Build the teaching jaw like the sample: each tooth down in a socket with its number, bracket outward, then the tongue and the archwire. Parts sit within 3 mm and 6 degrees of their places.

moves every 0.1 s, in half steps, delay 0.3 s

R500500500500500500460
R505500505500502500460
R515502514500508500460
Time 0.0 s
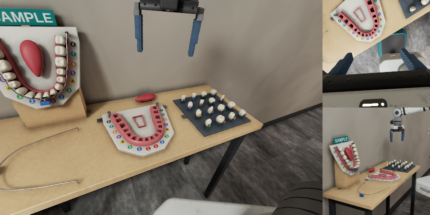C536 R505524339501600500600499493110e553454261

R533508532500516500460
R553514549500526500460
R570522564500534500465
R579528575500538500500
R585534578500540500500
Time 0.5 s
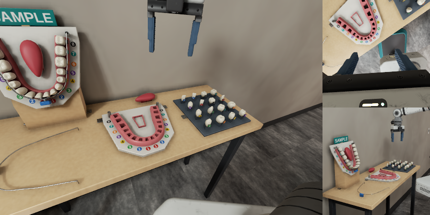C536 R510525344500600500599500485079e553454262

R584542580501542498500
R583548578501542498500
R581554575502540499500
R580558573502538499500
R577564570500536500500
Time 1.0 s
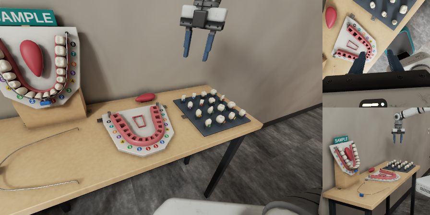C536 R531534364500600499587500450049e551455274

R573572569500536500500
R571578567502534499500
R567582561502532499500
R563588558501532498500
R558594555501530498500
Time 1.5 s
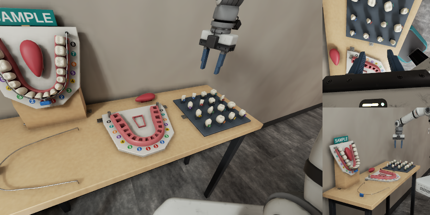C536 R552552383499600499565500424049e553460294

R555598552502526499500
R548592546502522499500
R540586537502520501500
R528568528502514501500
R516546517501510498500
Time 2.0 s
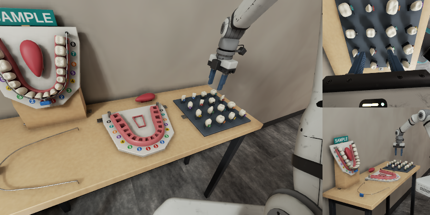C536 R568576398500600500542500409049e559471315

R508522508
R501508502
hold
hold
hold
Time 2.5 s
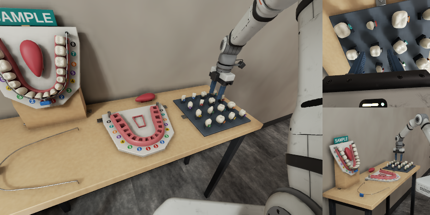C536 R573589403500600500533500405049e563480326

R496500499
R490502497
R492512498
R498522499
R501530498
R501528498
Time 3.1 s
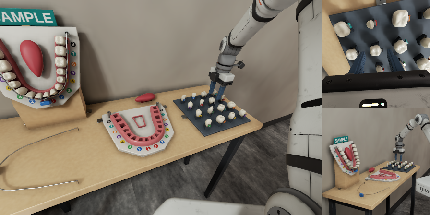C536 R572589403500600500533500406049e563480326

R500522500
R500518500499502502460
R500510500502502501460
R500502500502500501460
R500498500500498500460
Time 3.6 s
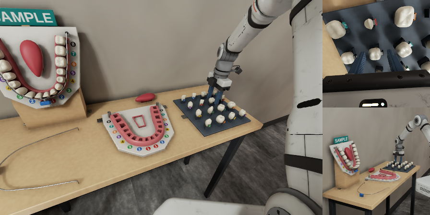C536 R572596403500600500533500406049e563483329

hold
hold
R501498498
R501486498
R498470499
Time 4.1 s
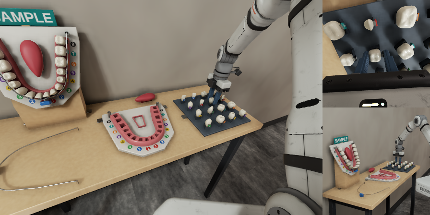C536 R572597403500600500533500406033e563483329

R492444498500496500500
R481428495500490500500
R446438486500468500500
R409462476500446500500
R390484471500436500500
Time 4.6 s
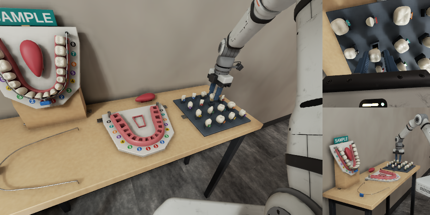C536 R571589402500600500535500406033e562480327

R388494470500436500500
R388500470499436502500
R388500468499434502500
R388498468499434502500
R388500468500434500500
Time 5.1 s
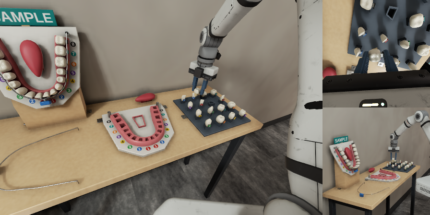C536 R546582396500600500576500435033e552473318

R388502470500434500500
R390504471499436502500
R404516472498444501500
R423532478500456500500
R454536488500474500500
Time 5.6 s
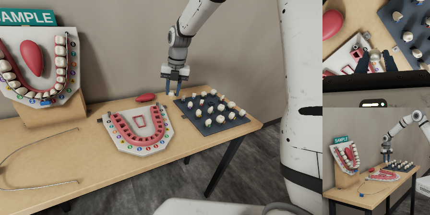C536 R516582388500600500600500492033e539472314

R483530495499488502500
R498516499
R500504500
hold
R500500500
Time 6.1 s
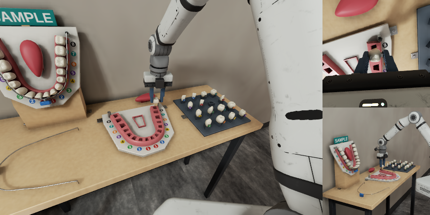C536 R502589384500600499598501521033e530475316

hold
R498504499
R496508499
R496518499
R498524499
R500524500
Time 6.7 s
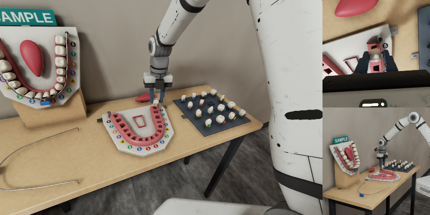C536 R501590384499600499598501521033e530475316

R500518500
R500514500
R500512500
hold
R500504500
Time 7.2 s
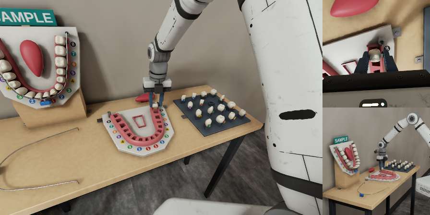C536 R501595384499600499598501521033e529478319

hold
hold
R500500500
hold
hold
hold
R500500500500500500511
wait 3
R500496500
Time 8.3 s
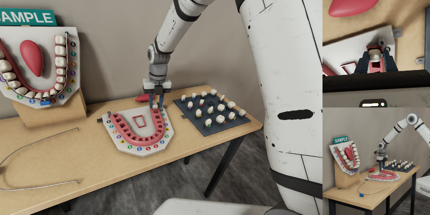C536 R501596384499600499598501521033e529478319

R500486500
R504466499
R511440499500502500500
R532432502500510500507
R573452505500524500500
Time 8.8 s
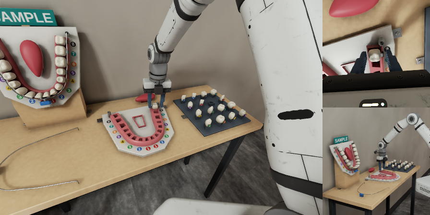C536 R501595384499600499598501521044e529478319

R608478506500532500500
R622492508500536500500
R622498508501538498500
R620500507501538498500
R621500505501538498500
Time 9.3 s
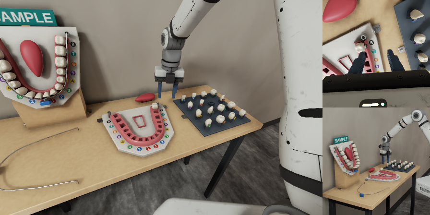C536 R515583384499600500600501506051e538471313

R622500508501538498500
R622500508500536500500
R622500508500536500500
R616502506499536498500
R602510506499532498500
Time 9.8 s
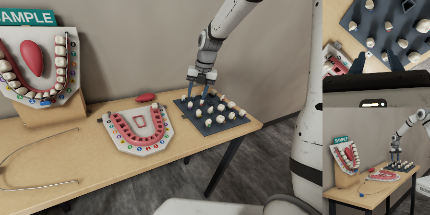C536 R548583386499600500596501470051e552469312

R579518505501524498500
R547524502501514498500
R520520501501506498500
R506512502
hold
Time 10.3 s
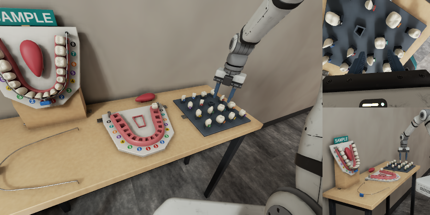C536 R577585388499600500582500443051e564471315

hold
hold
hold
R501514498
R501530498
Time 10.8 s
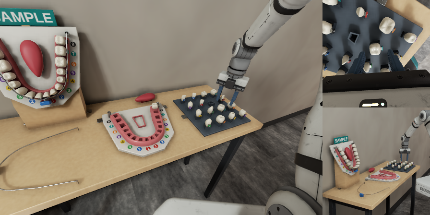C536 R579588388500600500581500441051e565472316

R500538500
R500536500
R498528499
R500518500500500500460
R500508500500500500460
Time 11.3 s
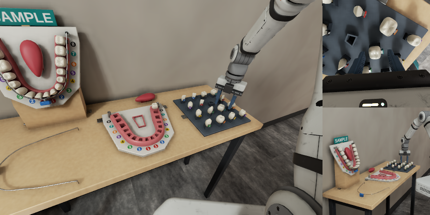C536 R579594388500600500581500441051e566474319

R501502498500500500460
R501500498500500500460
R500500500500500500462
hold
R500498500
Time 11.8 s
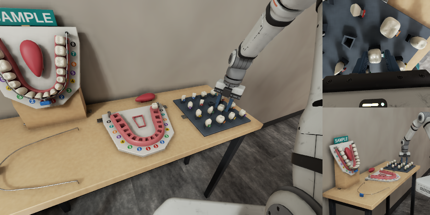C536 R579597388500600500581500441036e566476321

R500486500
R498470499
R494444498
R484424498500496500500
R446432492500482500500
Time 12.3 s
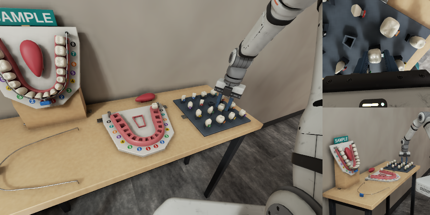C536 R579595388500600500581500441035e566476321

R409456486500470500500
R385482482500464500500
R381494481499462502500
R379500480499462502500
R377500480499462502500
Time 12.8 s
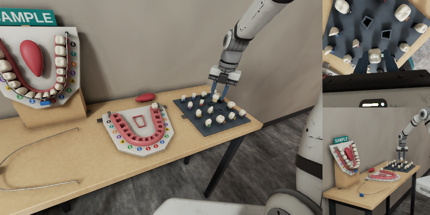C536 R565581386501600500589499454035e560469312

R377500480499462502500
R379500480499462502500
R379500480500462500500
R381502481500464500500
R391508483499468502500
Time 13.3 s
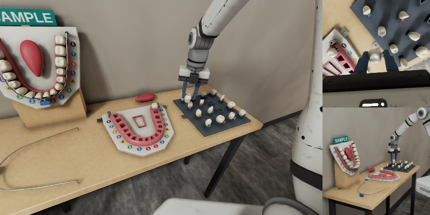C536 R532581381500600500599500489035e547467308

R410516487499472502500
R442522491499482502500
R472524495501490502500
R492514500
R500504500500500500500
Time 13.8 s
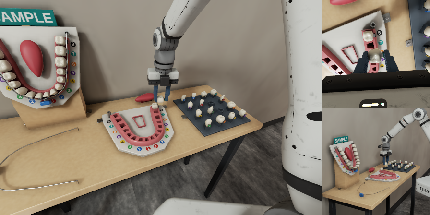C536 R504583376501600500598499518035e534469308

hold
hold
R500520500
R501538498
R500540500
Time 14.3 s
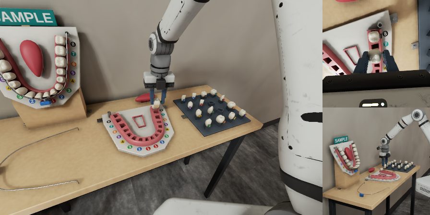C536 R502586376500600500598500521035e532470309

R500528500
R501522498
R500518500
R500514500
R500512500
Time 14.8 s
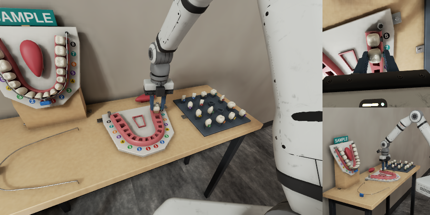C536 R502594376500600500598500521035e530473313

hold
hold
R500504500500500500511
hold
hold
hold
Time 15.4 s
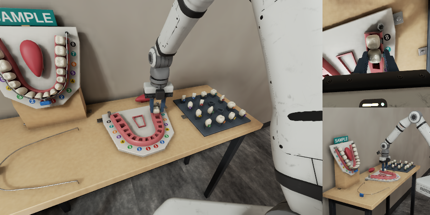C536 R502596376500600500598500521035e530474314

R500496500
R500484500
R502468501
R513444497500504500500
R528430495500512500506
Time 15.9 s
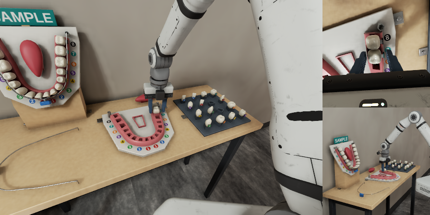C536 R502597376500600500598500521046e530474315

R567446491500528500500
R603472486500542500500
R622492483498550499500
R625498481498550499500
R624500483500550500500
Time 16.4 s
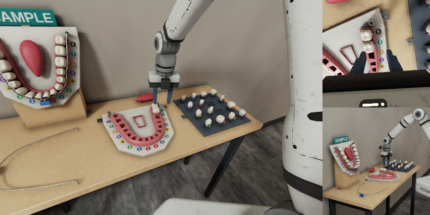C536 R510584375500600501599500510049e536468307

R626500484501552498500
R627500482499552498500
R622500483499550498500
R612508484500546500500
R595516486500538500500
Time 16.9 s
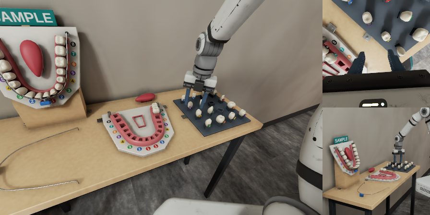C536 R543583370499600500593501464052e550463301

R562524492499524498500
R530526496499512498500
R511516499
hold
R500500500
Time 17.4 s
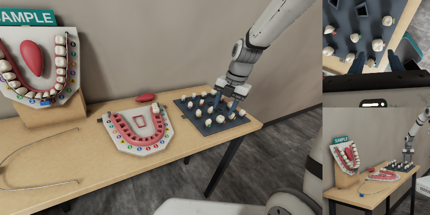C536 R569586366499600500574501432052e560463300

hold
hold
hold
R500514500
R500530500
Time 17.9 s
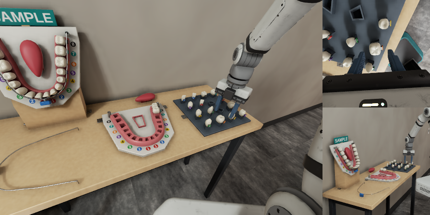C536 R571588366500600500573500431052e561464302

R500538500
R500536500
R500528500
R500518500502500501460
R501508498500500500460
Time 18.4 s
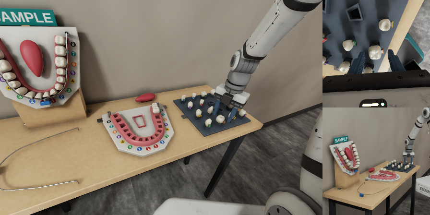C536 R571594366500600500573500431052e561465305

R501502498500500500460
R500500500500500500460
R500500500500500500490
R500500500500500500490
R500498500500500500490
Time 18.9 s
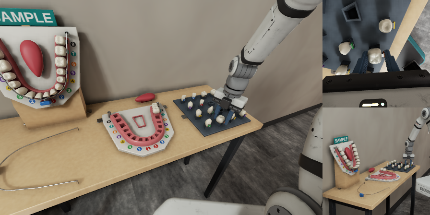C536 R571597366500600500573500431036e562467308

R500486500
R498470499
R494442500500498500500
R483422502500492500500
R444432502500476500500
R402458501500460500500
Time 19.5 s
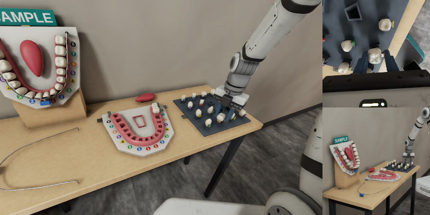C536 R570593366500600500573500431036e562466306

R379484503500450500500
R375496502499448502500
R375500502499448502500
R373500502501448502500
R373502502501448502500
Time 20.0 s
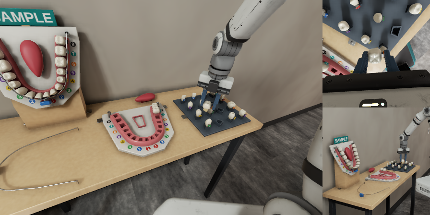C536 R549581366501600500590500457036e554461297

R376502500499448502500
R386508501499452502500
R402516501499460502500
R437522502499474502500
R468524502499486502500
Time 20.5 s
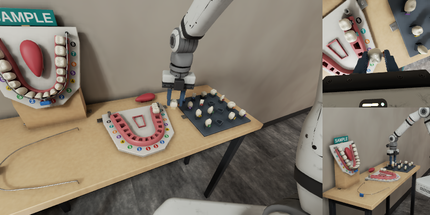C536 R516581367500600500600500504036e541463299

R490514499
R498504499
hold
hold
R500522500
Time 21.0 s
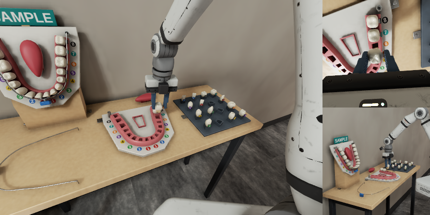C536 R504585367499600500598501521036e534466303

R500540500
R500542500
R500530500
R501524498
R500520500
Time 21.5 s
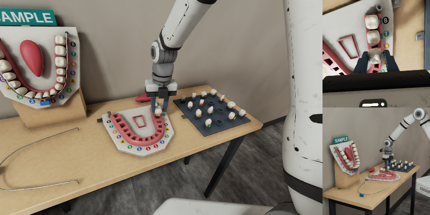C536 R504591367499600500598501521036e533468306

R500514500
R500510500
R500506500
hold
hold
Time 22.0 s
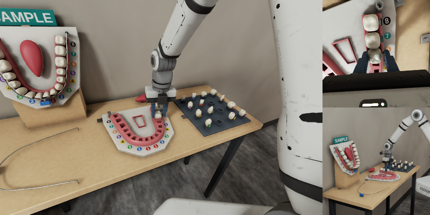C536 R504596367499600500598501521036e531470309

R500500500
hold
hold
hold
R500500500500500500511
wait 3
R500496500
R500484500
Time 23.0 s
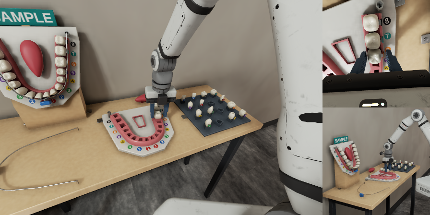C536 R504597367499600500598501521047e531471310

R504464501500502500500
R516440502500506500500
R540432504500514500500
R580454509500528500500
R612480513500540500500
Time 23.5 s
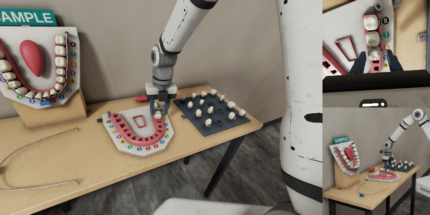C536 R505591367499600500598501520047e532469308

R626496517501544498500
R628498517501544498500
R626500517499544498500
R628502517498546499500
R628502517501546498500
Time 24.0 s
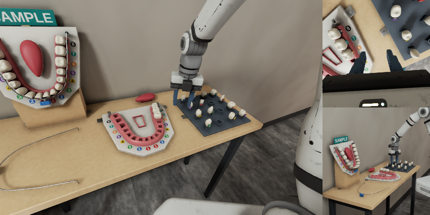C536 R530583370499600501599501489047e544464302

R628500515501544498500
R626500515501544498500
R626502517501546498500
R627502519501546498500
R622504516498542499500
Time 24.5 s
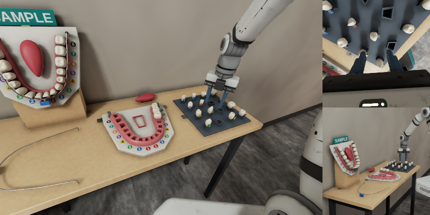C536 R564583375499600500586501450047e557464304

R610510513498538499500
R588518511501532498500
R554526508501520498500
R524524504501508498500
hold
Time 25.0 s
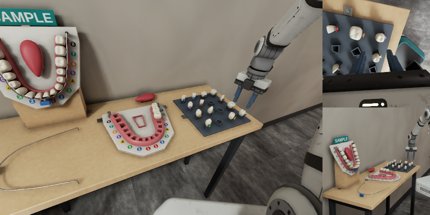C536 R596584378499600500560500420047e571469309

hold
R500500500
hold
R500506500500502500500
R499518498500506500500
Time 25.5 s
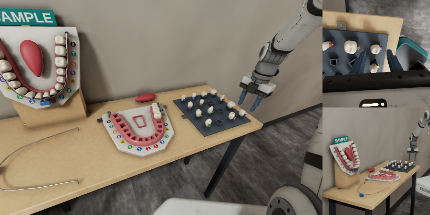C536 R601588379500600500556500417047e575471312

R499530498500508500500
R500536500
R500534500
R500524500
R501514498500500500460
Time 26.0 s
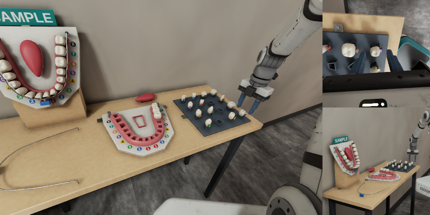C536 R601593379500600500552500415047e575473314

R500506500500500500460
R500502500500500500460
R500500500500500500462
hold
hold
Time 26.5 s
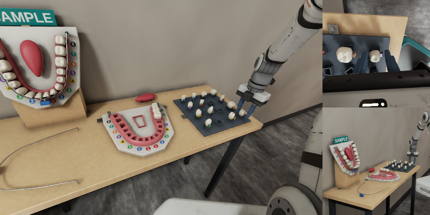C536 R601597379500600500552500415033e577475317

R500494500
R500480500
R496460499
R490432497500496500500
R469424494500488500500
R427442485500472500500
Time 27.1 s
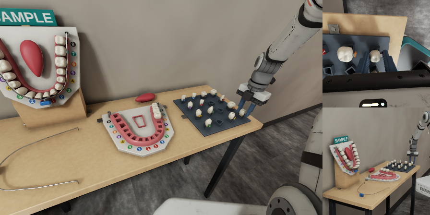C536 R601596379500600500552500415030e576474316

R390470477500460500500
R376488475500456500500
R375498473499454502500
R375500473499452502500
R375500473499452502500
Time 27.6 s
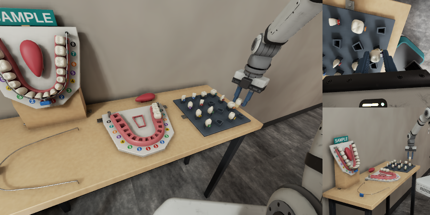C536 R586581376501600500567500426030e567466305

R374500475499454502500
R374502475499454502500
R374500475499454502500
R373500472499454502500
R373500472499452502500
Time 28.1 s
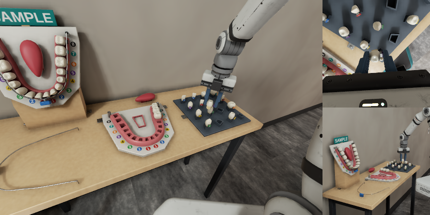C536 R553581369500600500592500461030e554462299

R379502474499454502500
R390508477499460502500
R410516482499468502500
R443522489499478502500
R474520495499490502500
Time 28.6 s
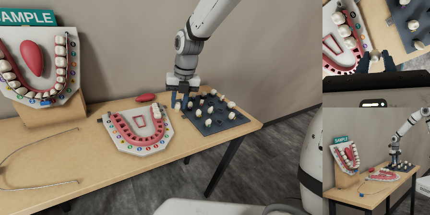C536 R519581362500600500600500504030e542462296

R492512500
hold
R500500500
hold
R500504500
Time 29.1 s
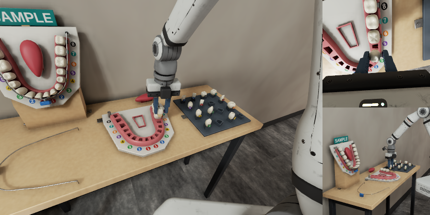C536 R506585360499600500598501520030e536464298

R500514500
R500522500
R502524501
R502526499
R501526498
R500526500
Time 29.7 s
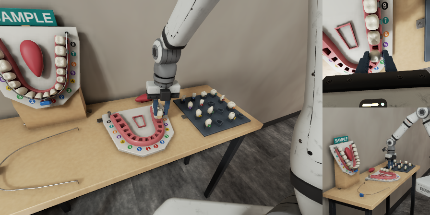C536 R506588360499600500598501520030e535465300

R500522500
R500518500
R500514500
R500510500
R500504500
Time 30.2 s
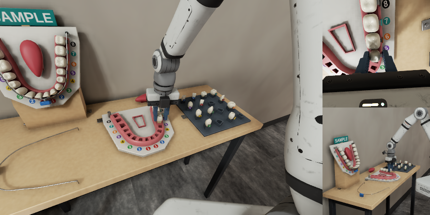C536 R506595360499600500598501520030e533467304

hold
hold
R500500500
hold
hold
hold
R500500500500500500511
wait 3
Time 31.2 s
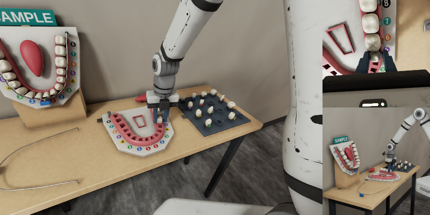C536 R506597360499600500598501520030e532468305

R500496500
R500486500
R502470501
R510446503500502500500
R530432506500510500503
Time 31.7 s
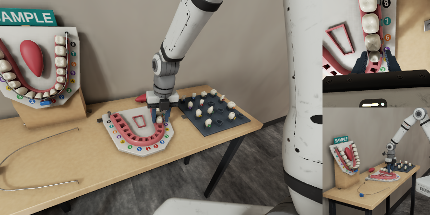C536 R506596360499600500598501520041e532468305

R570448510500524500500
R606474516498536499500
R621492520498542499500
R622498522501544498500
R623500520501544498500
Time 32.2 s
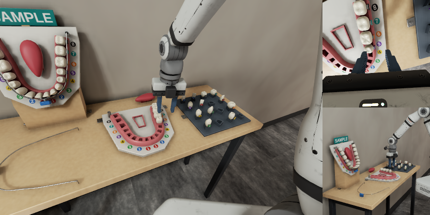C536 R513584361499600500599501512041e539463297

R623502520499544498500
R623502520499544498500
R623502520501544498500
R625500521501544498500
R623502520501542498500
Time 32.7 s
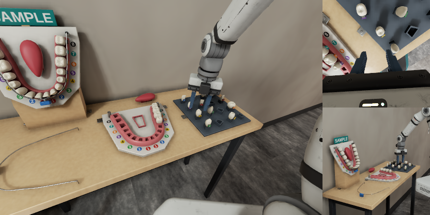C536 R546583366499600500596501472044e551462298

R609510519499538498500
R590518513499532498500
R558524509501520498500
R528524505501510498500
R508514502500504500500
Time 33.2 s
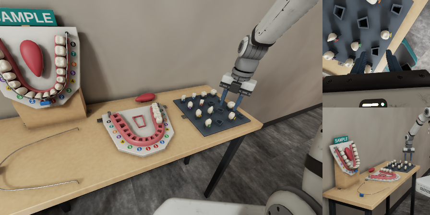C536 R578583371499600500578500438044e564464303

hold
hold
hold
R500516500
R500532500
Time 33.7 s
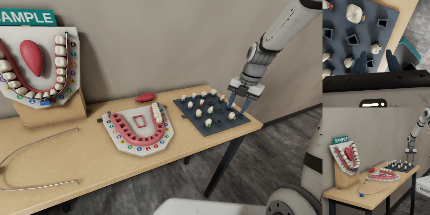C536 R586588373499600499571500430044e568467307

R500538500
R500534500502502499500
R501526498
R500518500500500500460
R500510500500500500460
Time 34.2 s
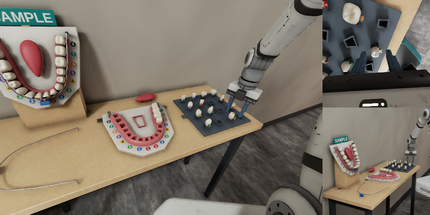C536 R586593373500600499571500430044e568469310

R500504500500500500460
R499500498500500500467
R500498500
R500498500
R500496500
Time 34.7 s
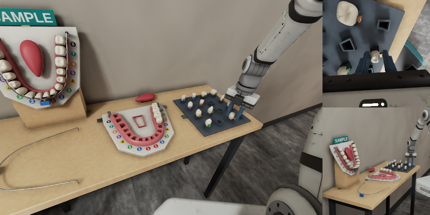C536 R586598373500600500571500430029e569470313

R500486500
R498470499
R494442498500498500500
R483422495500494500500
R444434485500480500500
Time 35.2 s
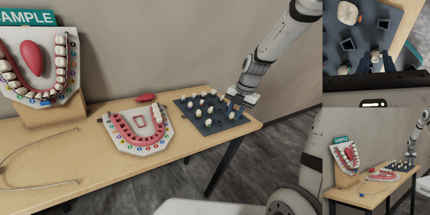C536 R586596373500600500571500429028e569470312

R403460476500468500500
R381484473498464499500
R380494470499462502500
R380500470499460502500
R378500470499460502500
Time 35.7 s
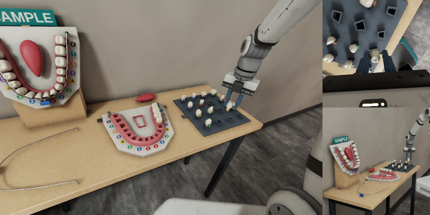C536 R574581370501600501580500440028e562463300

R376500469499460502500
R376500469499462502500
R376502469499462502500
R380502470499462502500
R389506473499464502500
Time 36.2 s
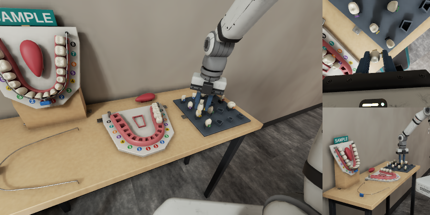C536 R541581362501600500596499472028e550460294

R405512477499468502500
R436518485499480502500
R467520493499490502500
R488514497
hold
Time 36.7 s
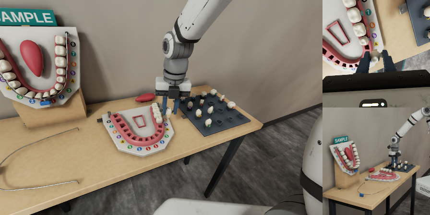C536 R511582354501600500600499505028e539461292

hold
hold
R500512500
R500522500
R500528500
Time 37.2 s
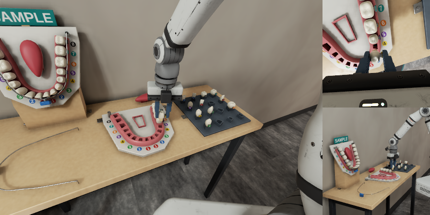C536 R507585353500600500600500510028e537462294

R500526500
R500526500
R500526500
R500524500
R500520500
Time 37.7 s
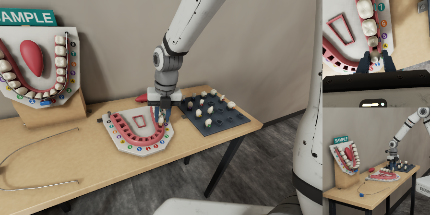C536 R507591353500600500600500510028e535463297

R500514500
R500512500
hold
hold
R500502500500500500511
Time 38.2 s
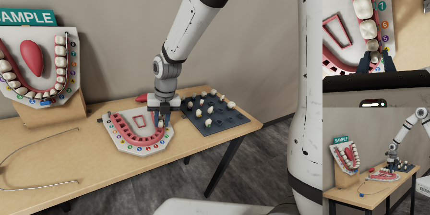C536 R507596353500600500600500510028e533466301

hold
hold
hold
R501496498
R500486500
R502472501
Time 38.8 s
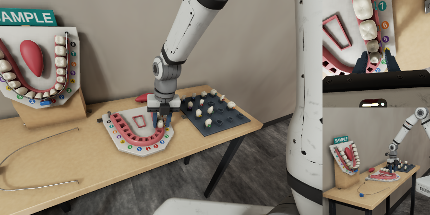C536 R507597353500600500600500510039e533466302

R507448504500502500500
R518432509500506500504
R551446526500520500500
R586470541498534499500
R604490552498542499500
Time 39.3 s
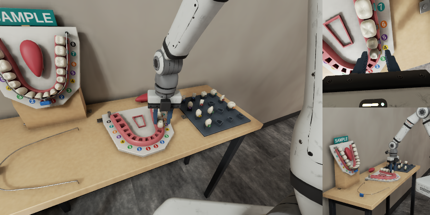C536 R508591354500600500600500509039e535464298

R608496553500542500500
R608500551500542500500
R608502553501542498500
R608502553501542498500
R606502553501542498500
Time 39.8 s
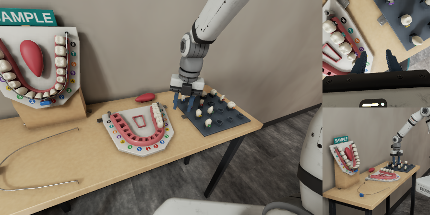C536 R529583364499600500598501480043e545462298

R595510546500538500500
R579518538500532500500
R550524524501520498500
R524524512501510498500
R507514506
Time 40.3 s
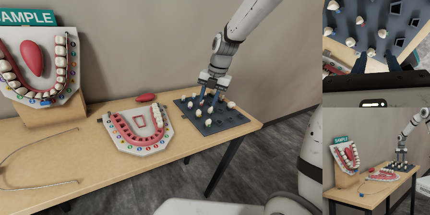C536 R557583378499600500583501445043e556466307

hold
hold
hold
R500516500
R500530500501500498500
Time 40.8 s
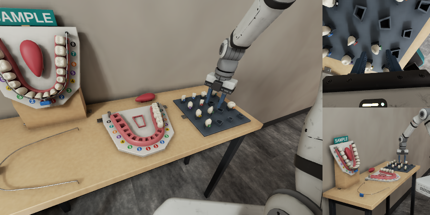C536 R564588381499600500578501437043e559469312

R500536500
R500534500
R500528500
R500518500500500500460
R500508500500500500460
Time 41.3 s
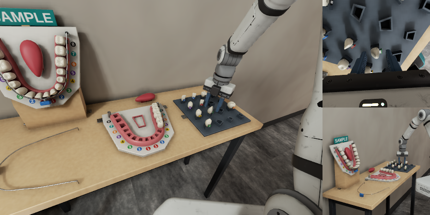C536 R564594381500600500578500437043e559471314

R500502500500500500460
R500500500500500500462
hold
hold
R500498500
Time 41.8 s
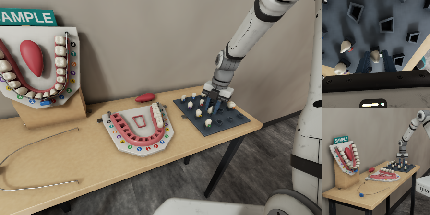C536 R564597381500600500578500437028e559472317

R500486500
R498470499
R495442497
R484422490500498500500
R450434470500490500500
R416460449500482500500
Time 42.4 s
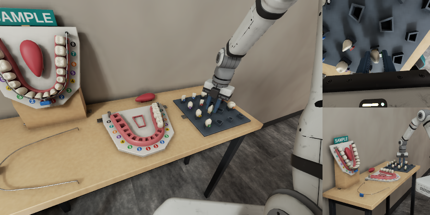C536 R564594381500600500578500437027e559471315

R399482438500480500500
R395494437500480500500
R393500436499480502500
R391500436499480502500
R391500434499478502500
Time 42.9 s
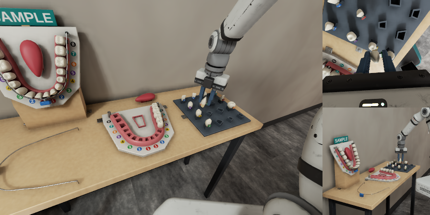C536 R548581372501600501584500446026e552463301

R393502436499478502500
R404506441499482502500
R418510449499484502500
R443514466499488502500
R470518482
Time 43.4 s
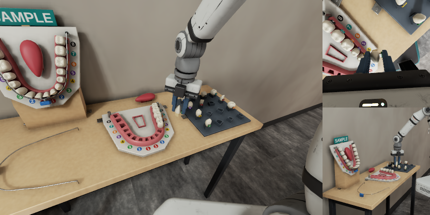C536 R520581355501600501593500463026e543459290

R489514493
R496506499500500500500
hold
hold
R500512500
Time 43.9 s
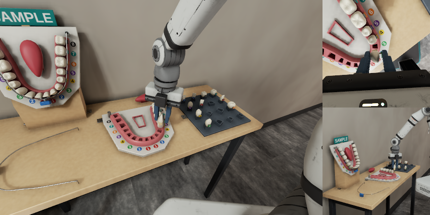C536 R507584347500600501596500471027e538460289

R500524500
R500530500
R502528501
R502528499
R500526500
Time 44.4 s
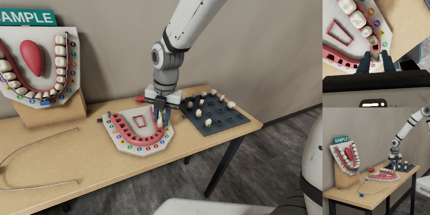C536 R506587347500600501596500471026e537461291

R500522500
R501520498
R500516500
R500512500
R500506500
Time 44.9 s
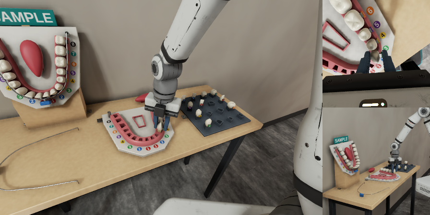C536 R506594347500600501596500471026e534463296

hold
hold
R500500500
hold
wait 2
R500500500500500500511
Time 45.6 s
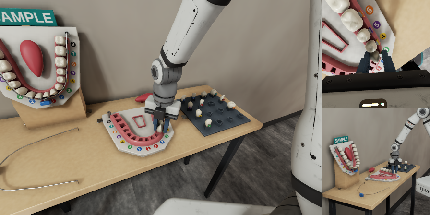C536 R506596347500600501596500471026e533464298

hold
hold
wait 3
R500494500
R500482500
R503464505500496500500
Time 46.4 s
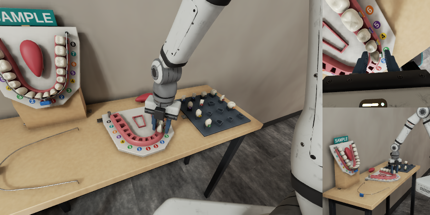C536 R506597347500600501596500471037e533464298

R512438518500486500500
R525432538500472500503
R545456566500452500500
R557484588501436498500
R564498595501430498500
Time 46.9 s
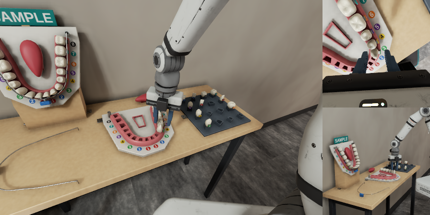C536 R508587349500600501598500478037e536461293

R564500594501428498500
R564502594501428498500
R564502596501428496500
R564502596503428497500
R564502596502430499500
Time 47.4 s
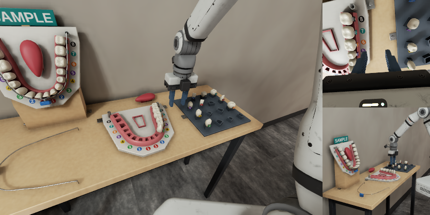C536 R524583372500600500593500537040e542464302

R564502596502430499500
R562504593502430499500
R557510583503436497500
R546518568503448497500
R528524543502468499500
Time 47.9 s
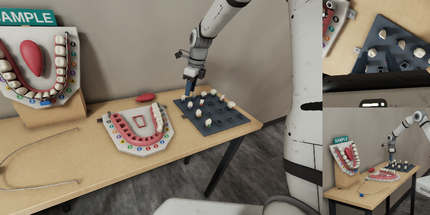C536 R541583398500600501550499586040e548473318

R513522520502484501500
R504512507
hold
hold
hold
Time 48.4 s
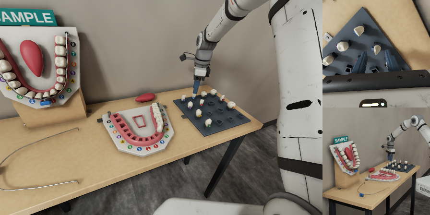C536 R550588411500600502519498598040e552482329

hold
R501514498502498499500
R501528498505498497500
R500536500
R500534500502500499500
R500528500
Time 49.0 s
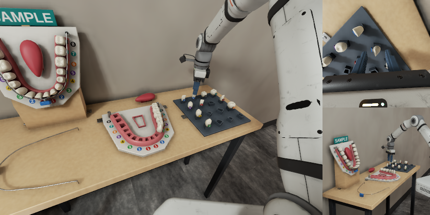C536 R550590411501600504518496598040e552483330

R501518498500500500460
R501510498
hold
hold
R500498500
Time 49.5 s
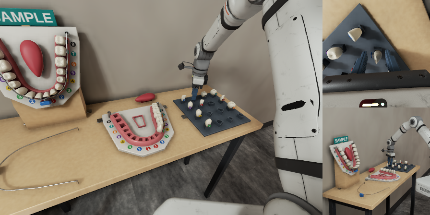C536 R550597411502600505518495598040e551485332

hold
R500496500
R500486500
R500468500
R495440495500498500500
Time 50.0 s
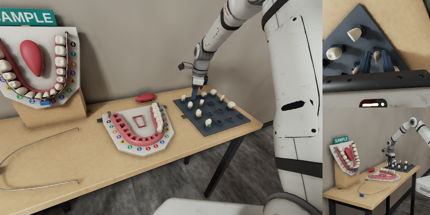C536 R550597411502600505518495598024e551486332

R488422482500492500500
R466434450500476500500
R444462415498462499500
R432484397496456499500
R431494395496454501500
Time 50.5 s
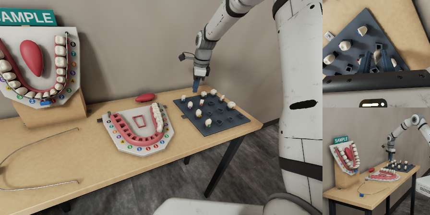C536 R548584408502600506513494599024e551480327

R431498395496452501500
R429500394496452501500
R429500394496452499500
R429500392496452499500
R429498392498452501500
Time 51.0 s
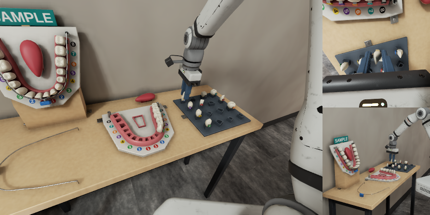C536 R530581381500600504471497596024e545467308

R431500395498454501500
R436502404496458499500
R443504417496462499500
R460506442498474499500
R478510465498484501500
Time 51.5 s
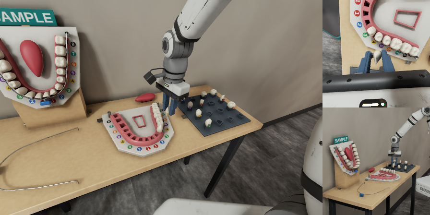C536 R511581352500600502433499574024e540460291

R490508485
hold
hold
hold
R500514500
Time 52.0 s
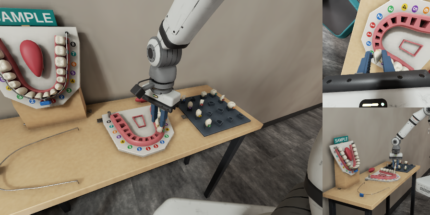C536 R504583341500600500421500561024e538459286

R500530500
R500538500
R500536500
R500532500
R500528500
R502524501
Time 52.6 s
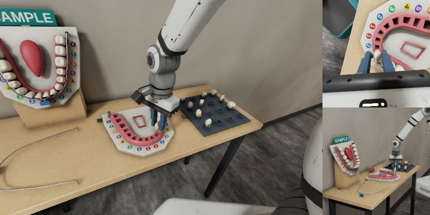C536 R504588341500600500421500562024e536460289

R500520500
R502516501
R501512502
R501506502
hold
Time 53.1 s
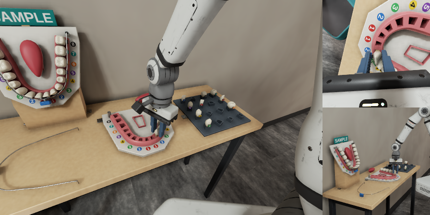C536 R504595341500600499421500562024e533463294

hold
R500500500500500500500
hold
hold
hold
R500500500500500500511
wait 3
R500494500
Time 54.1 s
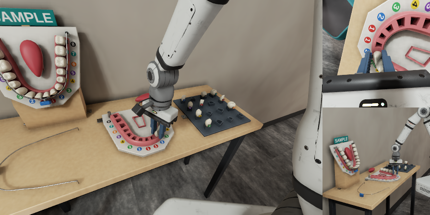C536 R504597341500600499421500562024e532463295

R499484502
R503464505502500499500
R512440509
R529432522500504500504
R559454549498510499500
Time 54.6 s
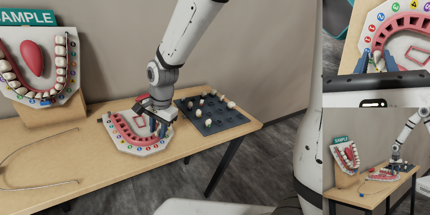C536 R504595341500600499421500562035e533463294

R584480572500514500500
R596496581500514500500
R599500580500514500500
R597502579501514498500
R597502579501514498500
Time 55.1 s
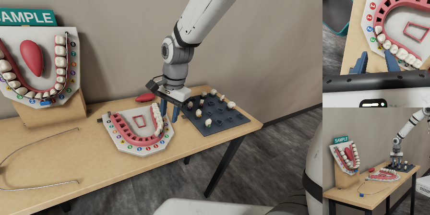C536 R515583351500600500425500566039e541460290

R597502579501514498500
R597502579501514498500
R597502579501514498500
R599502580500514500500
R599502580502516501500
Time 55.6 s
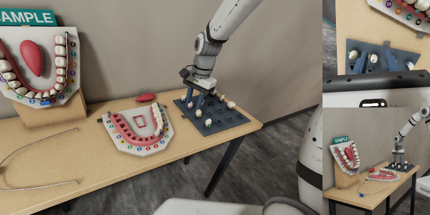C536 R541583372500600499434500575039e549464303

R597502579502516499500
R595500579501514498500
R594504577501512498500
R585512570500512500500
R565518552500510500500
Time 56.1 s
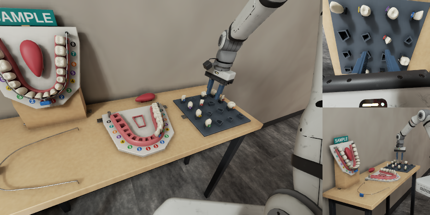C536 R568583393499600500446500584039e560472317

R537524531502506499500
R517522515
R505512505
hold
hold
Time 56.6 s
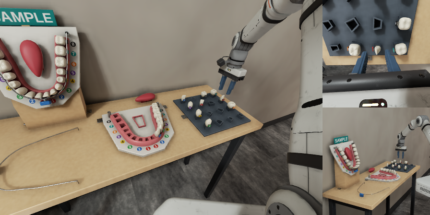C536 R587586409499600499454500589039e570484329

hold
hold
R501514498
R501528498
R501536498
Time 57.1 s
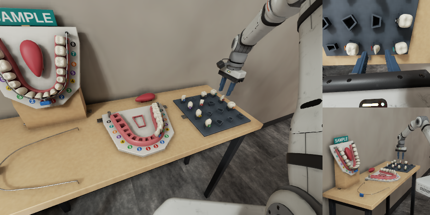C536 R587588410500600500454500589039e570485330

R500534500
R500528500
R500520500500500500461
hold
hold
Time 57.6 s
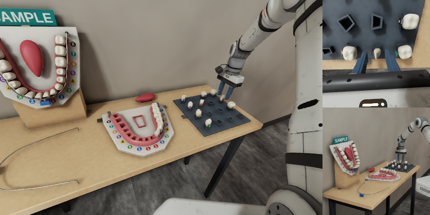C536 R587595410500600500454500589039e570488333

hold
hold
hold
R501498498
R500486500
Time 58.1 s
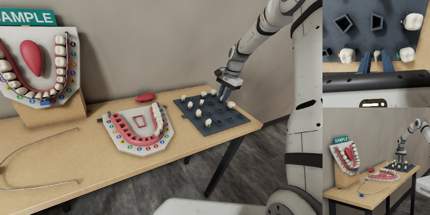C536 R587597410500600500454500589023e571489333

R498468499
R491438494
R481420485
R451434458500498500500
R420464433
R401484420498496499500
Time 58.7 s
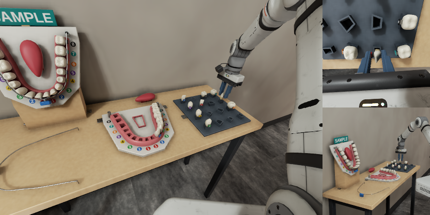C536 R587590409500600500454500589023e570485331

R400494418
R400500418499496502500
R400500418499496502500
R400498418
R399500419499498502500
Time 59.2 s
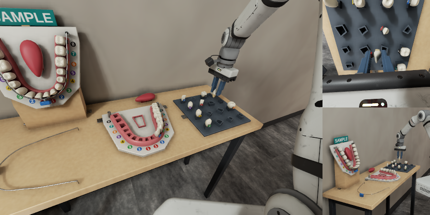C536 R566581392501600500452500588023e559471315

R400500418499496502500
R400500418
R400498418498496501500
R400498418
R399500419499496502500
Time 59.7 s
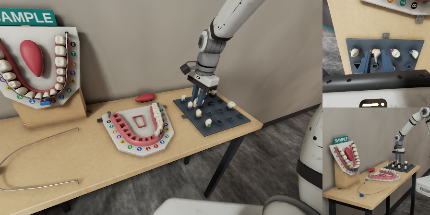C536 R540581370500600501449499586023e549463300

R401500420
R408502426499498502500
R418504435498498501500
R442506454498498501500
R466510472
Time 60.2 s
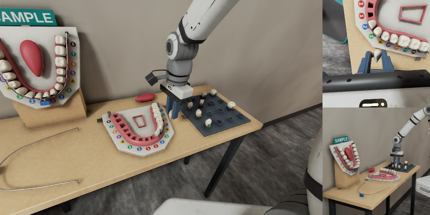C536 R513581348500600501447499585023e541459287

R484506490
R494502498
hold
hold
R500516500
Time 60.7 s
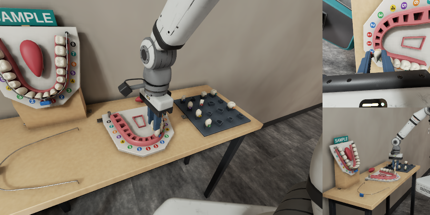C536 R500583337500600500446500584023e537458284

R500532500
R500538500
R500536500
R500532500
R500528500
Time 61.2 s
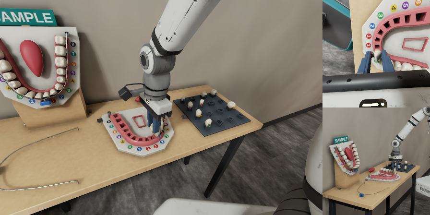C536 R500587338499600500446500584023e536459286

R500524500
R501520498
R500514500
R500510500
R500506500
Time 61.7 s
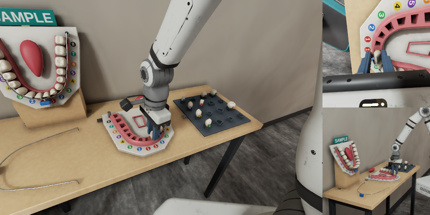C536 R500595337499600500446500584023e532462292

hold
hold
R500500500
hold
hold
hold
R500500500500500500511
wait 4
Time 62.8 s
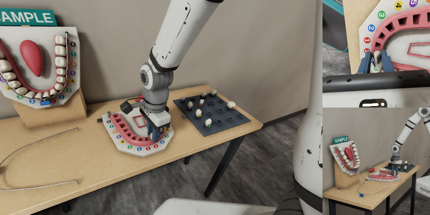C536 R499597337499600500446500584023e531463293

hold
R500494500
R500484500
R503466503
R510440511500502500500
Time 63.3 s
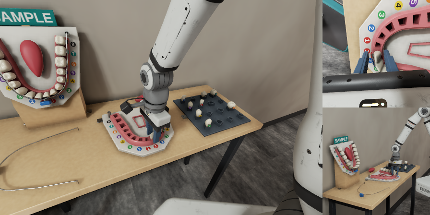C536 R499597337499600500446500584034e531463293

R526432528500508500505
R555454556500518500500
R578482581500526500500
R588496590501530498500
R588500590501530498500
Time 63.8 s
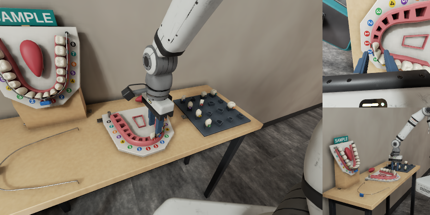C536 R502585340499600500448499585034e537459287

R588500590501530498500
R587502591501528498500
R588502590501528498500
R588502590501530498500
R590502590501530498500
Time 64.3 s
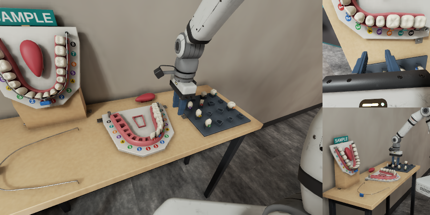C536 R524583363499600500472500596039e544462297

R585506587501528498500
R577512578501526498500
R560518563501520498500
R535524538501512498500
R514522516
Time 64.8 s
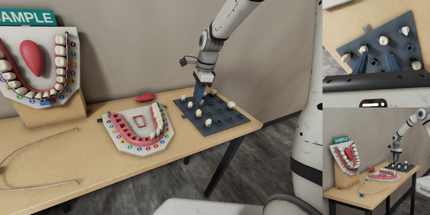C536 R548583387500600500498500600039e552469313

R503512503
hold
R500500500
R500500500
R500506500
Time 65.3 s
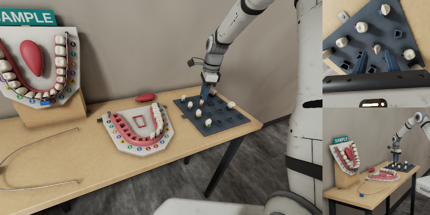C536 R557588396501600500508500600039e555475321

R500520500498498501500
R500532500498496501500
R500536500
R501532498
R501526498
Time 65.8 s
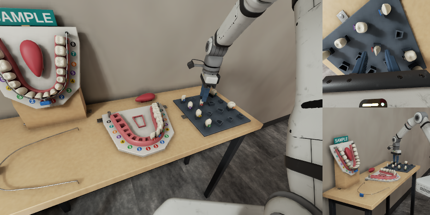C536 R557590396500600499507501600039e555476322

R500516500500500500461
R500506500
hold
hold
hold
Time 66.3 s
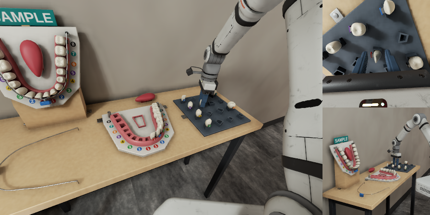C536 R557597396500600499506501600035e555479326

hold
R500494500
R500480500
R497458497
R490430491
R474422474500496500500
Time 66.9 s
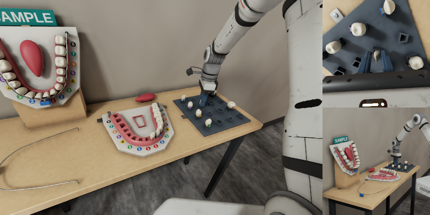C536 R557597396500600499506501600023e555479326

R443444443500490500500
R418472420500488500500
R408490409500486500500
R407498407499486502500
R406500409499486502500
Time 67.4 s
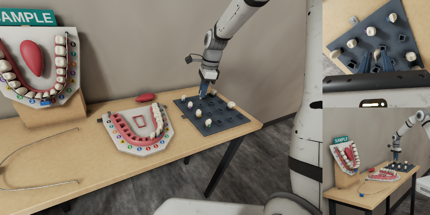C536 R550582390501600499503501600023e553471315

R406500409499486502500
R407500407499486502500
R407500407499486502500
R405500406498486499500
R408500411498486499500
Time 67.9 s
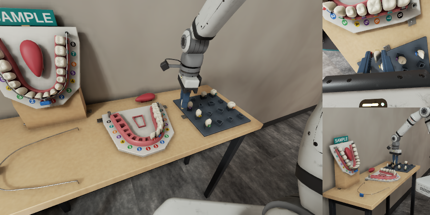C536 R525581366501600500490500599023e544462298

R416502418499488502500
R431508432499490502500
R454514457499492502500
R475514479
R492508492
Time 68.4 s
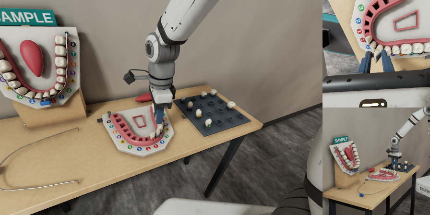C536 R501581342501600500478500597023e537459285

hold
hold
R499514502
R500528500
R500534500
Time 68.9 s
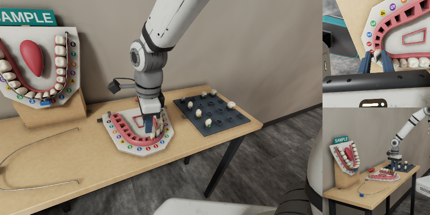C536 R495583335500600500474500597023e535459284

R500532500
R500530500
R500528500
R500524500
R500518500
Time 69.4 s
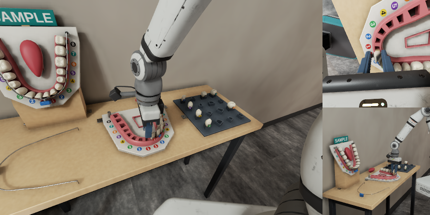C536 R495590335500600500474500597023e532461288

R500514500
R500512500
hold
R500502500
hold
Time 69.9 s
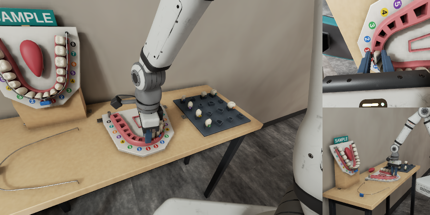C536 R495596335500600500474500597023e529463292

hold
R500500500
hold
hold
hold
R500500500500500500511
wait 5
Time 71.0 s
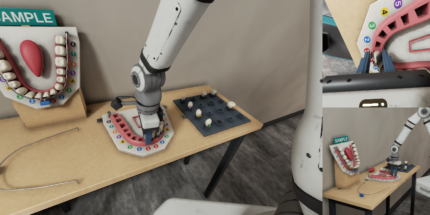C536 R495597335500600500474500597031e528463292

R500496500
R500484500
R501466502
R506440510
R519434530500500500506
R538454566
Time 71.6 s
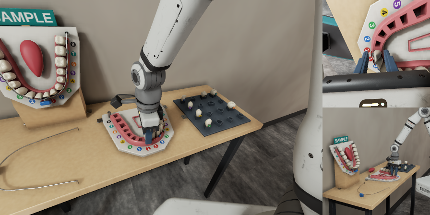C536 R495594335500600500474500597034e529463291

R555480595502500501500
R561494607
R563498606502498501500
R563502606504498499500
R565502606
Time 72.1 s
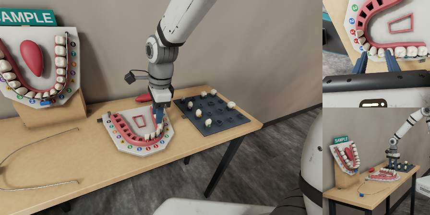C536 R504583351499600501474499597040e536460290

R563502608
R563502608504498501500
R563502608
R560504601
R554512591504500499500
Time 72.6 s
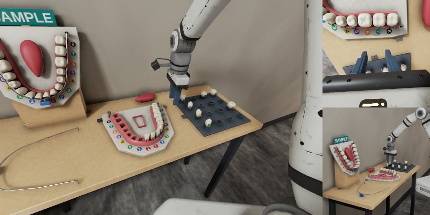C536 R521583380499600502473498596040e540467306

R543520573
R526522542
R510522517
R503512505
hold
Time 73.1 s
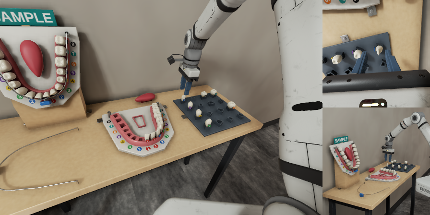C536 R535586403498600504473495596040e546476322

hold
hold
R498514499500498500500
R500530500
R500538500
R500534500
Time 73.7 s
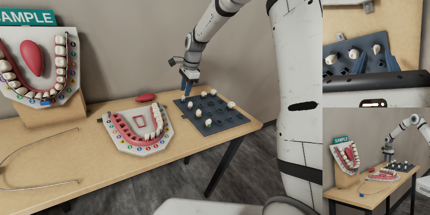C536 R536588404499600505473495596040e546479325

R500526500
R500518500502500501460
R501510498
R501502498500500500500
R500500500
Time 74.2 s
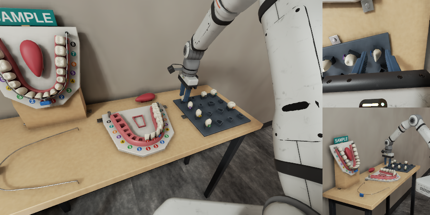C536 R535596404499600505472495596040e545482328

hold
hold
R500498500
R500486500
R499468498
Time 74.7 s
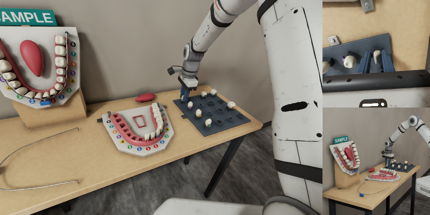C536 R535597404499600505472495596024e545482329

R496440493
R488422482500502500500
R466434450498508499500
R443462417498512499500
R432484397498514499500
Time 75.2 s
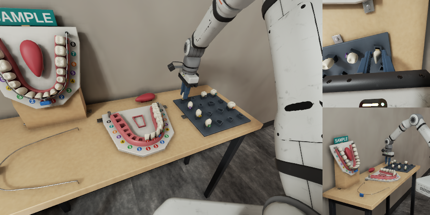C536 R535591404499600505472495596024e546479325

R431494393496516499500
R429498392496516501500
R429500394496516501500
R429500392496516501500
R429500394496516501500
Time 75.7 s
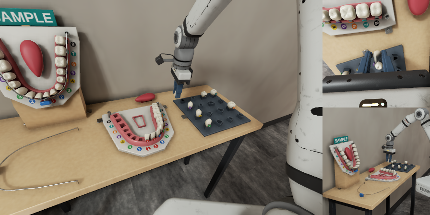C536 R521581382500600504483496598024e541468308

R429500394496514501500
R431500395496514501500
R435502402496514501500
R444506415498512501500
R460512442498508501500
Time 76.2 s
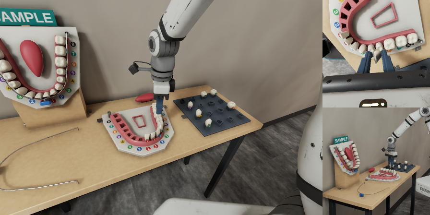C536 R502581354500600502497498600024e536461292

R478516467498506501500
R490512489
R497504497
hold
hold
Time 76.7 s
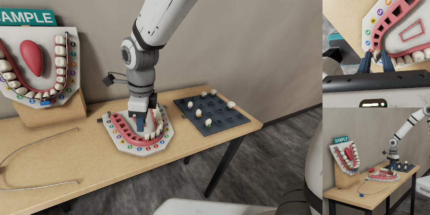C536 R490583335500600500507500600024e532460285

R500514500
R500528500
R500534500
R500532500
R500528500
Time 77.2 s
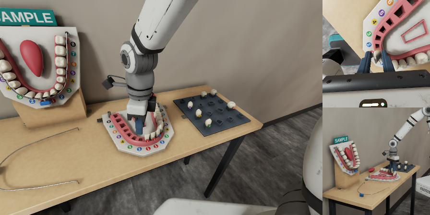C536 R489586335500600500507500600024e532460286

R500528500
R500524500
R500520500
R500514500
R500510500
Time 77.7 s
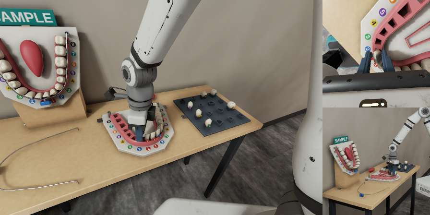C536 R489594335500600500507500600024e527463291

R500506500
hold
hold
R500500500
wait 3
R500500500500500500511
hold
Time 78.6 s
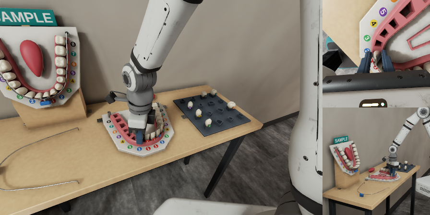C536 R489596335500600500507500600024e526464293

hold
hold
R500496500
R500484500
R506464502
R517438507500498500500
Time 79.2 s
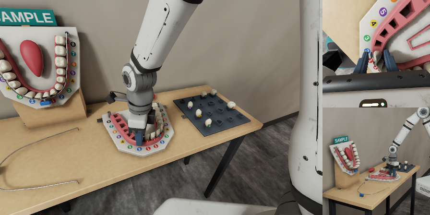C536 R489597335500600500507500600035e526464293

R540432515500496500508
R577454529500492500500
R607482541501490498500
R618496546501488498500
R621500544501488498500
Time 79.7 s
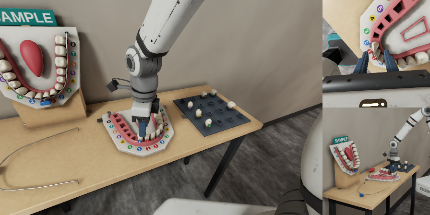C536 R493585336500600500506500600035e533460286

R621500544501488498500
R621502544501488498500
R621502544501486498500
R617504543501488498500
R607510541501490498500
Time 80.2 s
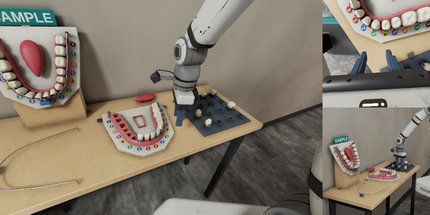C536 R524583347500600500495500600043e545458286

R584518533501492498500
R553524520501494498500
R525522509
R508512502
hold
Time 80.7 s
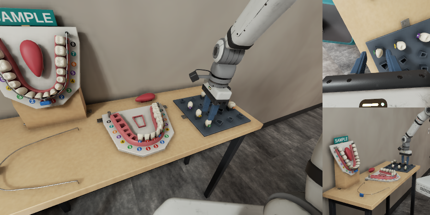C536 R552585358499600499485501599043e554460294

hold
R498516499498496499500
R498532499497494497500
R500538500497496497500
R500534500
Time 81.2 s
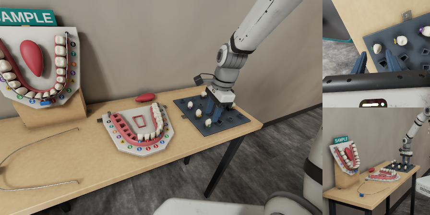C536 R555588359500600500484500599043e555461297

R501528498
R500520500500500500460
R500508500500500500460
R500502500500500500460
R500500500500500500460
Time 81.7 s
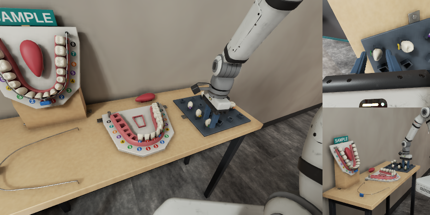C536 R555596359502600498481503598043e554464304

hold
hold
R500496500
R500486500
R500472500
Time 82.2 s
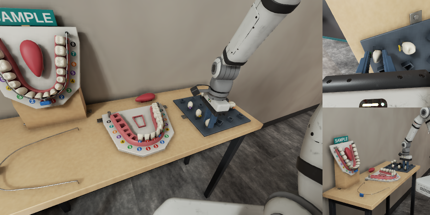C536 R555597359502600497481503598027e554465305

R498448499
R489428495500504500500
R453434483500512500500
R414456473499520502500
R393480467499526502500
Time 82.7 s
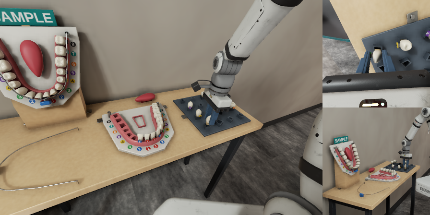C536 R555591359502600498481503598027e554463300

R387494464499528502500
R386498463501528502500
R384500463501530502500
R384502461499530502500
R386502462499528502500
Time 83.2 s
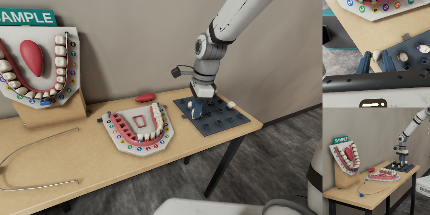C536 R534581352501600498500502600027e548458288

R386502463499528502500
R386502463501528502500
R397504467500526500500
R414508473500522500500
R441514482499516502500
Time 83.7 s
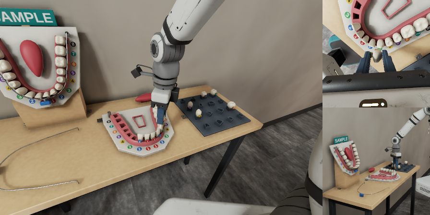C536 R503581343501600499526500597027e538459286

R468516489499508502500
R487510494499504502500
R496504499
hold
hold
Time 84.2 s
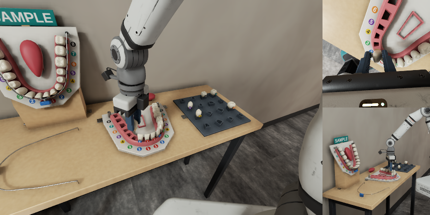C536 R484583336501600500542500591027e529461287

R500514500
R500528500
R500534500
R500532500
R500530500
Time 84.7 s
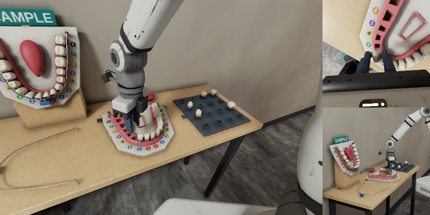C536 R483586336500600500543500590027e528462288

R500526500
R500522500
R500518500
R500516500
R500512500
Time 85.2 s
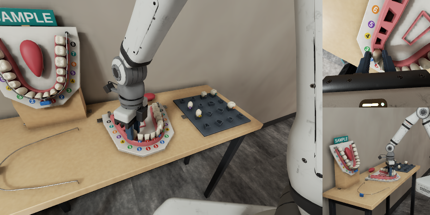C536 R483594336500600500543500590027e524464292

R500506500
hold
hold
R500500500
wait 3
R500500500500500500510
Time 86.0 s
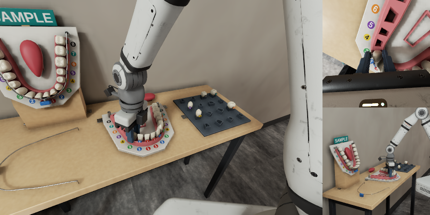C536 R483596336500600500543500590027e522466294

hold
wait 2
R500494500
R500482500
R505464503500498500500
R520438511500494500500
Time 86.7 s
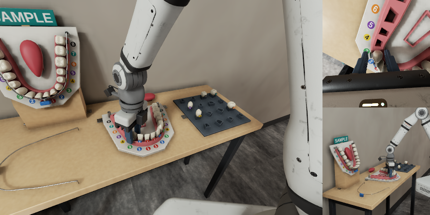C536 R483596336500600500543500590037e522466294

R545432526500486500507
R581456546500474500500
R605484563500464500500
R615496568500460500500
R617500566501460498500
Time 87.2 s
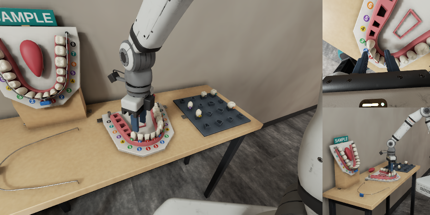C536 R490584340500600500535500594039e530461289

R617502566502462499500
R616502568502462499500
R616500568501460498500
R613504565501462498500
R606512561501466498500
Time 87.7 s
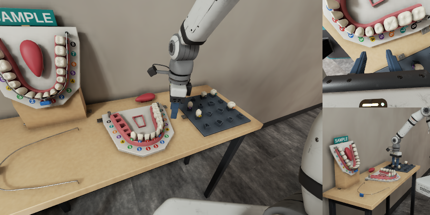C536 R521583358499600500500500600044e541461293

R586518550501472498500
R552524530501482498500
R523524514501490498500
R507514504
R502504501
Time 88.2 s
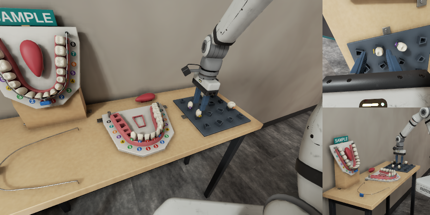C536 R547585373499600499470501596044e551464304

R500500500
hold
R500506500502502501500
R500518500502504501500
R499530502500504500500
R499536502500504500500
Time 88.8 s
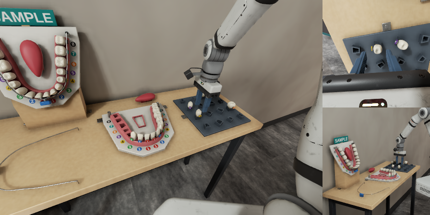C536 R549588374500600499468501595044e552466307

R500534500
R501524498
R500516500500500500460
R500508500500500500460
R500502500500500500460
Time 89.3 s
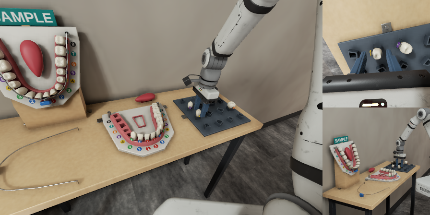C536 R549595374500600500471500596044e552469312

R501498498500498500464
hold
hold
R500496500
R500484500
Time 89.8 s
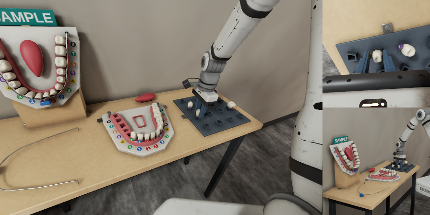C536 R549598374500600500470500595028e552470313

R498464499500502500500
R494436498
R476426489500510500500
R439440471500528500500
R408464455500542500500
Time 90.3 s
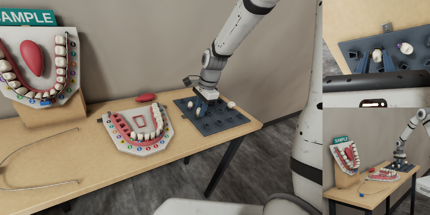C536 R549594374500600500471500596028e552468311

R394486449500548500500
R392496447499550502500
R390500446499550502500
R390500446499550502500
R390502446498552501500
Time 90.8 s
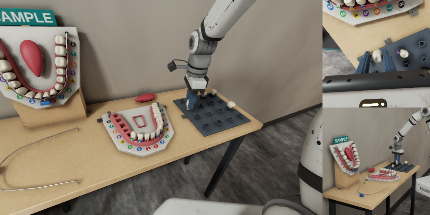C536 R531581366501600501498499600028e546462297

R390502448498552501500
R388502447499550502500
R394502449499548502500
R405502454499544502500
R423506463499536502500
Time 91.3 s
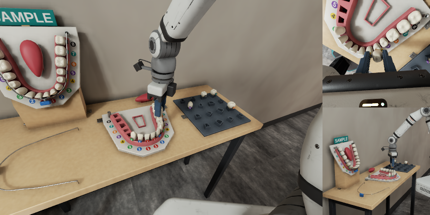C536 R502581352501600500544499590028e536461292

R449510474500524500500
R473510487500514500500
R489506495
hold
R500500500
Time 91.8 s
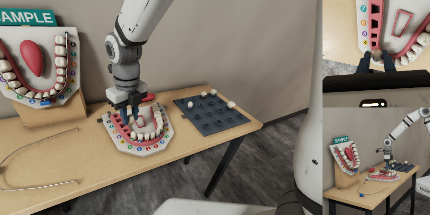C536 R479582341501600501573498569028e526463289

hold
R500506500
R500520500
R500532500
R499536502
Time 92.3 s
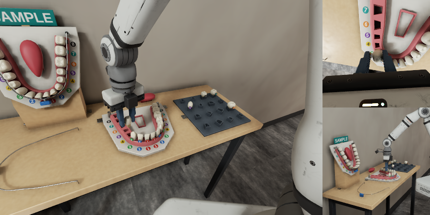C536 R478583340501600501574499567028e525463290

R502534501
R502530501
R500528500
R500522500
R501518498
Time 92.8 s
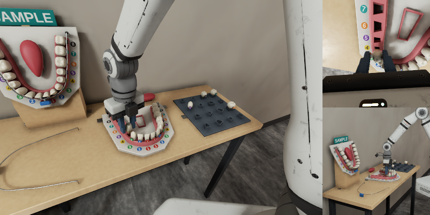C536 R478591340501600501574499567028e522466293

R500514500
R500510500
hold
R500502500
hold
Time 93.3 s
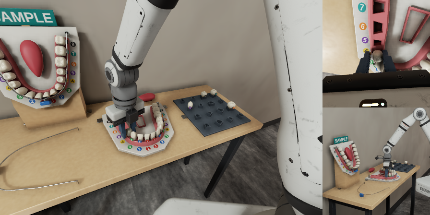C536 R478597340501600501574499567028e519468296

hold
R500500500
hold
hold
hold
R500500500500500500511
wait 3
R500496500
R500486500
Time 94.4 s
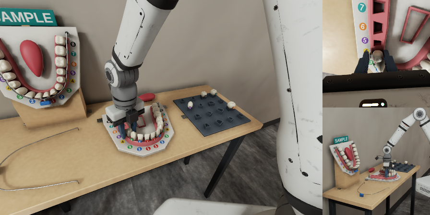C536 R478597340501600501574499567037e519468296

R501470502
R509446506500498500500
R523432516498492499507
R555448542498482499500
R582476565500472500500
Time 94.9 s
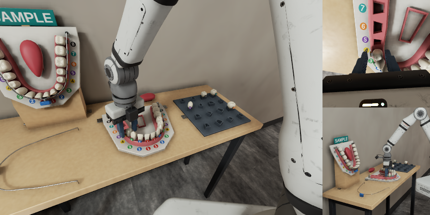C536 R478594341501600501574499567039e520467295

R595492577500468500500
R598498576500468500500
R598500574500468500500
R600502576500468500500
R600502576502466499500
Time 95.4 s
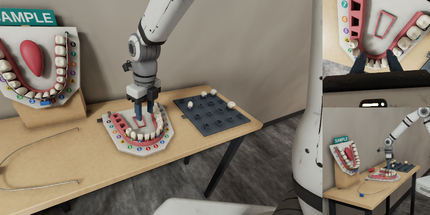C536 R494583353500600500560500580046e531463295

R600502576502466499500
R597500578501468498500
R596504575501468498500
R588512567500470500500
R572518554500476500500
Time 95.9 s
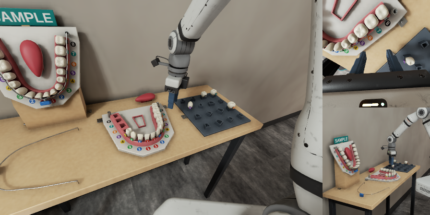C536 R520583373500600500533500594046e541466304

R545524535502486499500
R520524518502494499500
R507514504
hold
hold
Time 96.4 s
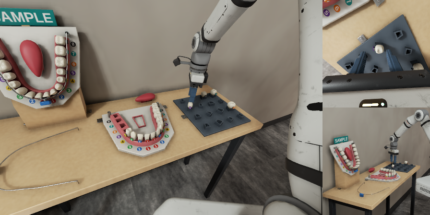C536 R541586389500600500511500599046e548471316

R498502499
R500514500500502500500
R500528500
R500536500500502500500
R500534500
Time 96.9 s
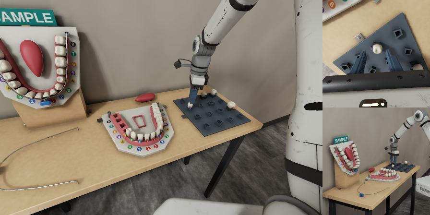C536 R542588389500600500510500599046e549472317

R500526500
R500518500500500500460
R500510500500500500460
R500504500500500500460
R500498500500500500460
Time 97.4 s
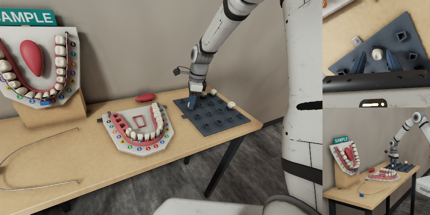C536 R542596389500600500511500599046e548475321

R500498500500500500467
hold
R500498500
R501486498
R499470498
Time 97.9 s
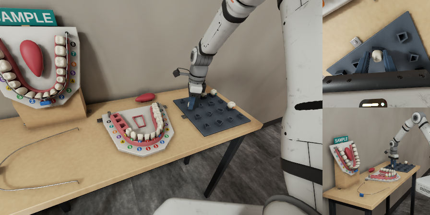C536 R542597389500600500511500599030e548476322

R495442497500502500500
R484424492500506500500
R452434469500516500500
R419460447500528500500
R401482436500534500500
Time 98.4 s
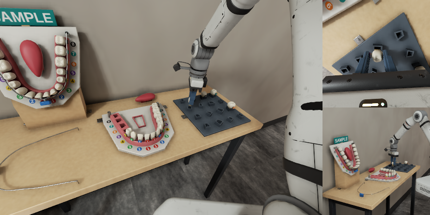C536 R541588389500600500513500599030e548473318

R398494434498536499500
R396500431498536501500
R394500431499536502500
R396500431500536500500
R396500431500538500500
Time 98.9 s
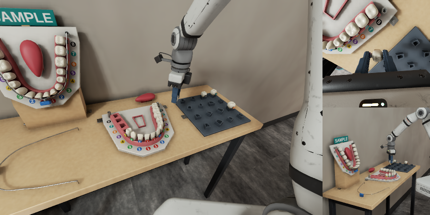C536 R518581374501600500539499592030e541466305

R396500433499538502500
R398500434499536502500
R405504438498532501500
R417506447498528501500
R443508464499520502500
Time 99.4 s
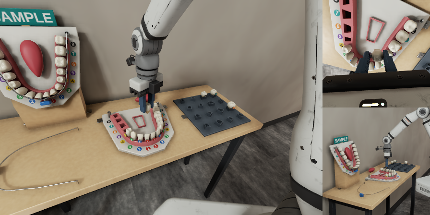C536 R490581356501600501568498573030e531464296

R466510479499512502500
R486508490
hold
R500500500
hold
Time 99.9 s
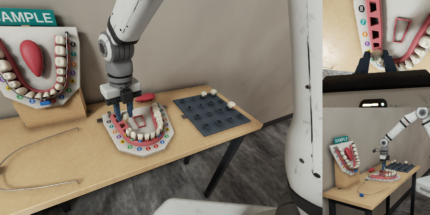C536 R474583346501600500581499559030e523465293

R500502500
R500514500
R500530500
R500538500
R502536501
R502532501
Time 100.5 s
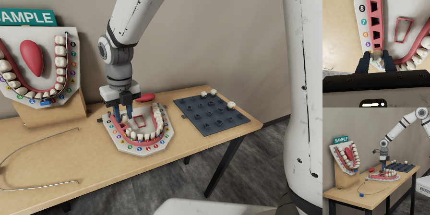C536 R474585345500600500581500559030e522466294

R500528500
R500522500
R500518500
R500514500
R500512500
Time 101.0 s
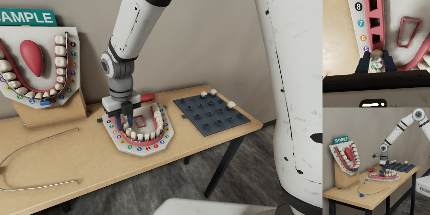C536 R474594346501600500581500559030e518469298

hold
R500502500
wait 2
R500502500501500498511
hold
R500502500500500500500
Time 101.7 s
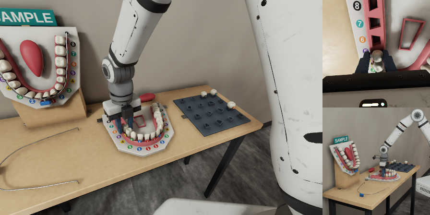C536 R474597346500600500581500559030e517470299

hold
hold
hold
R500492500
R500478500
R508454502500498500500
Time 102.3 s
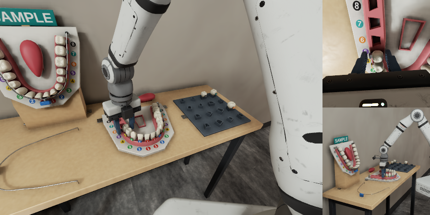C536 R474597346501600500581499559041e516471300

R521432508500494500500
R550434522500486500511
R587462538500474500500
R614488547500466500500
R622498549500464500500
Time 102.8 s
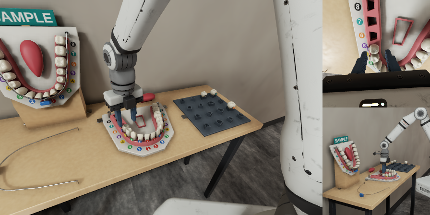C536 R477586347501600501579499562041e521467296

R622498549501464498500
R621500551501464498500
R621502551501464498500
R623502549501466498500
R623500549501466498500
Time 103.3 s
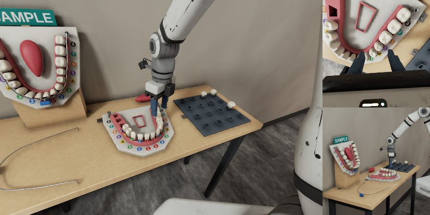C536 R508583359500600500556500583052e536463296

R621500551501464498500
R621502551501464498500
R623502551501464498500
R623502549501464498500
R621500551501464498500
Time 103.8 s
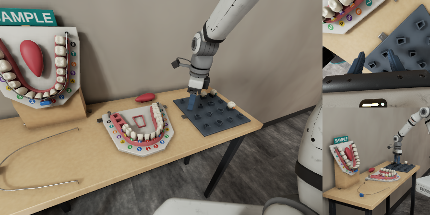C536 R540583372500600500526500597052e548464302

R621500551500464500500
R623502551502464501500
R618506548502466499500
R605512542501470498500
R580520534501476498500
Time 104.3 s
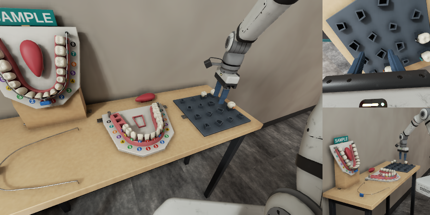C536 R573583386499600500493500600052e561469311

R547526519501486498500
R519520507501494498500
R503510503
hold
hold
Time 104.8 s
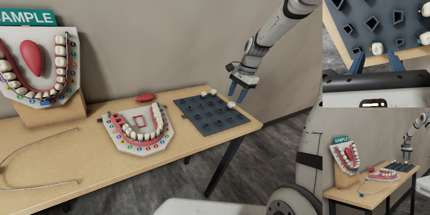C536 R594587394500600500472500596052e572476320

hold
R501514498500498500500
R501530498500496500500
R500538500
R498534499
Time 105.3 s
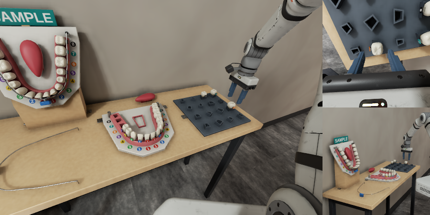C536 R594588394500600500471500596052e572477321

R498526499
R500518500500500500460
R500510500500500500460
R500502500502500501460
hold
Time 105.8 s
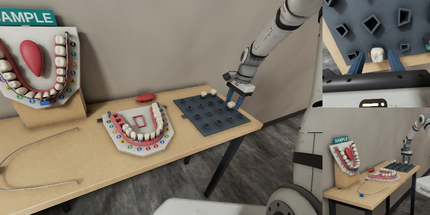C536 R594597394500600500470500595052e573480324

R501498498500500500460
R500500500498500499490
R500496500500500500490
R500486500500500500490
R500470500
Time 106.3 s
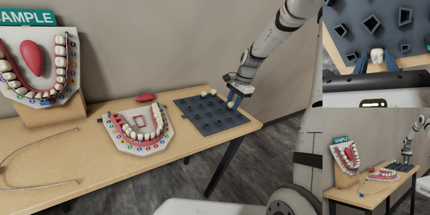C536 R594597394500600500470500595036e573481325

R496444499
R485426494500504500500
R447434482500516500500
R411458470500526500500
R390480463500530500500
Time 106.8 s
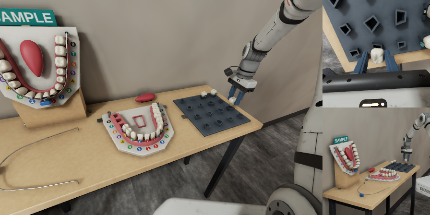C536 R593589394500600500470500595036e572478322

R385492459499532502500
R384500461499534502500
R384500461499534502500
R384500461499534502500
R383500459499534502500
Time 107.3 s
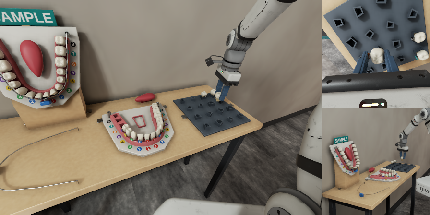C536 R568581385501600501495499600036e561469311

R382500460499534502500
R385500459499532502500
R385498459499532502500
R384500461499534502500
R384500463500534500500
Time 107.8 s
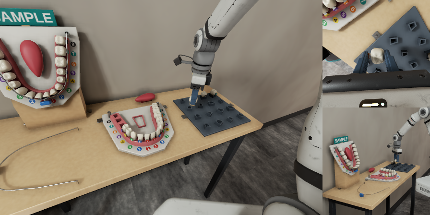C536 R536581375501600501527499596036e548464304

R384500461500534500500
R382500460499532502500
R382500460499532502500
R384500461498534501500
R386502462498534501500
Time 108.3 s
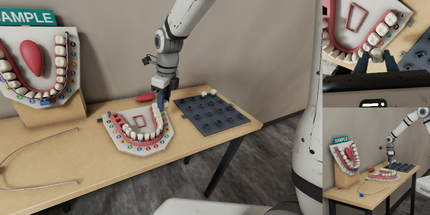C536 R505581364501600501555498583036e537464299

R395504466499530502500
R411510470499524502500
R441516480499516502500
R468518489500510500500
R488512497
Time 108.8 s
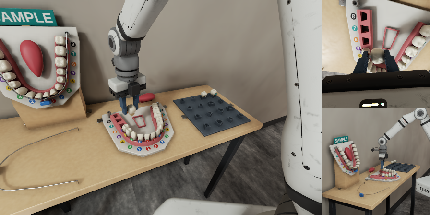C536 R476581354501600501577499564036e524467297

hold
hold
hold
R499512502
R499524502
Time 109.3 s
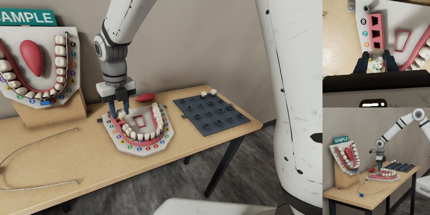C536 R470584352501600501581499558036e518469298

R500528500
R501528498
R501528498
R500528500
R500522500
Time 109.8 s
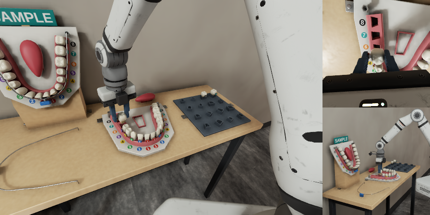C536 R470589352501600500581499558036e517470300

R500518500
R500516500
R500512500
R500506500
hold
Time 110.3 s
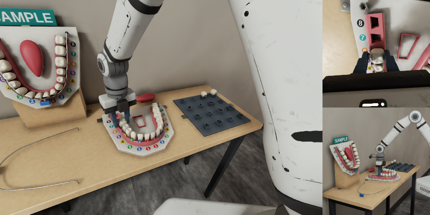C536 R469596352501600501581499559036e514473302

hold
R500500500
hold
hold
hold
R500500500500500500511
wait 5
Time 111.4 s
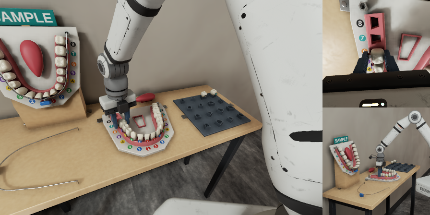C536 R469596352501600501581499559037e514474303

R500496500
R500484500
R504466501
R511440507499496502500
R530434520500486500504
R563454542500472500500
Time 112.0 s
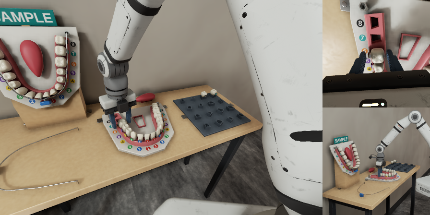C536 R469595352501600501581499559047e514473302

R592480560500462500500
R602494566500458500500
R602498566500458500500
R602498566501458498500
R604500569502456499500
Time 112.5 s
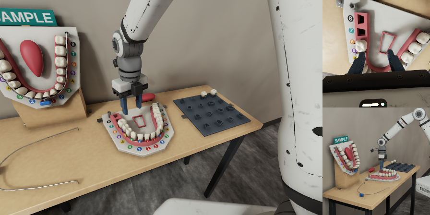C536 R482583360500600501569499573051e524468301

R604500567502456499500
R604500567501456498500
R602502568501456498500
R602502568500458500500
R602500566500458500500
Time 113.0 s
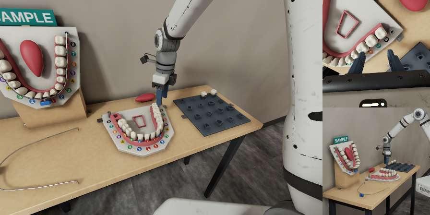C536 R510583378500600501535499594051e536469308

R604500567502456499500
R602500568502456499500
R602500568501456498500
R602500566501456498500
R602502566502458499500
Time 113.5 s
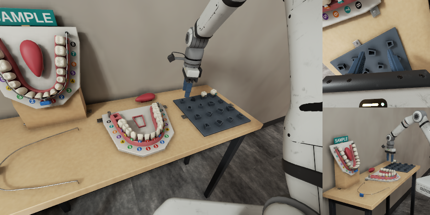C536 R538583396499600500495500600051e547474319

R602500566502458499500
R599504563500458500500
R588510557500462500500
R569518545502470499500
R540522527502482499500
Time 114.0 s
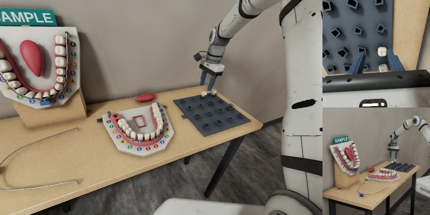C536 R565583414500600500456499590051e559484331

R518520511
R505512503
hold
hold
hold
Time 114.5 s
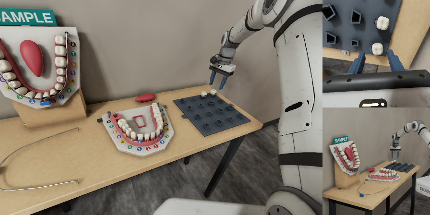C536 R581587424499600500437499577051e567495339

hold
R500514500500498500500
R500528500
R500536500
R500534500
R501528498
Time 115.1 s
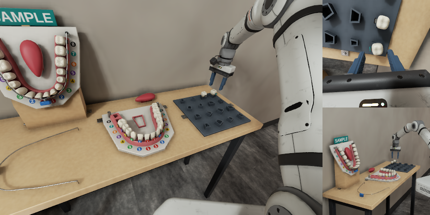C536 R581589424500600501436499577051e567495340

R501518498498500499460
R500508500500500500460
R500502500500500500460
R501500498500500500460
R500500500500500500463
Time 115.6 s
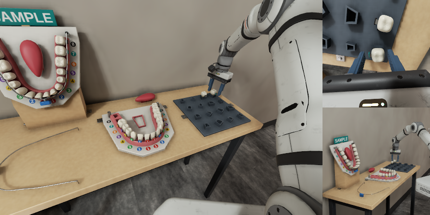C536 R581597424500600500436500577051e568499342

hold
R500498500
R500486500
R498470499
R493442496500502500500
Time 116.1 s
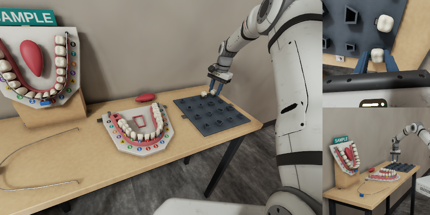C536 R581597425500600500436500577035e568499342

R482422489500506500500
R450434470500520500500
R415460453500534500500
R395482443498542499500
R392494438498544499500
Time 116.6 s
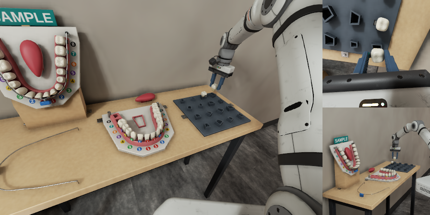C536 R579586424500600500438500578035e566494338

R392500438499544502500
R392498438499544502500
R392498438499544502500
R392498438500544500500
R392498438498544499500
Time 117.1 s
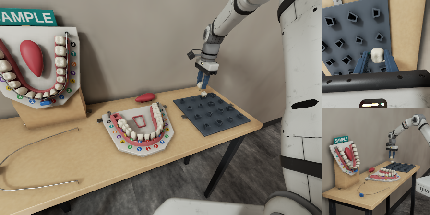C536 R553581409500600501470500596035e554480327

R392498438498542501500
R392500438499542502500
R392500438499544502500
R392500438499544502500
R392500440499544502500
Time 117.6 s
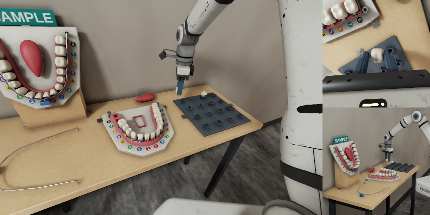C536 R524581392501600500511500599035e541473316

R392498440500544500500
R392498438498544499500
R392500438498544501500
R394502441499544502500
R403506445499540502500
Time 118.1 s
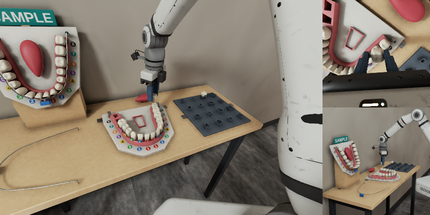C536 R495581376501600501550499587035e529470308

R417512453499532502500
R446518469499522502500
R473522485500512500500
R491514496
R498504499
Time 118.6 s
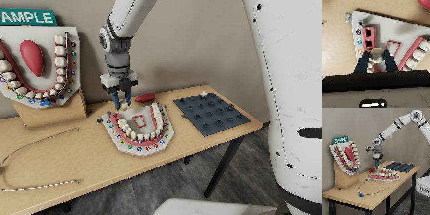C536 R468582361501600501578499563035e517472302

hold
hold
R500520500
R502540501
R500542500
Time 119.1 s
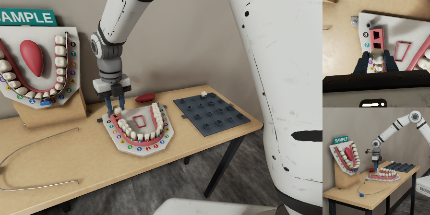C536 R464585359501600501581499559035e515473303

R500532500
R500522500
R500520500
R500516500
R500510500
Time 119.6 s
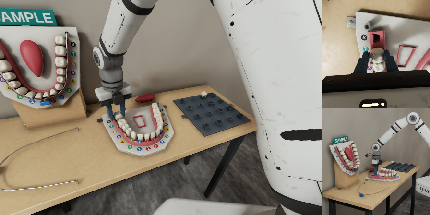C536 R464594359501600501581499559035e512476306

R500506500
hold
hold
R500500500
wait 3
R500500500500500500511
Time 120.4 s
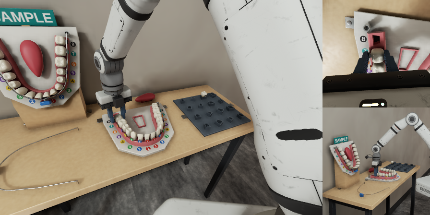C536 R464596359501600501581499559035e511477307

hold
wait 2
R500494500
R500482500
R506464502500498500500
R520438510500494500500
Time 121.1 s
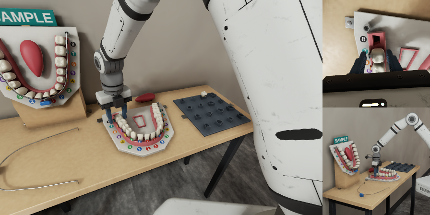C536 R464596359501600501581499559046e511477307

R543432524500484500503
R577456545500472500500
R601484562500462500500
R615498568500458500500
R615498566500456500500
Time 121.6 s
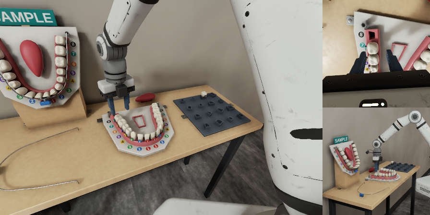C536 R469585361500600501577499563046e517472304

R615500566500458500500
R615500568501458498500
R615500566501456498500
R613500565501456498500
R615502568501458498500
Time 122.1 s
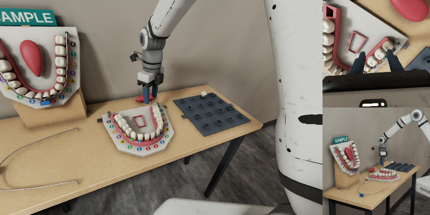C536 R498583378499600500548500588049e531471310

R615502568502458499500
R613500565502458501500
R613500565500458500500
R615500568501456498500
R611504565502458499500
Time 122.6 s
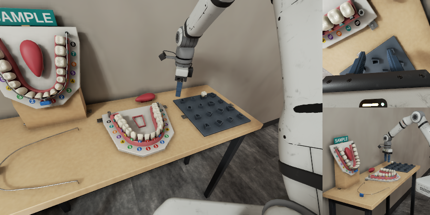C536 R529583396500600500510500599049e543475320

R601508558502462499500
R580516548501470498500
R550522530501480498500
R523522514
hold
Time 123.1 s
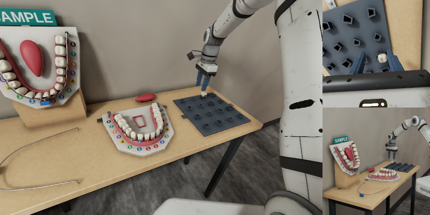C536 R559584413499600500472500596049e556484331

R500502500
R498500499500500500500
hold
hold
R501514498
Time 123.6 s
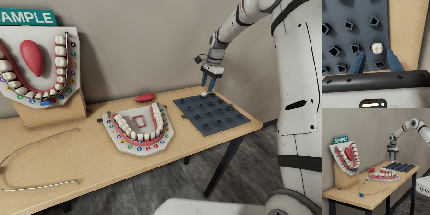C536 R566588418500600500464500593049e560488335

R501530498
R500538500
R500534500
R500526500
R500518500500502500460
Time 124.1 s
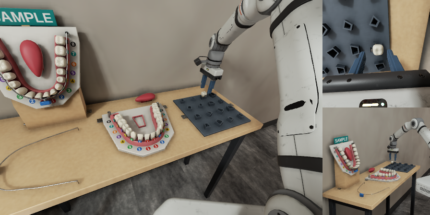C536 R566591417500600500463500593049e560490336

R500510500500502500460
R501502498500500500460
hold
R500498500502500501460
hold
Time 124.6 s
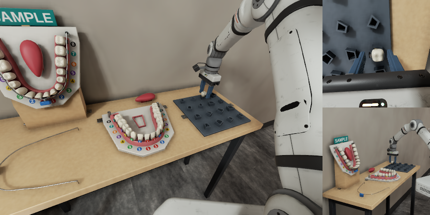C536 R566597418500600500464500593049e560492338

R500498500500500500500
R500486500
R498470499
R495442497500502500500
R484426492500506500500
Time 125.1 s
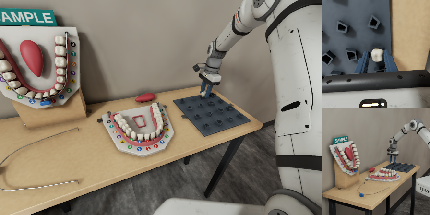C536 R566597418500600500464500593033e560492338

R449436474500518500500
R414460457498530499500
R395480450498536499500
R392492447500538500500
R390498446499538502500
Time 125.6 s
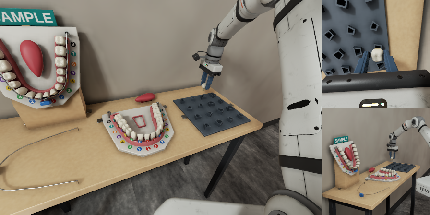C536 R561583415500600500470499595033e557485331

R388500446499538502500
R390500446499540502500
R391500444500540500500
R391500444498540499500
R388498446498538501500
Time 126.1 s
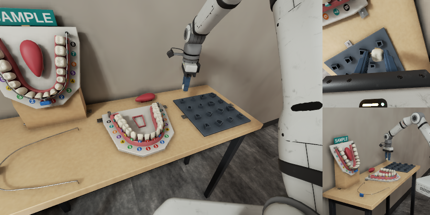C536 R532581401500600501505499600033e544476322

R390500446499538502500
R390500446499540502500
R391498444499540502500
R390498446500540500500
R390500446500540500500
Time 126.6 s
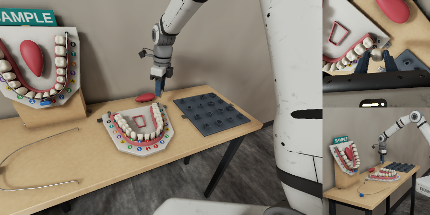C536 R502581386501600500540499591033e532473314

R392502447498538501500
R403506452498534501500
R418514458499530502500
R445520473499520502500
R474522487500510500500
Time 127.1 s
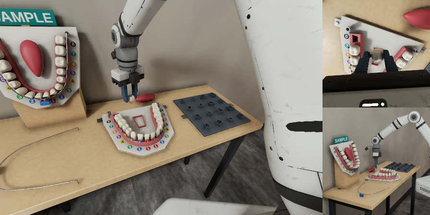C536 R472581372501600500571499571033e518474308

R493514496
hold
hold
hold
R500520500
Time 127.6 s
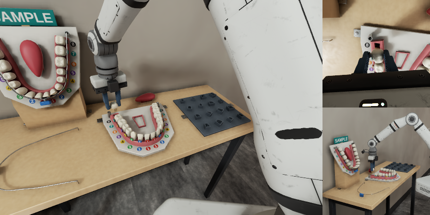C536 R460585365501600500581499558033e511477307

R500538500
R499540502
R502530501
R502522501
R500520500
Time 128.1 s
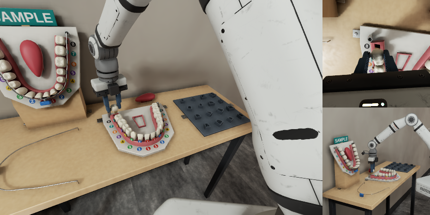C536 R460590365501600500581499558033e510479308

R500516500
R500512500
R502506501
hold
R502504501500500500500
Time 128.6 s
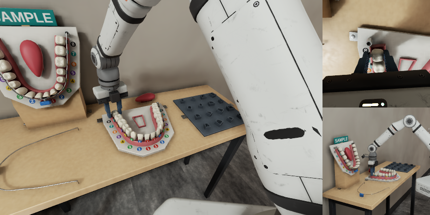C536 R459596365501600500581500558033e508481311

hold
R500500500
hold
hold
hold
R500500500500500500511
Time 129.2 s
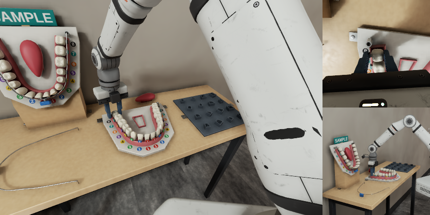C536 R459596365500600500581500558033e508481311

hold
hold
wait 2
R500490500
R502476501
R506452508500508500500
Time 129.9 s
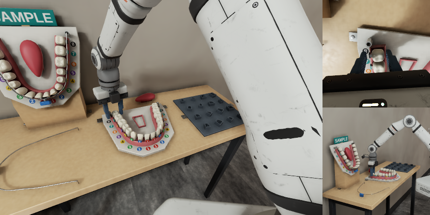C536 R459596365500600500581500558044e508482311

R512430518499518502522
R526442536497538503500
R538470553497558505500
R545492566497566505500
R547498566498568506500
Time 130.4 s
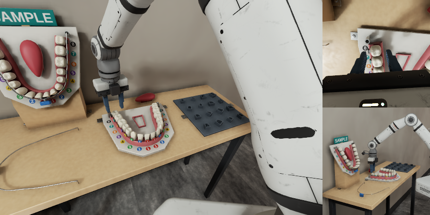C536 R461587367500600500585500553044e512478308

R547500566501570504500
R547500566501570504500
R545500566502568507500
R547502566502568507500
R547506566503568505500
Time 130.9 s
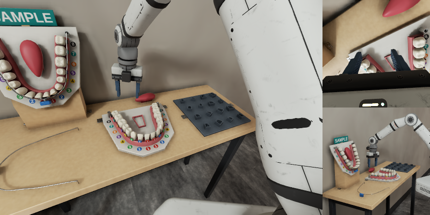C536 R472583383495600500600505496066e519479315

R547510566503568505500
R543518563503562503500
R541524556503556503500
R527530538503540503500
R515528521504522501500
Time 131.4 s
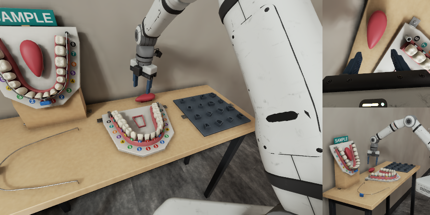C536 R485584401491599506577511437066e524483323

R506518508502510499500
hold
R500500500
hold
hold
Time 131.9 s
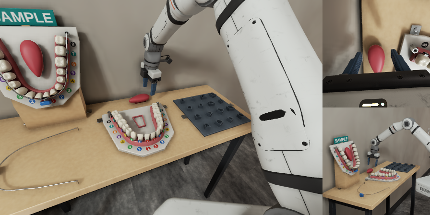C536 R491591411493599511553514416066e526488329

R486498496501500502500
R470498490503500503500
R445498479505500503500
R432496476507500504500
R442496478507500504500
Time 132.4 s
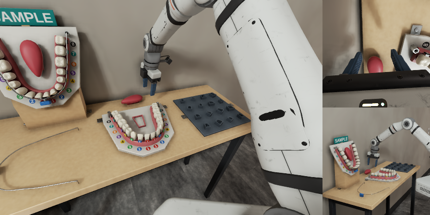C536 R490591410492599512553514416066e526488329

R460496485
R479498492501500502500
hold
hold
hold
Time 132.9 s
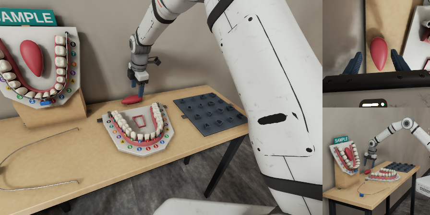C536 R476590405489598517552520417066e520486325

R496502499501500498506
R491506496503500497500
R493522496503500495500
R499536498504502493500
R502544501504502491500
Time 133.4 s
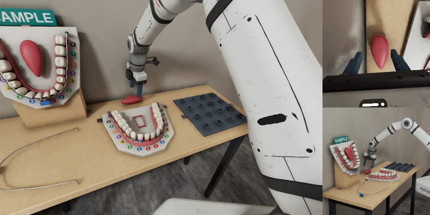C536 R475590405489598518552521417066e519487324

R502540501506500491500
R502532501
R502518501503500497460
R502508501502502499460
R500502500501500498460
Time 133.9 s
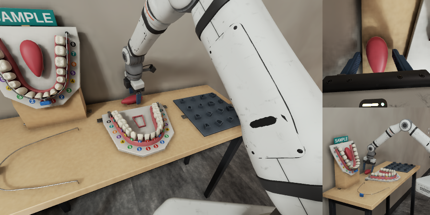C536 R474600405496597522553521418072e515490326

R500500500500500500460
R500500500500500500460
R501500498500500500490
R500498500500500500490
R500488500500500500490
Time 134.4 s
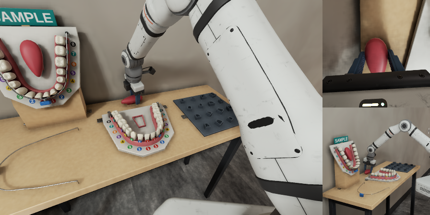C536 R475602405497597523553521418050e514491326

R500474500
R501450498500498500500
R503432490500490500500
R506430470500468500500
R511442451500448500500
R513462441500436500500
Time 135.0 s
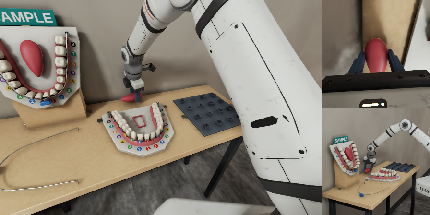C536 R475596405498597523554521418050e516489325

R514480440500434500500
R513492437498432499500
R513496437498432499500
R514498438500432500500
R517500436500432500500
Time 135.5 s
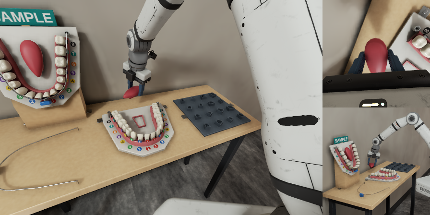C536 R477584392487597520585521451050e523476314

R517500436501434498500
R514504440501436498500
R511520449498446499500
R510534461498460499500
R506536479500478500500
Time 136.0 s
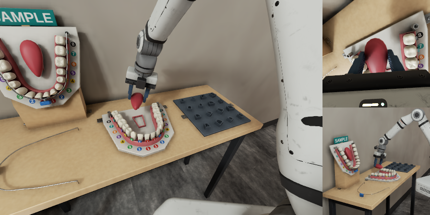C536 R481583375478597509597521510050e529469306

R502526492500492500500
R501514498
hold
hold
hold
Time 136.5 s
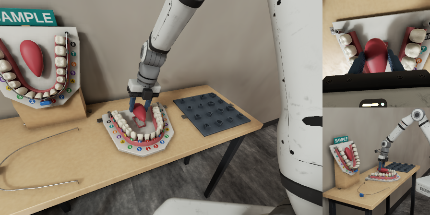C536 R483591367477597501589521540050e528470307

R501512502
R501524502
R501526502
R500520500
R501516498502498501500
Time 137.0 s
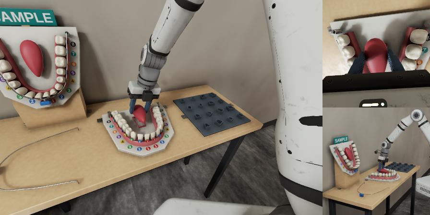C536 R483593367477597501589521540050e528471308

R501514498
R500510500500500500500
R502510501
hold
hold
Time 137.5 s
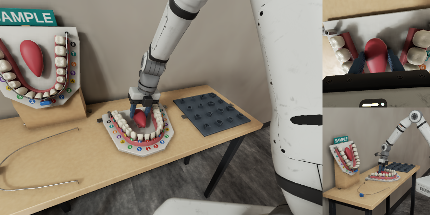C536 R483598367477597501589521540050e526473311

R500498500500500500500
hold
hold
hold
R500500500500500500513
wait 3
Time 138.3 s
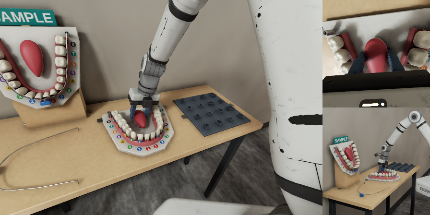C536 R483599367477597501589521540050e526473312

hold
R502490501
R502476501
R498448499
R493426496501502498481
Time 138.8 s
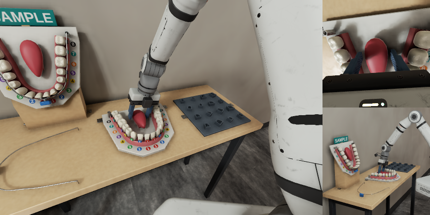C536 R483599367477597501589521540063e526473312

R465432476499518496500
R430454451499538496500
R407478436498548493500
R404492431498550493500
R403500431496552493500
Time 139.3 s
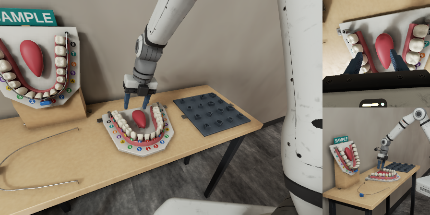C536 R478584364479598503593519531058e528468303

R403500431495554495500
R403502429495554495500
R403500429495552497500
R401500428493552496500
R401500428493554496500
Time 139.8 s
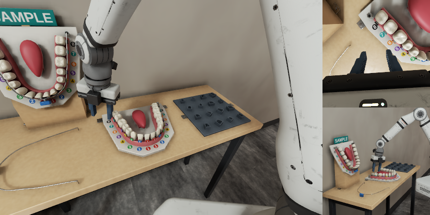C536 R452583345489599509598513484044e516468293

R403502429492554498500
R403502429492552498500
R403502429492552498500
R401504428492552500500
R408506434492548500500
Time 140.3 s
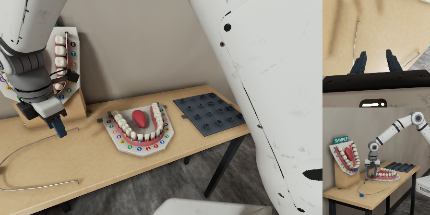C536 R426583326497600507579507439044e500475287

R420508442492542500500
R443512458496530501500
R467514477498518501500
R486508490498508501500
hold
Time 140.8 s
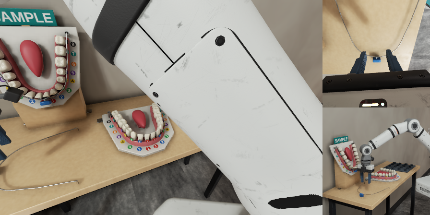C536 R402584309501600501546500411044e483487283

hold
R500500500
hold
R494502498
R489504495
R477514492500502500500
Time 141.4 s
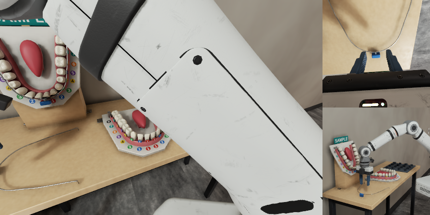C536 R399586307500600500541500409044e480491282

R468526489
R466538487
R470548488
R479552492
R488552497
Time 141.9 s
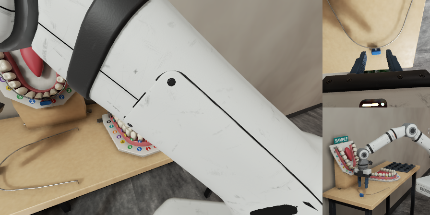C536 R393590305500600500540500408044e476495281

R496540499
R500524500500500500460
R502512501500500500460
R500504500500500500460
R500500500500500500464
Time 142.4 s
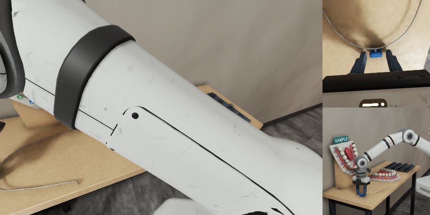C536 R389602304500600500540500408044e470504282

hold
hold
R500498500
R500490500
R500478500
R502456501
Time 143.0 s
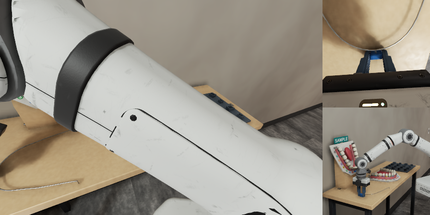C536 R389603304500600500540500408027e470505282

R506436502500496500500
R535426509500486500500
R570432517500472500500
R599452524500460500500
R615476528500454500500
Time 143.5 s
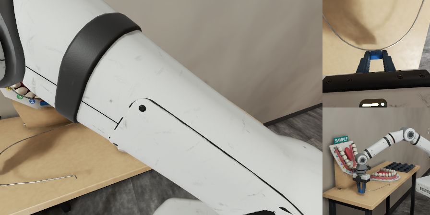C536 R390595304500600500541500409027e472501281

R620494530501452498500
R622498530501450498500
R622498530501450498500
R622498530501450498500
R622500530501450498500
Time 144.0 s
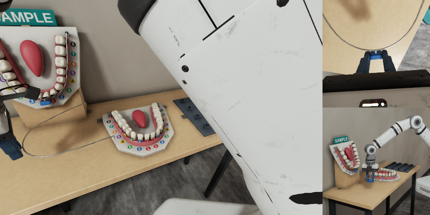C536 R416584310499600500571500429027e491480282

R622500530501450498500
R622498530501450498500
R622498530501452498500
R622500530501452498500
R622500530501450498500
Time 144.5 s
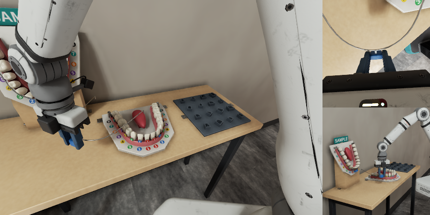C536 R449584318500600500595500470027e511467283

R620498530501450498500
R617498529501452498500
R602506527502458499500
R581514522502468499500
R550520513501480498500
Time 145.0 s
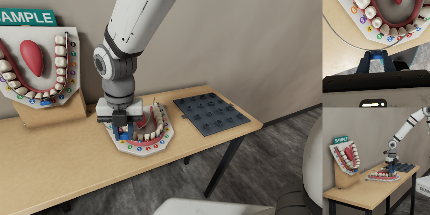C536 R481584326500600500599500515027e529460282

R523522508501490498500
R505516503
R500506500500500500500
R500500500
hold
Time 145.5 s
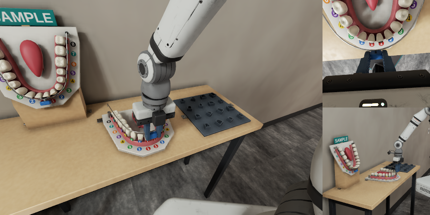C536 R500588330500600500592500540027e536458283

hold
R500508500
R500520500
R498524499
R500522500
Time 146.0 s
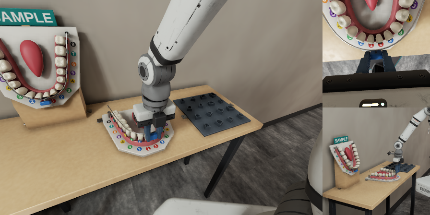C536 R500589330500600500591500540027e535459284

R500516500
R500514500
R500512500
R500510500
hold
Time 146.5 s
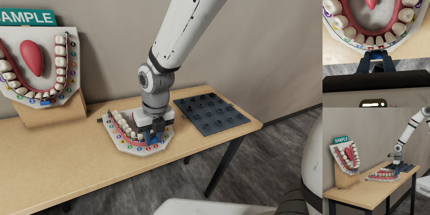C536 R500594330500600500591500540027e532460288

hold
hold
R501502498498500499511
hold
hold
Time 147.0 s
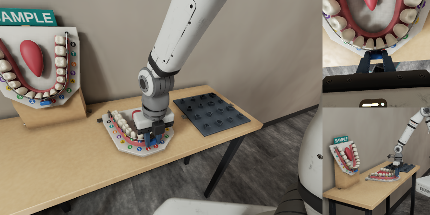C536 R500596330500600501592500540027e531461289

hold
R500498500
hold
R500494500
R500480500
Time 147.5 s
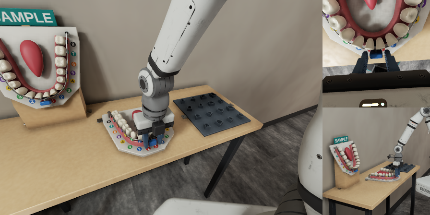C536 R500597330500600500592500540038e531461289

R499460502
R496432509
R490410522500500500540
R482394537500500500540
R480390542500500500540
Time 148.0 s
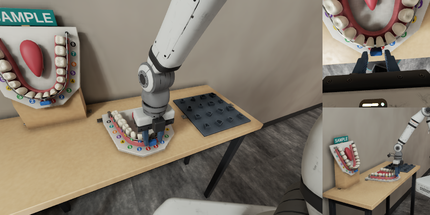C536 R500592330500600500592500540038e534460286

R484394535500500500540
R490408522498498499540
R494434513498498499540
R496462507500500500534
hold
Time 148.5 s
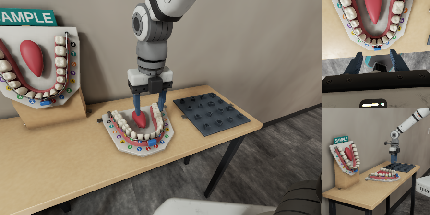C536 R496565339500600500592500540067e542456276

R500496500
hold
hold
hold
hold
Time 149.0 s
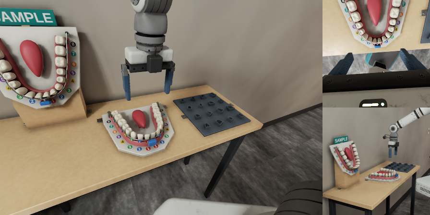C536 R495555340500600500591500541110e544455273

hold
hold
hold
hold
hold
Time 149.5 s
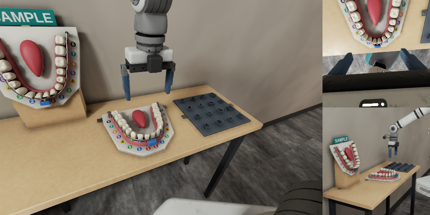C536 R495555340500600500591500540110e544455273

hold
hold
hold
hold
hold
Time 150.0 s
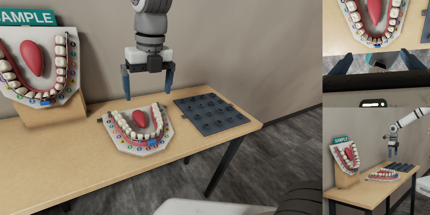C536 R495555340500600500591500540110e544455273

done
